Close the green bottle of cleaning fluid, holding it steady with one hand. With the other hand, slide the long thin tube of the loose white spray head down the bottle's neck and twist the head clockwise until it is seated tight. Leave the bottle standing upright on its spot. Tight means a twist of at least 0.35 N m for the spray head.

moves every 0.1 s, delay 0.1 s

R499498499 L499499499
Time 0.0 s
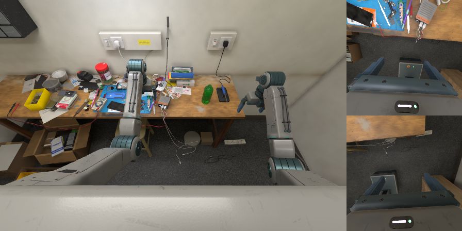C555 R605653358500600500600500499110e602632274 L459653381500600500600500499110e455628295

R499500499 L499500499
R499504499e498505502 L499504499e499504502
R499511499e499512502 L499511499e499511502
R499518499e499520502 L499518499e499519502
R499523499e499524502 L499524499e499524501
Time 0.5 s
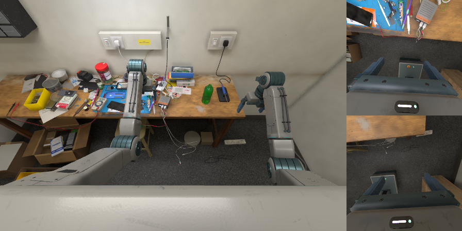C555 R605653358500600500600500499110e602633274 L459653381500600500600500499110e455629295

R499528499e498527501 L499529499e499526500
R499530499e498527500 L499531499e499527500
R499529498e498527500 L499529499e499526500
R499526498e498526501 L499526498e499525501
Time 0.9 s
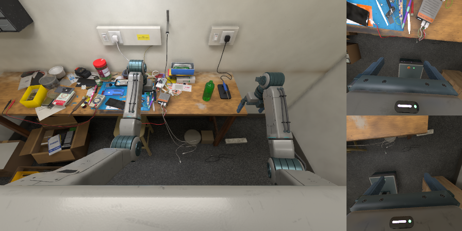C555 R605655358500600500600500499110e602633273 L459655381500600500600500499110e455629295

R499523499e499525502 L499523498e499524502
R499522499e499525503 L499523499e499524502
R499523499e499525502 L499524499e499525502
R499524499e499526502 L499525499e499525501
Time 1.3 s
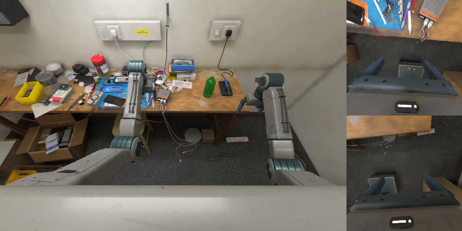C555 R605655358500600500600500499110e602633274 L459654381500600500600500499110e455629295

R500525499e499526502 L499525499e499525501
R500524499e499526502 L499525499e499525502
R499525499e499526502 L499526499e499525501
R499524499e498526502 L499525499e500525502
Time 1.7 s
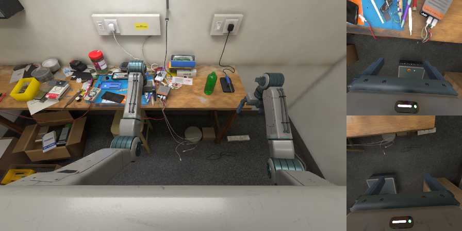C555 R605655358500600500600500499110e602632274 L459655381500600500600500499110e455628295

R499525499e498526502 L499525499e500525501
R499523499e499526502 L499523499e500525502
R499524499e499526502 L499524499e500525502
R499522499e499525502 L500522499e500525502
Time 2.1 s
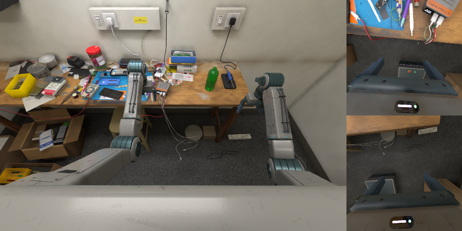C555 R605655358500600500600500499110e602632274 L459655381500600500600500499110e455628295

R499518499e500524503 L500519499e500523503
R499511499e500517503 L499512499e500517503
R500505499
L499501499
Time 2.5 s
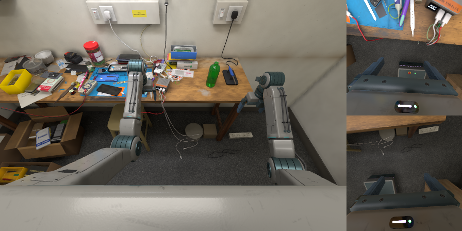C555 R605653358500600500600500499110e602632274 L459653381500600500600500499110e455628295

R499499499
hold
hold
hold
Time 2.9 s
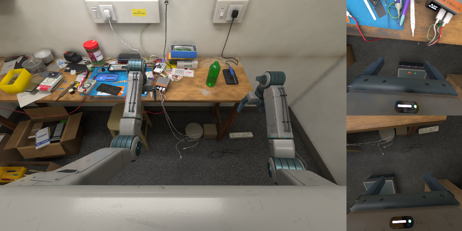C555 R605653358500600500600500499110e602632274 L459653381500600500600500499110e455628296

R489497505502498500496 L501497501503499498497
R477494512505496501489 L504494503506498495490
R460490521508494502500 L506491507509497491500
R448487528510492503481 L508490509512496489484
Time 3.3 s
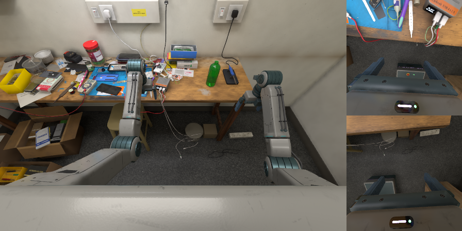C555 R600652361499600503600501502110e599632275 L460652382503600504600497501107e454628295

R441486533512490504500 L509489511514495487500
R439486534512490504493 L511488511515494487494
R439486535512490504500 L511487511515494487500
R439487535513489504492 L512486511515495487493
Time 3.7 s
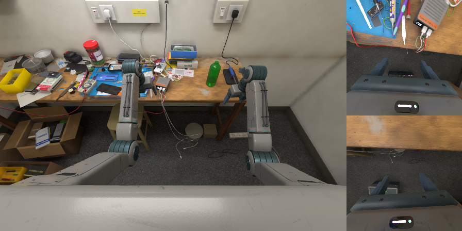C555 R578647374493598518599504515084e581634284 L465648386519595523598479506088e452632291

R440488536513489504500 L511486511515495487500
R441489538513489504493 L511486511515495486494
R441491539512490504500 L510485511515495486500
R441492540512490504494 L510485511515495487493
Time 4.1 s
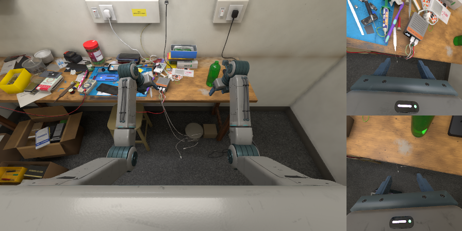C555 R560644386486595529596506528069e568633288 L468644390530587539593465506075e451634287

R443494541512490504500 L510485510515495487500
R444495543513490504494 L511485510515495487494
R445498544512491504500 L510485510515494487500
R446499544512491504495 L510484511515494487494
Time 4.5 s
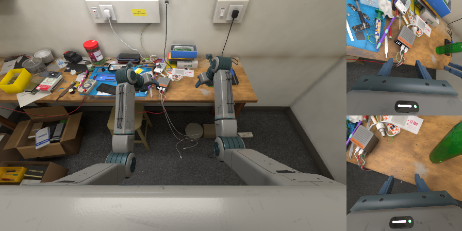C555 R537643403476588541591505541057e552627296 L473638395541571557585448504062e449638281

R447500545512491504500 L510484510515495487500
R448501546512490504494 L510483510515495486493
R449502547512490504500 L510484509515495486500
R451503546512491504497 L509484509514495487497
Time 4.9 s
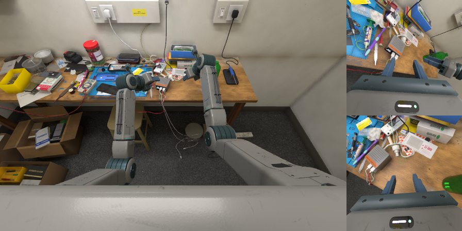C555 R519644420467581549585502552046e544618304 L476633398547552571575434499049e450641276

R459503539510493504500 L508486508512496489500
R469502529508494503500 L506489506510497492500
R483500517 L504493503506498495500
L502496500
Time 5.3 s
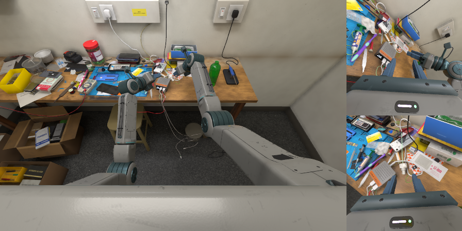C555 R506645432460574554580500559043e541608312 L478629401549538579568427493046e451642273

hold
R501499498
hold
hold
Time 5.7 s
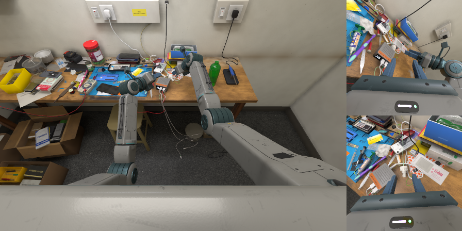C555 R506645432460574554580500559043e541607312 L478629401549537579567426493046e451642273

hold
R501497498 L500498498
hold
hold
hold
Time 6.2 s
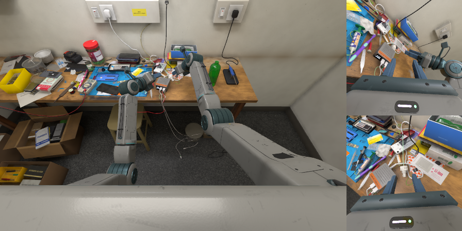C555 R506645432460574554580500559043e541608312 L478629401549537579567426493046e451642273

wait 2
L500498499
R500497498e500501502 Le501502503
Re500504502
L501498499
Re500506502 Le501507505
Re500507503 Le501508505
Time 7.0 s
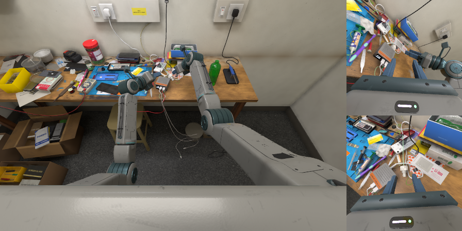C555 R506643432460574554580500559043e541608312 L478627401549537579567426493046e451642274

Re500510503 L500498499e501511506
Re500510503 Le500512507
Re500512503 Le501513508
Re500513504 Le501514509
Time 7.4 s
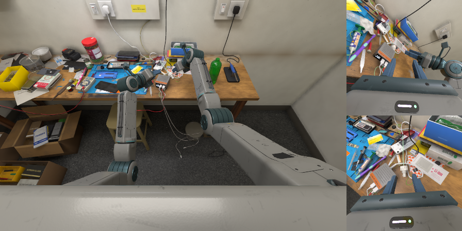C555 R506638432460574555581500559043e540607312 L478623401549537579567426493046e452641275

Re500514504 Le501515509
Re500514504 Le501516510
Re500515505 Le501516511
Re500515505 Le501517512
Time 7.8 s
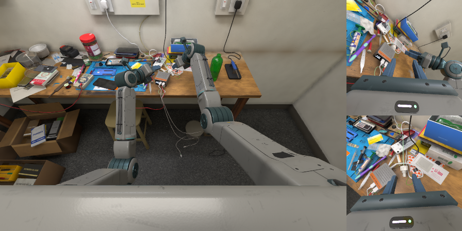C555 R506632432460574555580500559043e540606313 L478616401549537579567426493046e452640278

Re500516506 Le501517512
Re500516506 Le501517513
Re500516506 Le501517513
Re500515506 Le501517513
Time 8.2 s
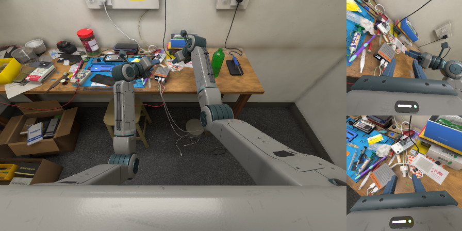C555 R506622432460574555581500559043e539604315 L478606401549537579567426493046e453638283

Re500514506 Le501516514
Re500514507 Le501516514
Re500514507 Le501516514
Re500514507 Le501516514
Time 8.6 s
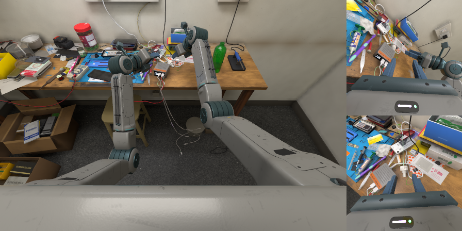C555 R506614432460574555581500559043e539601316 L478599401549537579567426493046e453635286

Re500513507 Le501515514
Re500513507 Le501514514
Re500512507 Le501514514
Re501512507 Le501513515
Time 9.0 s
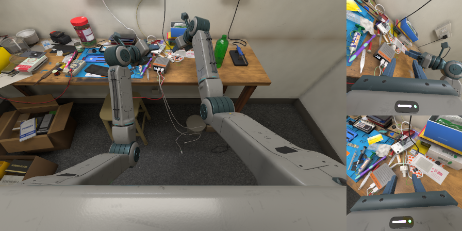C555 R506605432460574555581500559043e539597318 L478590401549537579567426493046e453631291

Re501512507 Le500514514
Re501512507 Le500513515
Re501511507 Le500513515
Re501511507 Le500512515
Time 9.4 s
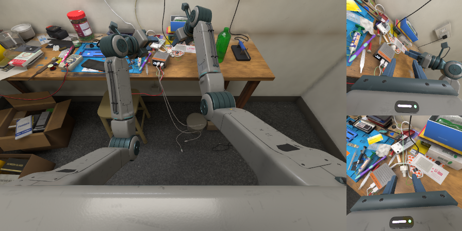C555 R506595432460574555581500559043e539593321 L478580401549537579567426493046e453627298

Re501510507 Le500512514
Re501510507 Le500511514
Re501510507 Le500511514
Re501509507 Le500511514
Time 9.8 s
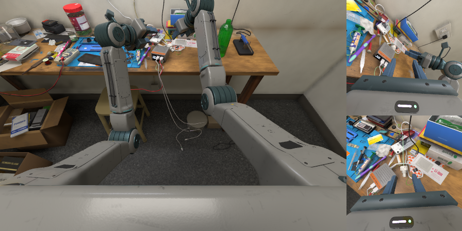C555 R506586432460574554581500559043e539588323 L478571401549537579567426493046e454622303

Re501509506 Le499510514
R501499499e501507506 Le500509512
Re501506505 L500499499e500508509
Re501504504 Le500506507
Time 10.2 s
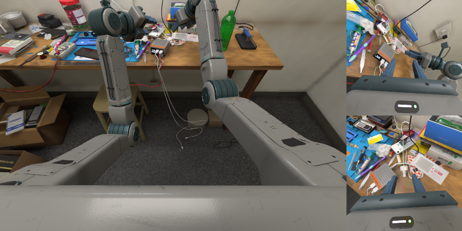C555 R506579432460574554580500559043e539583324 L478563401549537579567426493046e454617306

Re501504503 Le499506506
Re501503503 Le500505506
hold
Re501502502 Le500503503
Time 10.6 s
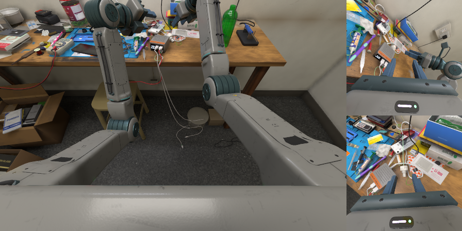C555 R506574432460574555581500559043e539580325 L478558401549537579567426493046e453614309

R500499499
hold
hold
hold
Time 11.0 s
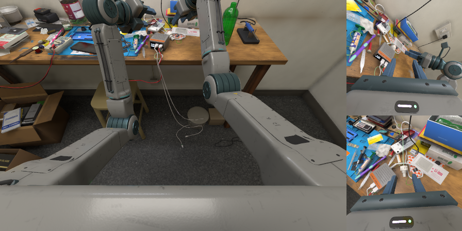C555 R506572432460574554581500559043e539579326 L478557401549537579567426493046e453613310

R497505503500500501497
R494512508
R489521514500500502500
R485527518501500503500
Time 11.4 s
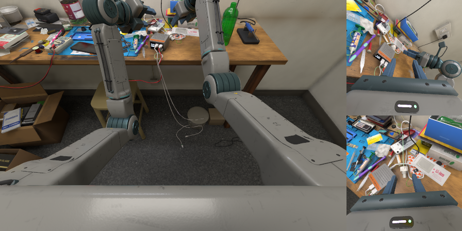C555 R504576435459573554580501559043e539578326 L478557401549537579567426493046e453613310

R484529519
R484528519501499502500
R486525517
R487522515
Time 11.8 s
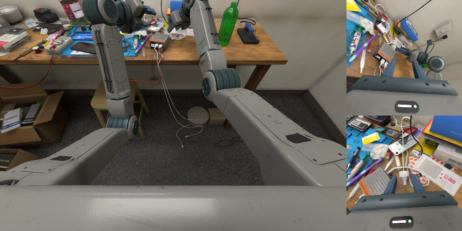C555 R499585441457572554580502560040e538576326 L478557401549537579567426493046e453613310

R490518511
R492512508
R495508505
R497505503
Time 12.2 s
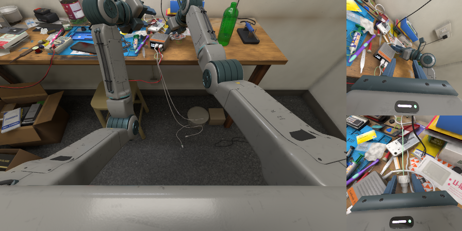C555 R496592446457572554580503560040e538569328 L478557401549537579567426493046e453613310

hold
R500500499
hold
R500499498500500500460
hold
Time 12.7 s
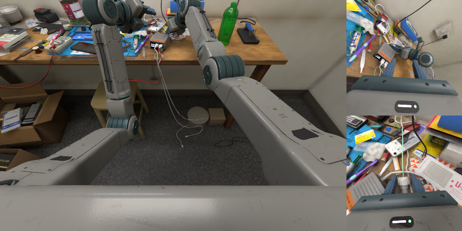C555 R495593447457572554580502560040e537566328 L478557401549537579567426493046e453613310

hold
hold
hold
hold
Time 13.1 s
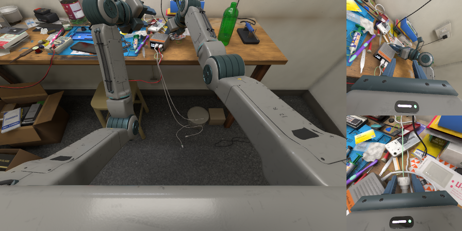C555 R495593447457572554580502560033e537565328 L478557401549537579567426493046e453613310

hold
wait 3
R501497498
R501494498 L501495499
R501490498e501490501 L501490499e501493500
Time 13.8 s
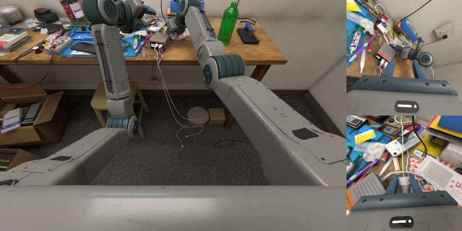C555 R495593447457572554580502560032e538565329 L478557401549537579567426493046e453613310

R501485497e500484501 L500484499e500487500
R501479497e500478500 L500479499e500482499
R500475497e500473501 L500475498e500478499
R500471497e500470501 L500471499e500474501
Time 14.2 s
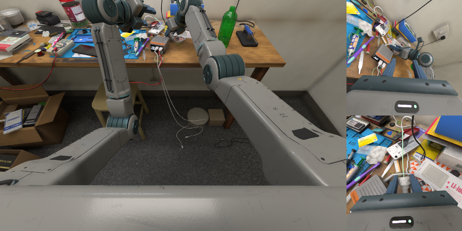C555 R495593447457572554580502560032e538565328 L478556401549537579567426493046e454612310

R500466498e500467501 L500467499e500471502
R501466498e501467501 L500468499e500471502
R501469498e501468501 L500470499e500473501
R501473497e501470501 L501473499e500475500
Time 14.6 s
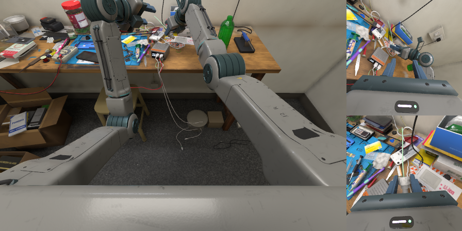C555 R495591447457572554580502560032e537565329 L478555401549537579567426493046e453612311

R500473498e500471501 L501473499e500475500
R500474498e500472501 L501474499e500476499
R500473498e500471501 L500473499e500475500
R501474497e501471501 L500474499e500476499
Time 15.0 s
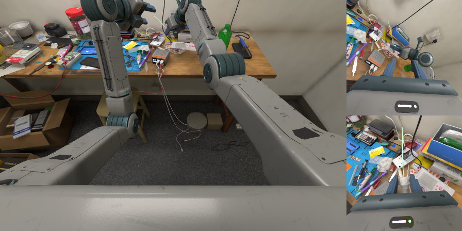C555 R495591447457572554580502560032e537565328 L479554401549537579567426493046e454611311

R501473497e501470501 L500473499e500475499
R501472497e501469501 L500472498e500474500
R501472498e501469501 L500472498e500474500
R501473498e501470501 L500473499e500475500
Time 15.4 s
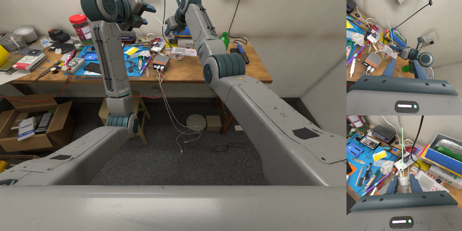C555 R495591447457572554580503560032e537565328 L478554401549537579567426493046e453611311

R500474498e501471501 L500475499e500476499
R500473497e500471501 L500474499e500475500
R500474497e500471501 L501474499e500476499
R501473497e501470501 L501472499e500475500
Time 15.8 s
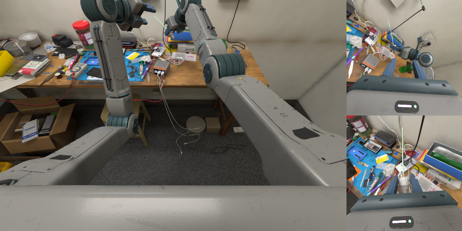C555 R495591447457572554580502560032e537566328 L478555401549537579567426493046e453613311

R501473497e501470501 L501472499e500475500
R501472497e501469501 L500472499e500475500
R501473497e501469501 L500473499e500475499
R500472497e501468501 L500473498e500474499
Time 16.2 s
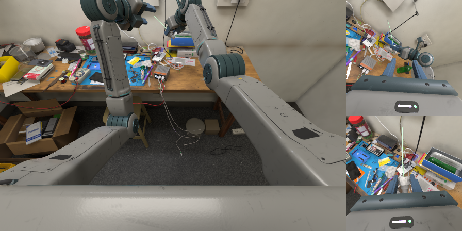C555 R495591446457572554580503560032e537565328 L478555401549537579567426493046e454611311

R500471497e501468501 L500472498e500474499
R500470497e501467501 L500471499e500473500
R501471497e501467501 L500471499e500473500
R501472498e501468501 L501472499e500473500
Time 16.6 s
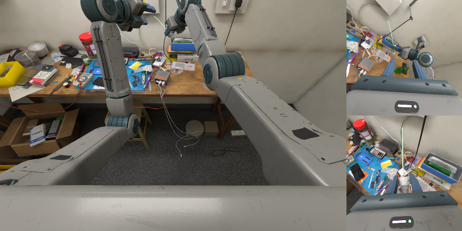C555 R495591446457572554580503560032e537565328 L478555401549537579567426493046e453612311

R501474498e501469501 L501474499e500475499
R501477497e501472501 L501478499e500478497
R501482497e501476500 L500482499e500482497
R501488497e501482501 L500488498e500488498
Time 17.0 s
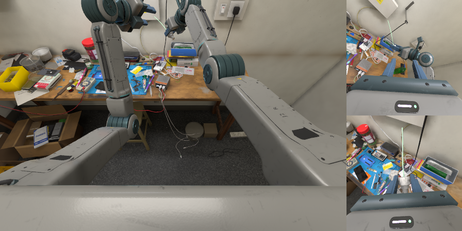C555 R495593447457572554580502560032e537566328 L478556401549537579567426493046e454613310

hold
hold
hold
R500495495498503502500
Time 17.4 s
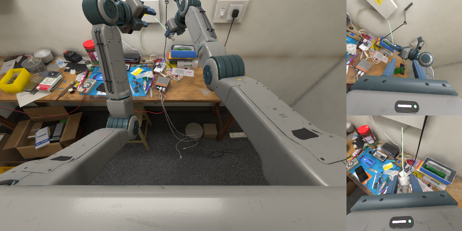C555 R495593447457572554580503560032e538566328 L478557401549537579567426493046e454613310

R500493493496507504500 L500497499
R500490490493511506500
R500488489491514508500
R500486488490515509500
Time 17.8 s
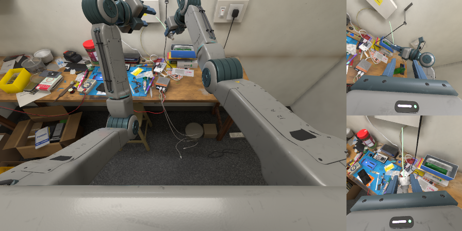C555 R495591445458573554586512550032e537569327 L478556401549537579567426493046e453613310

R499487487489516510500
R499487487489516510500
R499487487489516510500
R499486487489516509500
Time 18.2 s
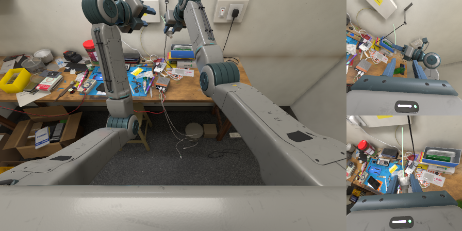C555 R495587441460575552591528530032e535571327 L478556401549537579567426493046e453613310

R499486487489516509500
R499486488489517509500
R500487488489517510500
R500487488489516510500
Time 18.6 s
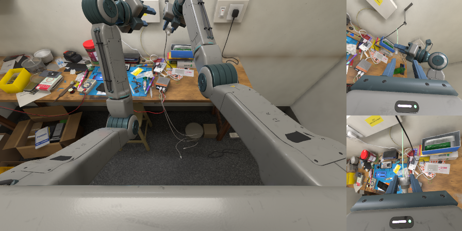C555 R494583437461577550591540509032e534571326 L478556401549537579567426493046e453613310

R500487488489516510500
R499487488489516509500 L503500501
R499487487489517509500 L505501504
R499486487489516509500 L507503509
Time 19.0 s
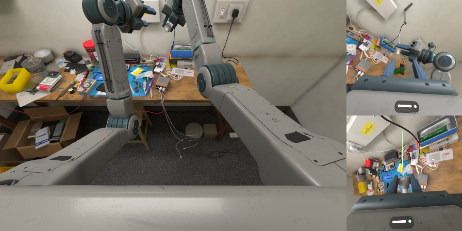C555 R494579434462579547585550486032e533571326 L479557401549537579567426493046e454613310

R500486487489516510500 L508505512501499500500
R500486488489516510500 L509506514
R499487488489517510500 L510507515
R498486488489517509500 L511506515
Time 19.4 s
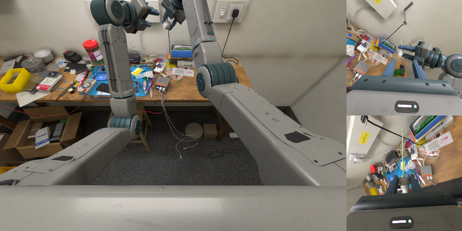C555 R493574429461581544572556459032e532570326 L482559407548537580567426493046e457612310

R498486488490516509500 L510506514
R499488489491513508500 L508505511
R500491492493510506500 L506504508
R500494495496506504500 L504501505
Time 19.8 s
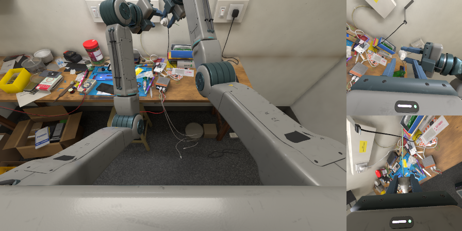C555 R493570426461582542558557442032e532570326 L485562411548537580567426493046e459611310

R500497497
hold
hold
hold
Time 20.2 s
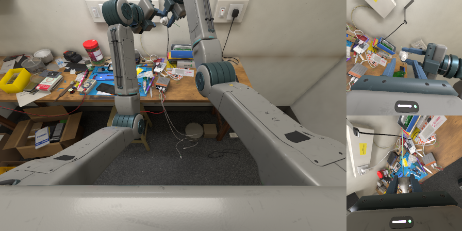C555 R493570426460582541555557439032e532570326 L485562412548536580567426493046e459611310

hold
hold
hold
L500498498
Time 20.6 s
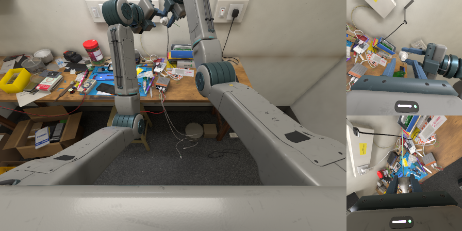C555 R493570426460582541555557439032e532570326 L485562412548536580567426493046e459611310

hold
hold
hold
hold
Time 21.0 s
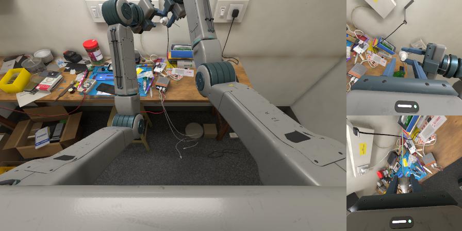C555 R493570426460582541555557439032e532570326 L485562412548536580567426493046e459611310

hold
hold
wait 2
L504501504
L508505510500500501500
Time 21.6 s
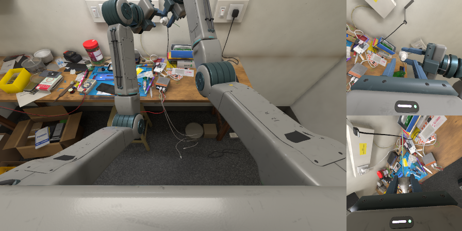C555 R493570426460582541555557439032e532570326 L485562412548536580567426493046e459611310

L513510519
L517513525499500501500
L516512524
L513509520500500501500
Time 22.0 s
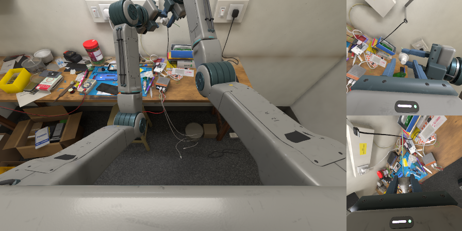C555 R493570426460582541555557439032e532570326 L490566419548538579568427494046e462608312

L508506513
L506503509
hold
hold
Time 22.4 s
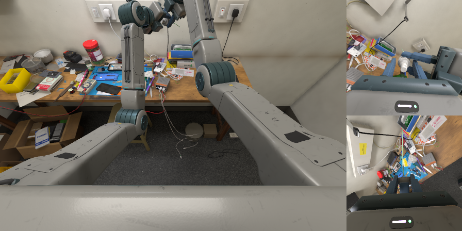C555 R493570426460582541555557439032e532570326 L493568424547538579569428494046e463607312

hold
L501499499500500500460
L501499499500500500460
L500499499500500500460
hold
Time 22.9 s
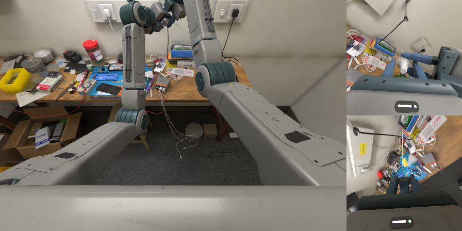C555 R493570426460582541555557439032e532570326 L493569425547538580569427494043e463607312

L500498498500500500467
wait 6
R500498498500500500520
hold
hold
hold
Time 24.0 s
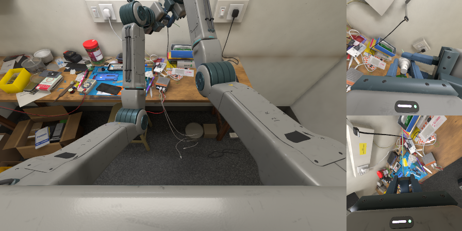C555 R493570426460582541555557439033e532570326 L493569425547538579569428494032e463607312

hold
R501499499
R503495497500500500503
R506487493
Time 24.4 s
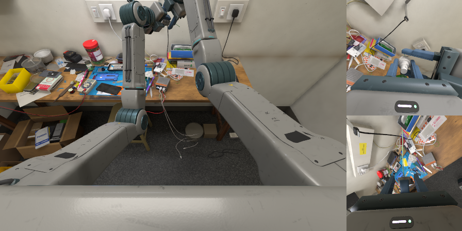C555 R493570426460582541555557439052e532570326 L493569425547538579569428494032e463607312

R512477487500500500509
R520468480
R529472478503498498506 L500498498499500500500
R536487480507494495500 L500498498497501501500
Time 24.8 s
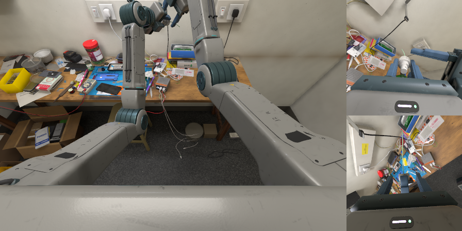C555 R497562421460582541555557440071e534571326 L493569425547538579569428494032e463607312

R541509484511491491505 L499499497494501503500
R544527488513489489500 L497500497492501505500
R546536490514488488504 L496500496490501507500
R547540490515487488500 L496499495489502507500
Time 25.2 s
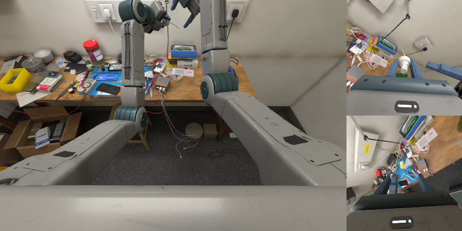C555 R511565416464580548567558454079e540586323 L492569424547545576571430498032e462603315

R546540489515487488505 L496499494488502507500
R546540489515487488500 L495499494488502507500
R546539490515487488505 L495499494488501507500
R545539490515487488500 L495500494488501507500
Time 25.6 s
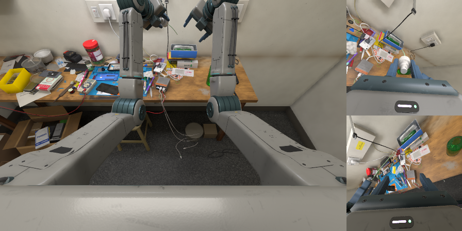C555 R525578413466576556579555473084e546600318 L491569423544558568576436505032e461598318

R545539490515487488505 L495499494488502507500
R545539490515487488500 L495500494488502508500
R545539490515488488505 L495499494489502508500
R544539490515488488500 L495499494489501507500
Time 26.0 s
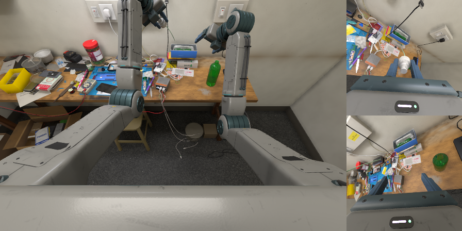C555 R543594410467569565590543499100e563619305 L489570421539572557583445513032e461589323

R543539491515488489504 L495499494488501507500
R541540494515487489500 L494498494488501507500
R538542499515487488503 L494498494488502507500
R535544504515487488500 L494499493488502507500
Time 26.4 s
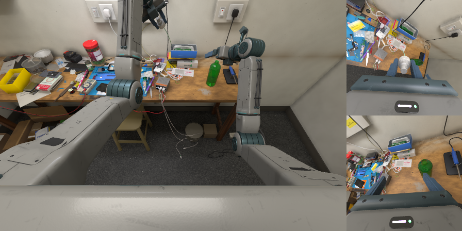C555 R557607407466562571594531517103e574627296 L488570420534582547587454518032e460583325

R531545509515488488500 L494499493488502507500
R528546514515488489500 L494498493489501507500
R524543515514489490504 L495498494490501506500
R519536513511491492500 L495498495492501505500
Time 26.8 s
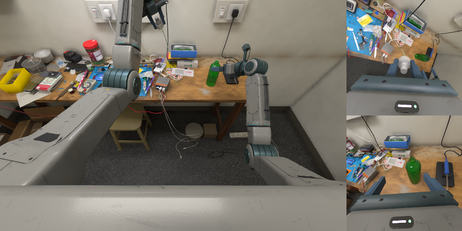C555 R570625411462553576592510538110e587631285 L485570418526591532591466523032e460573328

R512523509508494494500 L496498496494501504500
R506511505
hold
R499499499
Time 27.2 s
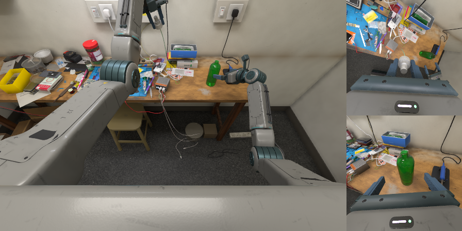C555 R574634414460548578589500545110e588631284 L485570417522594526593471524032e460569329

hold
hold
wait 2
R497498499 L498499499
R496497500
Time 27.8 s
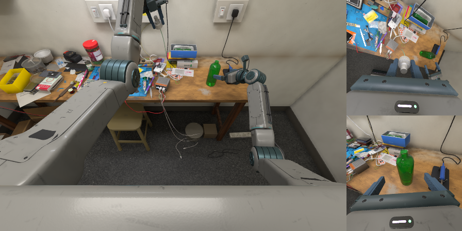C555 R574634414460548578589500545110e588631284 L485570417522594526593471524032e460569329

hold
L498499499
hold
hold
R498504504 L499499498495481494500
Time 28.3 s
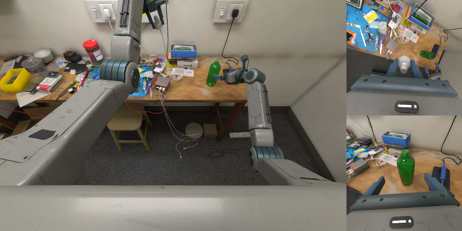C555 R573633415460548578589500545110e588631285 L484570417522594526593471524032e460569329

R496511511 L499499498491463489500
R492520521 L499499498488449486500
R490525529501500500489 L499499499487446485500
R487526531 L499499499487445485500
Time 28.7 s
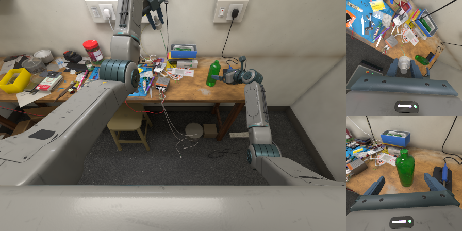C555 R572638420460548578589500545110e584629289 L484570417523594526570466563032e460570329

R487523530500500500476 L499498499487445484500
R486518526 L499498498487445485500
R488513522500500499494 L499498498487445485500
R490509516 L499498498487445485500
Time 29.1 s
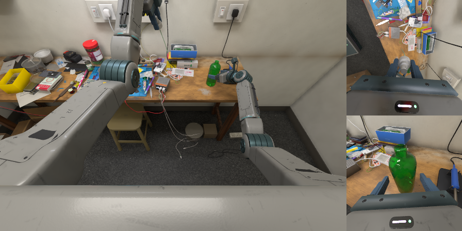C555 R568647430460548578589501546079e578623298 L484570417523594526508472596032e460569329

R493505510 L499498498488448485500
R497502505 L499499498491463489500
hold
hold
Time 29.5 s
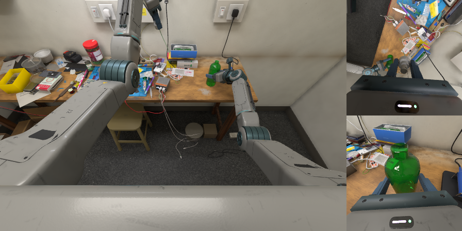C555 R566649434460548578589500546080e577621301 L484570417523594526455487588032e460570329

R499498499500500500460 L499498499500499500500
R499498499500500500460
R499498499500500500460
hold
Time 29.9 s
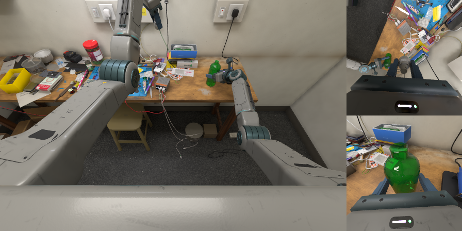C555 R566649435460548578589500545080e577621301 L484570417523594526450489586032e460569329

hold
hold
hold
R499498498500500500460
R499498498500500500490
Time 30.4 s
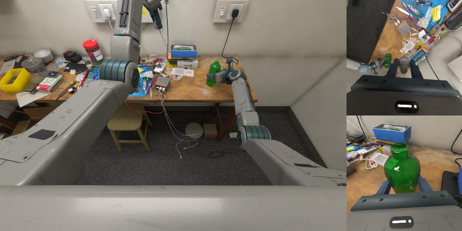C555 R566649435460548578589500545066e577621301 L484570417523594526451489586032e460569329

R499498498500500500490
R499498498500500500490 L499498498500499500500
hold
hold
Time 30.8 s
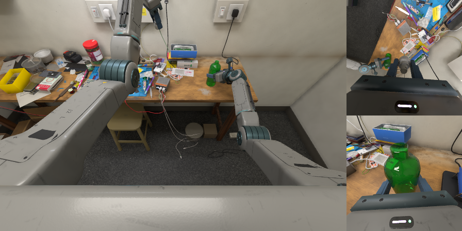C555 R565649434460548578589500545066e577621301 L484570417523594526450489586032e460569329

hold
hold
hold
hold
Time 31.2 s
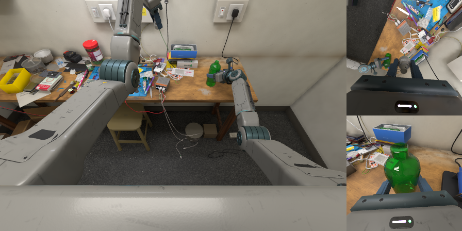C555 R565649434460548578589500545066e577621301 L484570417523594526450489586032e460569329

hold
R500498499
hold
hold
R500488498 L499498498500498500500
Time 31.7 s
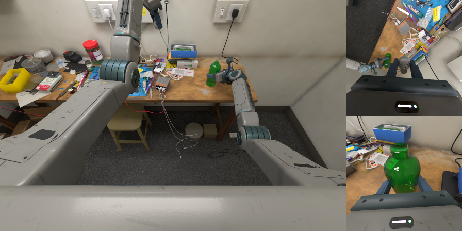C555 R566649435460548578589500546066e577621301 L484570417523594526450489586032e460569329

R499477498 L500497497500496500500
R494462499501499499500 L500495496499492500500
R486454499502498499500 L500494494499490500500
R468457499504496497500 L500494495498488500500
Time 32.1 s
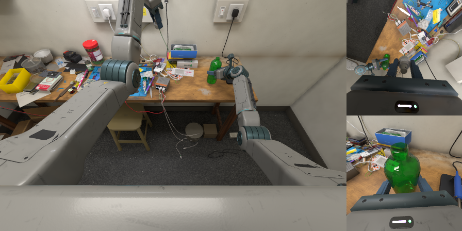C555 R564639434460548578589499546066e576621301 L484569416520594526443489582032e461569328

R451467500506494494500 L500495497498488499500
R437481500507492493500 L500496498498487499500
R433490501507492492500 L499497499499487500500
R431495501507492493500 L500498498499488500500
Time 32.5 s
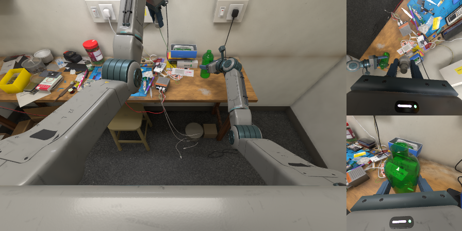C555 R545632435457546578584489553066e566621302 L485568416517595527431492572032e463569328

R431496500507492493500 L501497498499488500500
R432497499507492493500 L501497498499490500500
R432497499507492493500 L500497498499492500500
R431497500507492493500 L499498498500495500500
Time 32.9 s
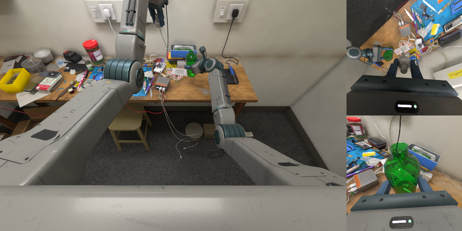C555 R521631436453543577577477559066e551620303 L485567416513595528423492563032e464568328

R433497500506492493500
R443497499505493494500
R457497499504495496500
R475498498503497497500
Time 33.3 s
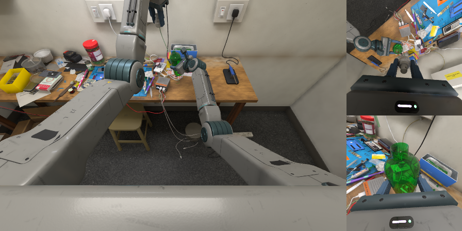C555 R502631436450542576570468564066e541617304 L485567416513595528421492561032e465568328

R489498498
hold
hold
hold
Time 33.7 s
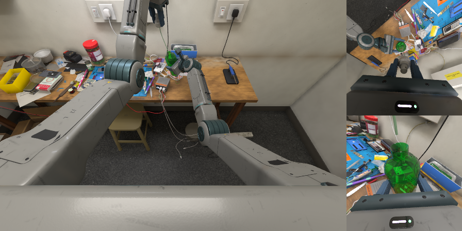C555 R498631436450542576568466564066e538616304 L485567416513595528421492561032e464568328

hold
hold
L501498498
R501498499
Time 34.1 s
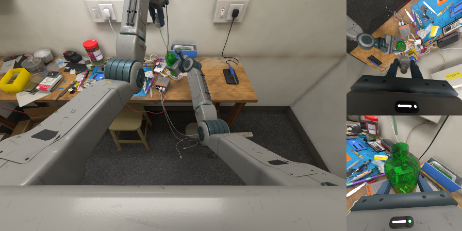C555 R498631436450542576568466564066e538616304 L485567416513595528421492561032e465568328

hold
hold
L500498498
hold
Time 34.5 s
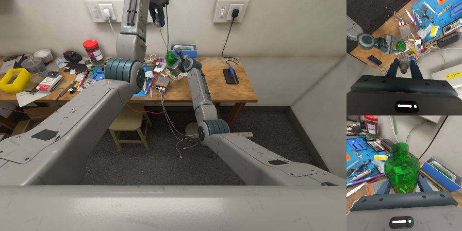C555 R498631436450542576569466564066e538616305 L486567416513595528421492561032e465568328

hold
L501502498
L503506499
L505512500
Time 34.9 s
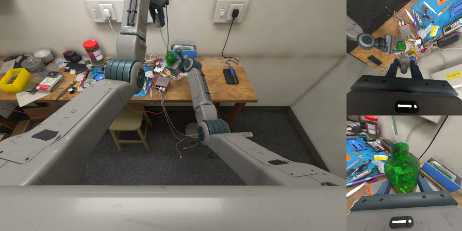C555 R498631436450542576569466564066e538616305 L486568416513595528421492561032e465569328

L506517502
L507523504
L508526506
L510530507
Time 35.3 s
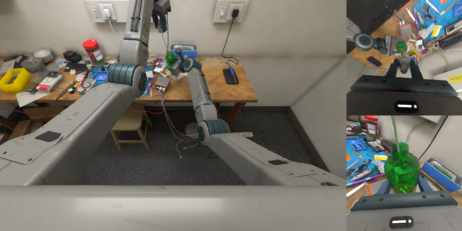C555 R498631436450542576569466564066e538616305 L488575417513595528421493561032e466571327

L510533508
L510536509
L510536509
L509536509
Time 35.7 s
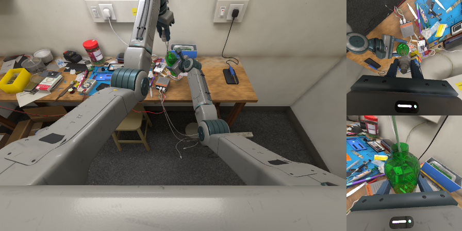C555 R498631436450542576569466564066e538616305 L492589421513595528421493561032e467576325

L508535509
L507532508
L506527506
L505520504
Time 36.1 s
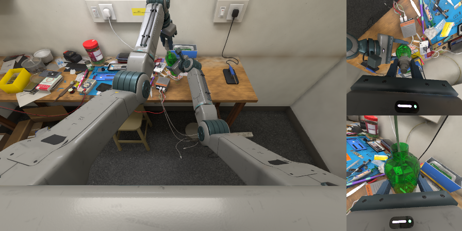C555 R498631436450542576569466564066e538616304 L494600424513595528421493561032e468577325

L504514502
L502507500
hold
hold
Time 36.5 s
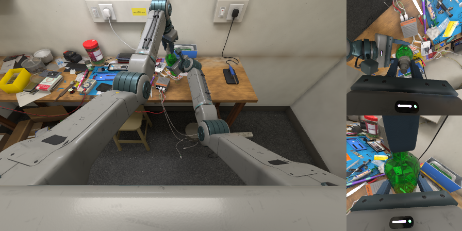C555 R498631436450542576569466564066e538616304 L496605425513595528421492561032e468577325

hold
hold
hold
hold
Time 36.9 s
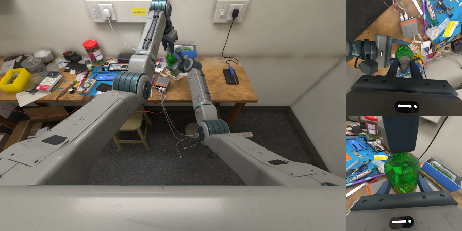C555 R498631436450542576569466564066e538616305 L496605425513595528421492561032e468577325

hold
hold
hold
hold
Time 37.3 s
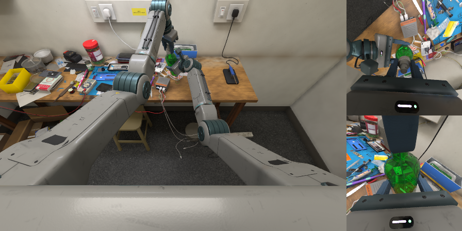C555 R498631436450542576569466564066e538616305 L496605425513595528421492561032e468577325

hold
hold
hold
hold
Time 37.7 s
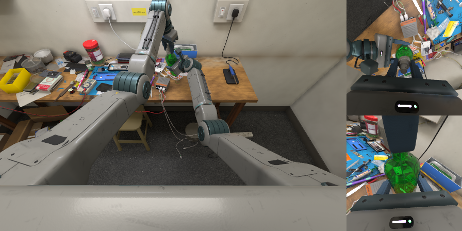C555 R498631436450542576569466564066e538616305 L496605425513595528421492561032e468577325

hold
hold
hold
hold
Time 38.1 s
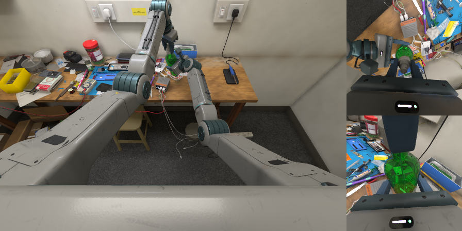C555 R498631436450542576569466564066e538616305 L496605425513595528421492561032e468577325

hold
hold
hold
hold
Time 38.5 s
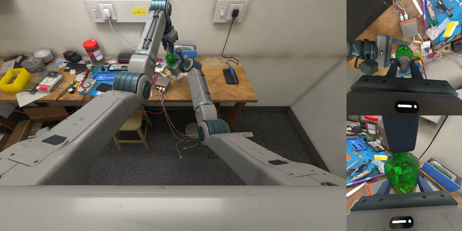C555 R498631436450542576569466564066e538616305 L496605425513595528421492561032e468577325

hold
hold
hold
hold
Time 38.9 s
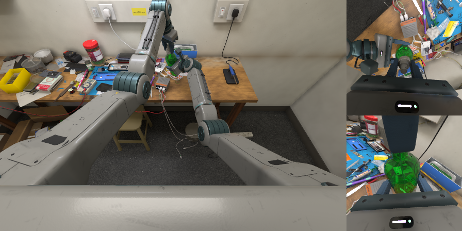C555 R498631436450542576569466564066e538616305 L496605425513595528421492561032e468577325

L500499499
L500501499
L500503500
L501504500501500501500
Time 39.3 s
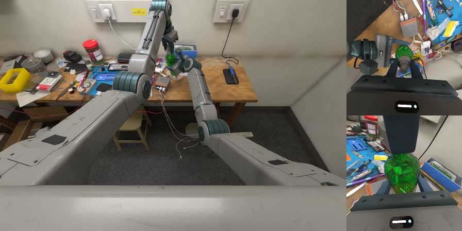C555 R498631436450542576569466564066e538616305 L496606426513595528421492561032e468577325

L501504500
L501504499
R501497498 L501504499500500500500
L501505500
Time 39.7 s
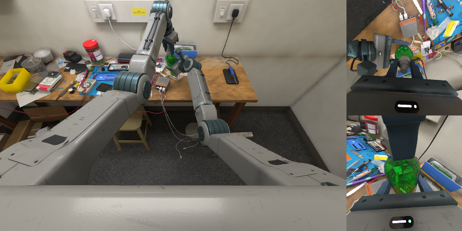C555 R498632436450542576569466564066e538616305 L496607426512595529421491561032e468577325

R500497498 L499497498
L499496497
R499496498
hold
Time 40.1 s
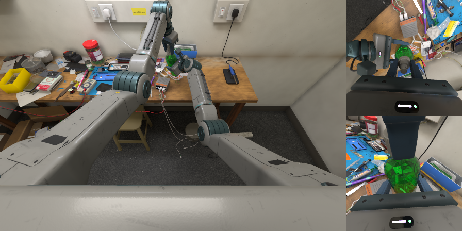C555 R498631436450542576568466564066e538616304 L496607426512595529421492561032e468577325

hold
hold
hold
hold
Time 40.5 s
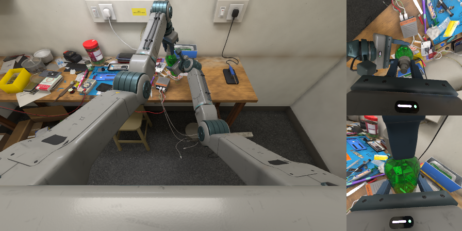C555 R498631436450542576569466564066e538616304 L496607426512595529421492561032e468577325

hold
L499499496
L499500495
L499499498
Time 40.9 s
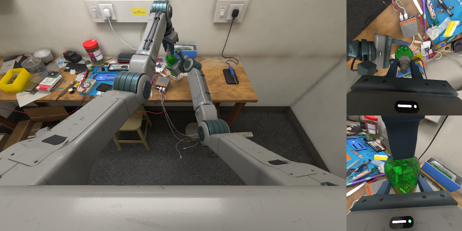C555 R498631436450542576569466564066e538616304 L496607426512595529421492561032e468577325

L500498502
L499497503
L498499500
L496500497
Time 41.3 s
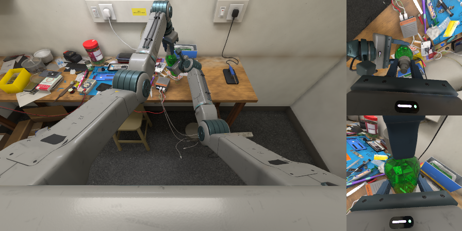C555 R498631436450542576569466564066e538615305 L496607427512595528421492561032e468576325

L496500495
L496500496
L497499499500500499500
L497500500
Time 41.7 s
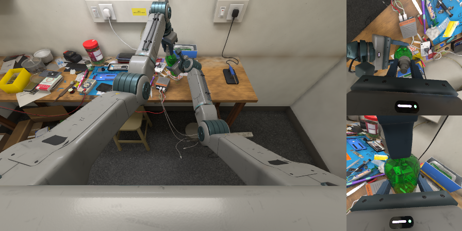C555 R498631436450542576568465564066e538616305 L495608426513595529421492561032e468578325

L498500500499501498500
L500501499499501497500
L501501498499501495500
L502501498500501494500
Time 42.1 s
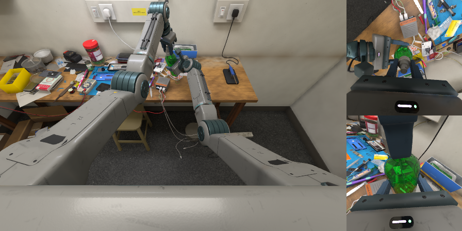C555 R498631436450542576568465564066e538615305 L495608427516595527422495562032e467577325

L502500498500502494500
hold
hold
hold
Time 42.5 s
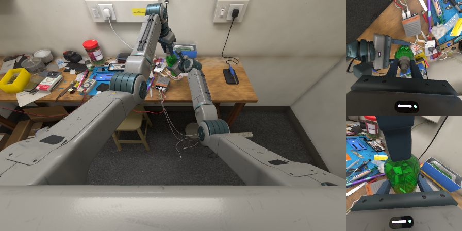C555 R498631436450542576569466564066e538616304 L496609427522594527423500564032e465578325

hold
hold
hold
L501500498
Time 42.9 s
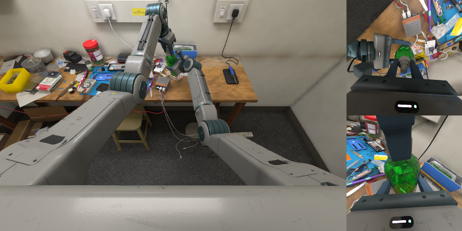C555 R498631436450542576569466564066e538616304 L495609427522594527423500564032e465578325

L501501498
L502502499
L501502499500502500500
L501501499502510503500
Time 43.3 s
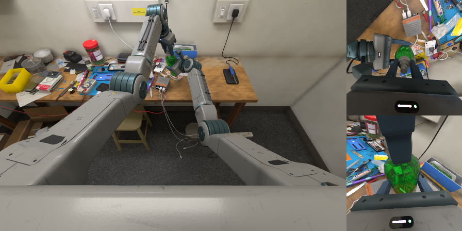C555 R498631436450542576569466564066e538616305 L496610427522594526423500564032e465578325

L500500499505522506500
L500499498509537511500
L500499498512550514500
L500499498514557516500
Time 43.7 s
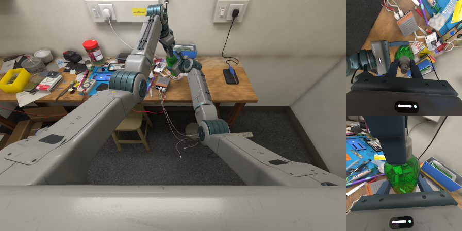C555 R498632436450542576569466564066e538616305 L496610427522594526453487587032e465577326

L500499498515559516500
L500499499515560516500
L500499499515560517500
L500499499515560517500
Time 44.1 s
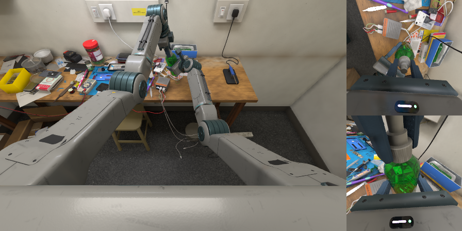C555 R498631436450542576569465564066e538616305 L496610427522594526527469591032e465577326

L501499499515560516500
L501499499515560516500
L501498499515561516500
L501498498515561516500
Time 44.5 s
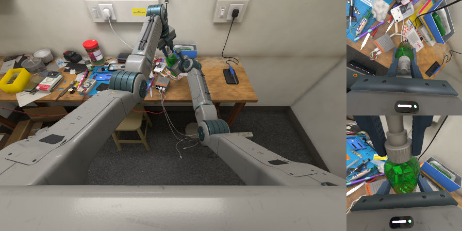C555 R498631436450542576568465564066e538616305 L496610427521594526585469543032e465577326

L501498498515561516500
L501498498514560516500
L501498498514560516500
L501498498514561515500
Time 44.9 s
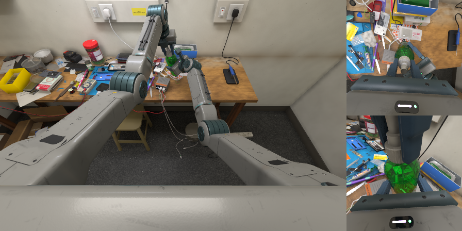C555 R498631436450542576569465564066e538616304 L496610427520594527595488470032e465578325

L501498498514561515500
L501498498513561515500
L501498498513561516500
L501498498513561516500
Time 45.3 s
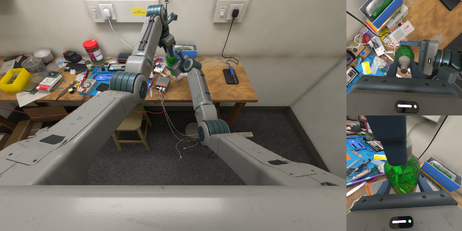C555 R498631436450542576569466564066e538616304 L496610427521594527549513414032e465578325

L501498497513558515500
L501498497511548512500
L501498497508535509500
L501498497506527507500
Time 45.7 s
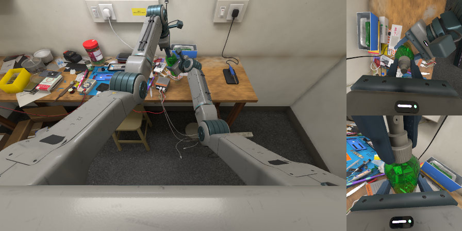C555 R498631436450542576569466564066e538616304 L496610427521594527494529405032e465578325

L501498497505523506500
L501498497504522506500
L500498497504522506500
L500498497504523506500
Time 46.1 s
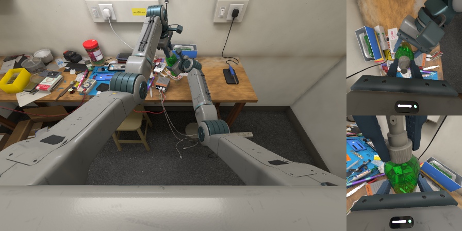C555 R498631436450541576569466564066e538616304 L496610427522594527465533412032e465578325

L500498497504522506500
R500498498500500500500 L500498498499493498500
hold
hold
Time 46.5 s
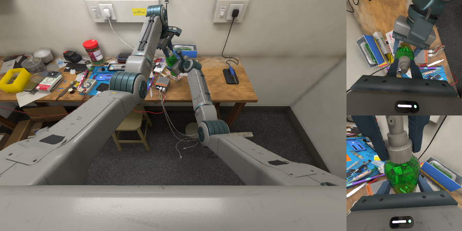C555 R498631436449541575569466565066e538616304 L496610427522594527458534416032e465578325

hold
hold
hold
hold
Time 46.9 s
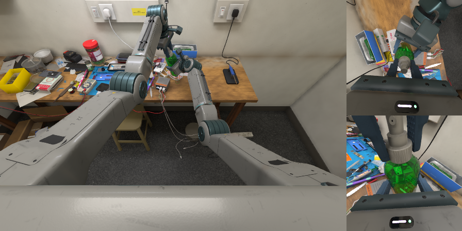C555 R498631436449541576569466564066e538616304 L496610427522594527461534414032e465578325

L499498499501502501500
L499498499502506502500
L499498498503509503500
L499498498503510503500
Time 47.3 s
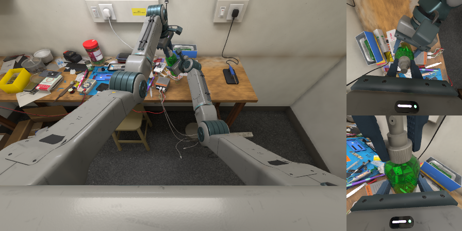C555 R498631436451541577570467563066e537616304 L496610427522594527456534417032e465578325

L499498498503511503500
L500498498503511503500
L500498498503508503500
L500498498502505502500
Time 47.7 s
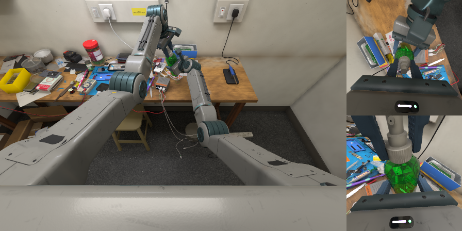C555 R498631436451541577571466562066e537616304 L496610427522594527447535423032e465578325

R500498498
hold
hold
hold
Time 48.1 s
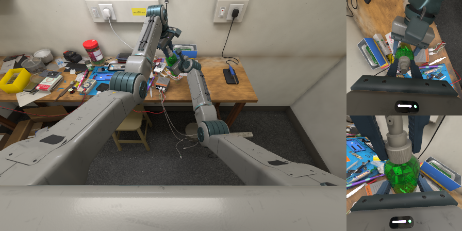C555 R498631436451541577570467563065e538616304 L496610427522594527446535424032e465578325

hold
hold
L499498498502504502500
L499498498502507503500
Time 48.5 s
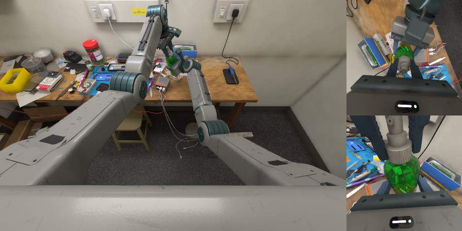C555 R498631436451541577571467563065e538616304 L496610427522594527445535424032e465578325

L499498498503510503500
L500498498503511503500
hold
hold
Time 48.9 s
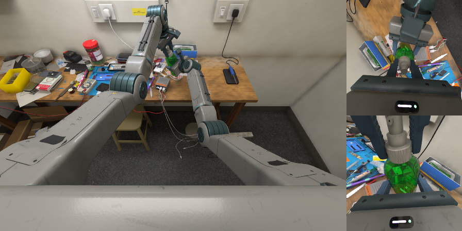C555 R498631436451541577571466562065e538616304 L496610427522594527437535431032e465578325

L500498498501503501500
L500498498501503501500
R500498498499498499500
R500498498499497499500
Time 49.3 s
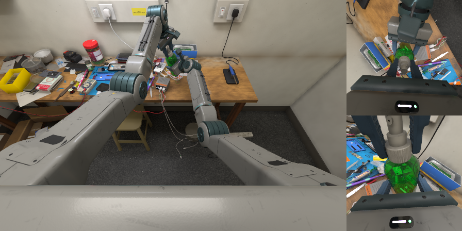C555 R498631436451541577570467563065e538616304 L496610427521594527436535432032e465578325

hold
R499498498
hold
hold
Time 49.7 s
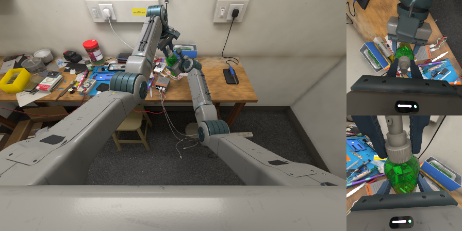C555 R498631436450541576570467564065e538616304 L496610427521594527435535432032e465578325

hold
hold
hold
hold
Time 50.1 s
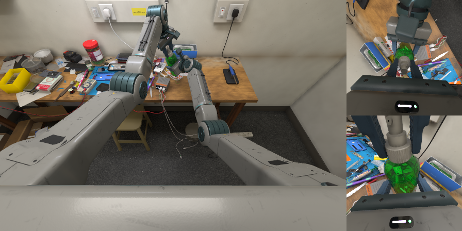C555 R498631436450541576569467564065e538616304 L496610427521594527435535432032e465578325

hold
hold
hold
hold
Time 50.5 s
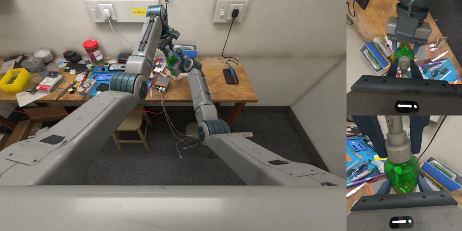C555 R498631436450542576569467564065e538616304 L496610427521594527435535432032e465578325

hold
hold
hold
hold
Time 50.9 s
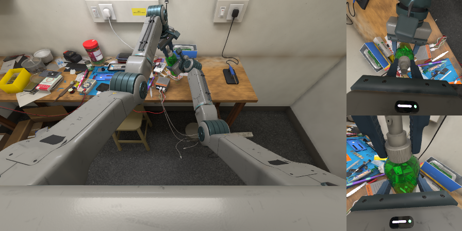C555 R498631436450542576569467564064e538616304 L496610427521594528435535432032e465578325

hold
hold
hold
hold
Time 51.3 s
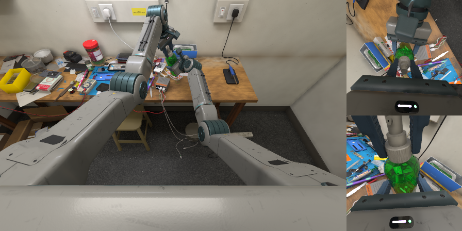C555 R498631436450542576569467564064e538616304 L496610427521594528435535432032e465578325

L500498498500500499524
hold
hold
hold
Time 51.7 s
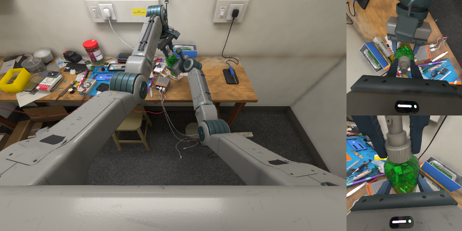C555 R498631436450542575569467564064e538616305 L496610427521594527436535432032e465578325

hold
R500497499501500500500
hold
hold
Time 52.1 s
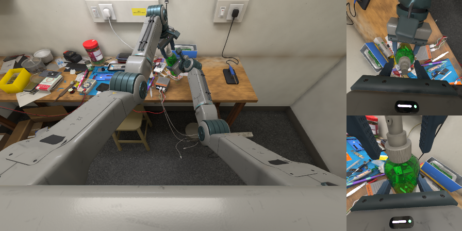C555 R498631436449542576569466564064e538616305 L496610427522594527435535432056e465578325

L499494496500500500503
R500498498500501500500 L497487494
L495477491500500500507
L492466489
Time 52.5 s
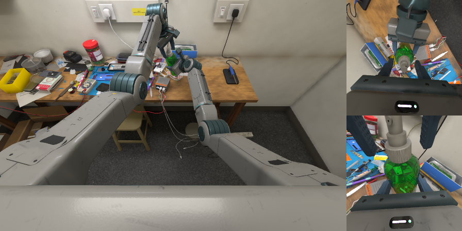C555 R498631436450542576569466564064e538616304 L496608427522594527435535432066e465579325

L491463488500500500504
L492467489
L495477492
L498487495
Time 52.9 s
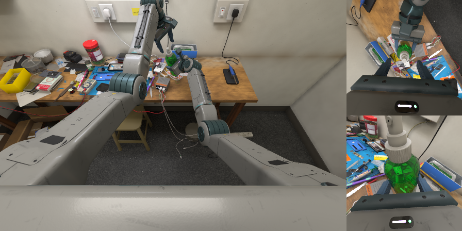C555 R498631436450542576569466564064e538616304 L493597423522594527435535432070e465579325

hold
hold
hold
hold
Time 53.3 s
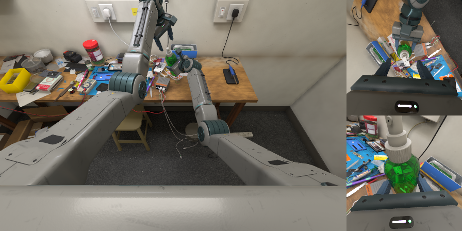C555 R498631436450542576569466564064e538616304 L493595423522594527435535432070e464578325

hold
R512498498500501502500
R525498498498503503500
R543498498496505505500
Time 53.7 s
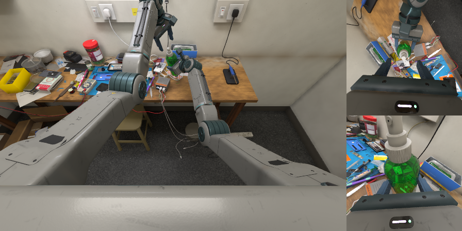C555 R500631436450541576570467563064e538616304 L493595423522594527435535432070e465578325

R556498498495506506500
R564498497495507507500
R566498497494507507500
R566499497494507506500
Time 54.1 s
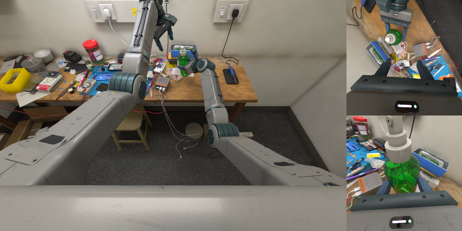C555 R522631436453543577578478559064e551621303 L493595423522594527435535432070e464578325

R565499498494507506500
R565498498494508507500
R565498498494508507500
R565502497494508507500
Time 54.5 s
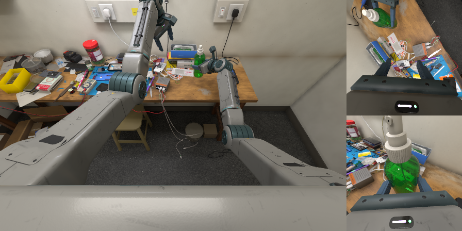C555 R545632435457545578584489553064e566621302 L493595423522594527435535432070e464578325

R562508497494508507500
R550520497495506505500
R534531498497505504500
R517534498498503502500
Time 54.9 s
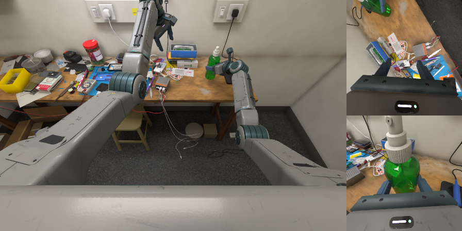C555 R564638435459547578588499547064e576621301 L492595423522594527435535432070e464578326

R506528499
R501516499
L498498498
hold
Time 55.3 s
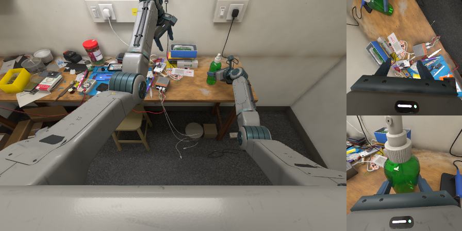C555 R566646435460547579589500545064e577621301 L493595423522594527435535432070e464578325

hold
hold
hold
hold
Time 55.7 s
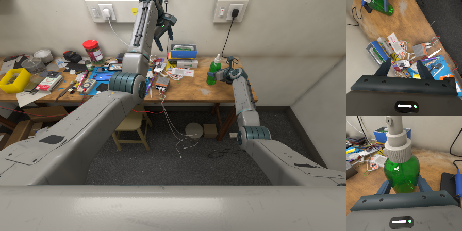C555 R566646435460547578589500545064e577621301 L492595423522594527435535432070e464578325

hold
R498497499
hold
hold
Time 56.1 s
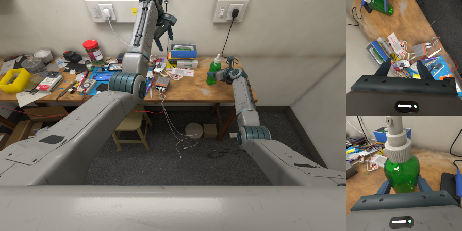C555 R565646435460547578589500545064e577621301 L492595423522594527435535432070e464578325

hold
hold
R499497498
hold
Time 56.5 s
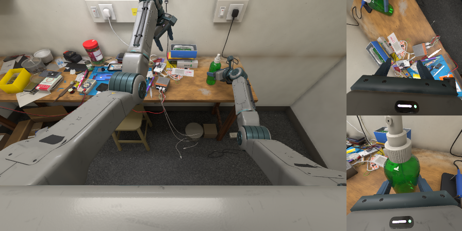C555 R565646435460547578589500545064e577621301 L492595423522594527435535432070e464578325

R499498498
R499501498
R499503498499500500500
R499505498
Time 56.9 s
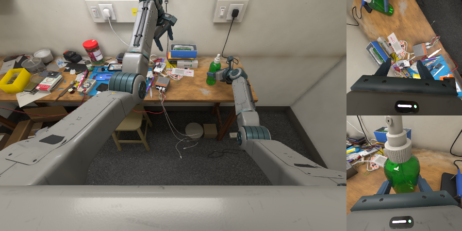C555 R565647435460548578589500545064e577621301 L492595423522594527435535432070e464578325

R499504498
R499503498
R499502498
R499502498
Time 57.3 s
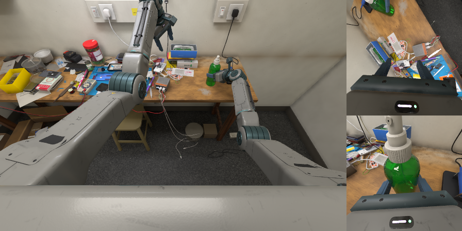C555 R565649434460548578589500545064e576621301 L492595423522594527435535432070e464578325

R499502498
R499498499
hold
R499498499
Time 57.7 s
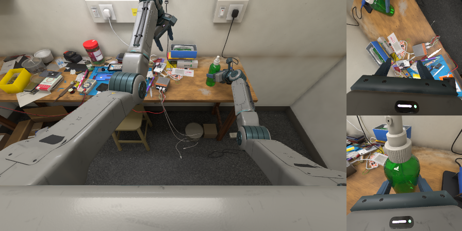C555 R565649435460548578589500545064e576621301 L492595423522594527435535432070e464578326

hold
hold
hold
hold
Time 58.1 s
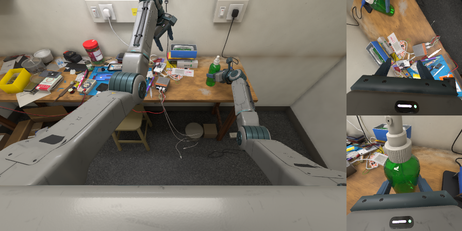C555 R565649435460548578589500545064e576621301 L492595423522594527435535432070e464578326

hold
hold
R499498499500500500528
hold
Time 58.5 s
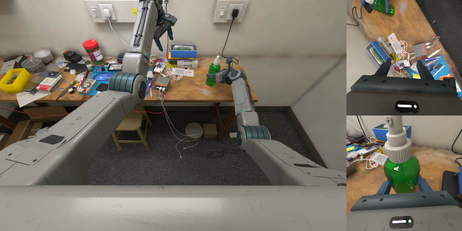C555 R565649434460548578589500545064e576621301 L492595423522594527435535432070e464578326

hold
hold
hold
hold
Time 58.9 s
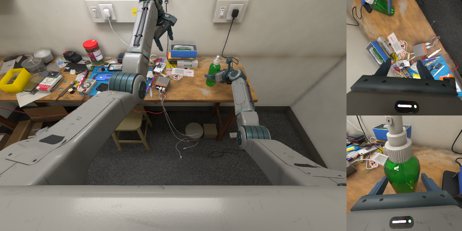C555 R565649435460548578589501545092e576621301 L492595423522594527435535432070e464578326

R500497497
R503493491
R508487483501500500504
R514479472
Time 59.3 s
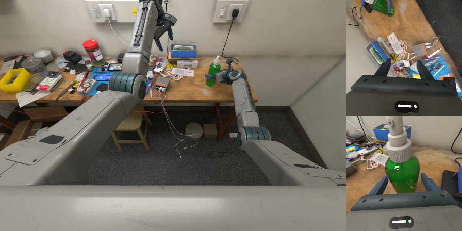C555 R566648432460548578589500545092e578623299 L492595423522594527435535432070e464578325

R518473463500500500506
R520469458
R520468458500500500508
R517473464
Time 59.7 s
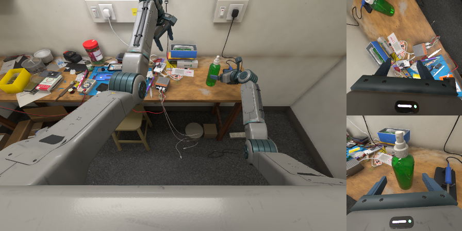C555 R573638419461548578589500545100e586630288 L492595423522594527435535432070e464578326

R513479472
R507487483500499500500
hold
hold
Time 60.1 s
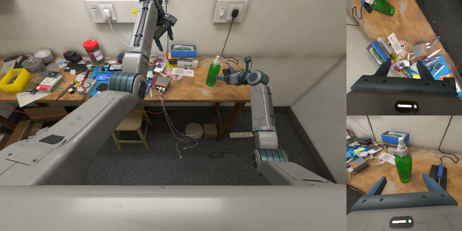C555 R577633412460548578589500545100e591632282 L492595423522594527435535432070e464578326

hold
hold
hold
hold
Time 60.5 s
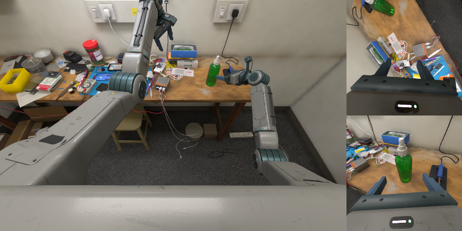C555 R577633412460548578589500545100e591632282 L492595423522594527435535432070e464578326

hold
R500499499
hold
hold
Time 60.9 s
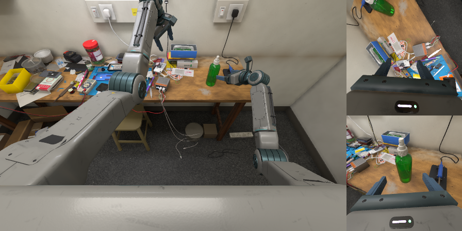C555 R577633412460548578589500546100e591632282 L492595423522594527435535432070e464578326

R499498499
hold
hold
hold
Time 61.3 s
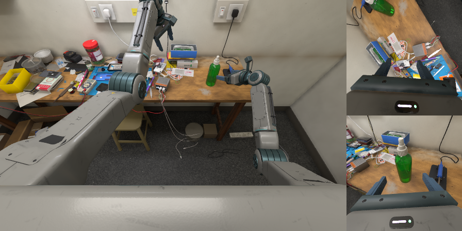C555 R577633412460548578589500546100e591632282 L492595423522594527435535432070e464578326

hold
hold
hold
hold
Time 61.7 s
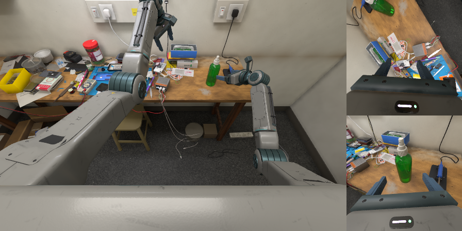C555 R577633412460548578589500546100e591632282 L492595423522594527435535432070e464578326

hold
hold
hold
hold
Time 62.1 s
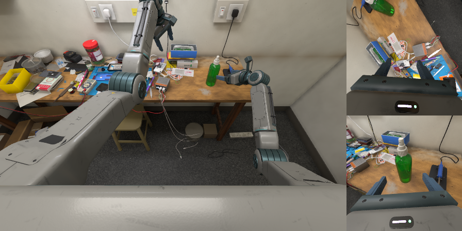C555 R577633412460548578589500546100e591632282 L492595423522594527435535432070e464578326

hold
hold
hold
hold
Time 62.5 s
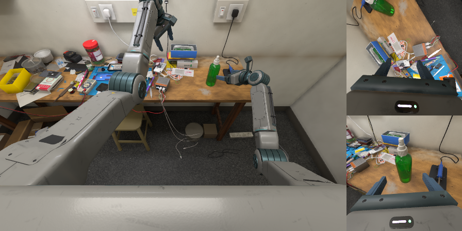C555 R577633412460548578589500546100e591632282 L492595423522594527435535432070e464578326

hold
hold
hold
hold
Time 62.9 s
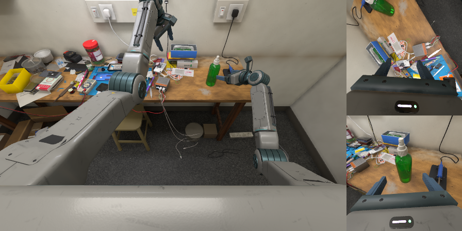C555 R577633412460548578589500546100e591632282 L492595423522594527435535432070e464578326

hold
hold
hold
hold
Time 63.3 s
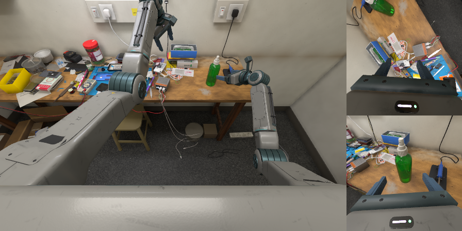C555 R577633412460548578589500546100e591632282 L492595423522594527435535432070e464578326

hold
hold
hold
hold
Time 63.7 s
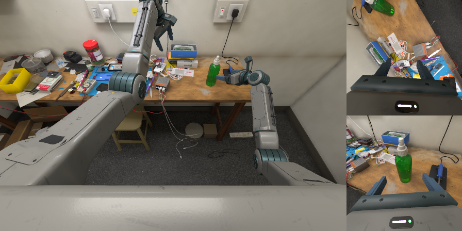C555 R577633412460548578589500546100e591632282 L492595423522594527435535432070e464578326

hold
hold
hold
hold
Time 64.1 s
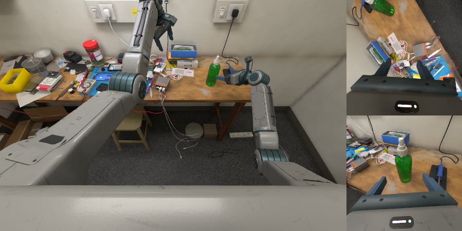C555 R577633412460548578589500546100e591632282 L492595423522594527435535432070e464578326

hold
hold
hold
hold
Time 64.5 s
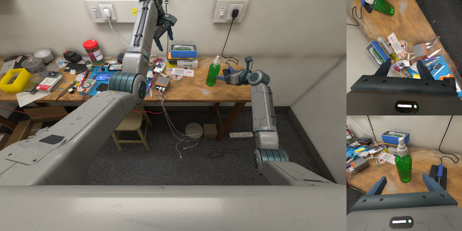C555 R577633412460548578589500546100e591632282 L492595423522594527435535432070e464578326

hold
hold
hold
hold
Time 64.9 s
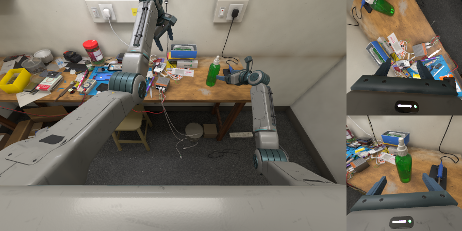C555 R577633412460548578589500546100e591632282 L492595423522594527435535432070e464578326

done
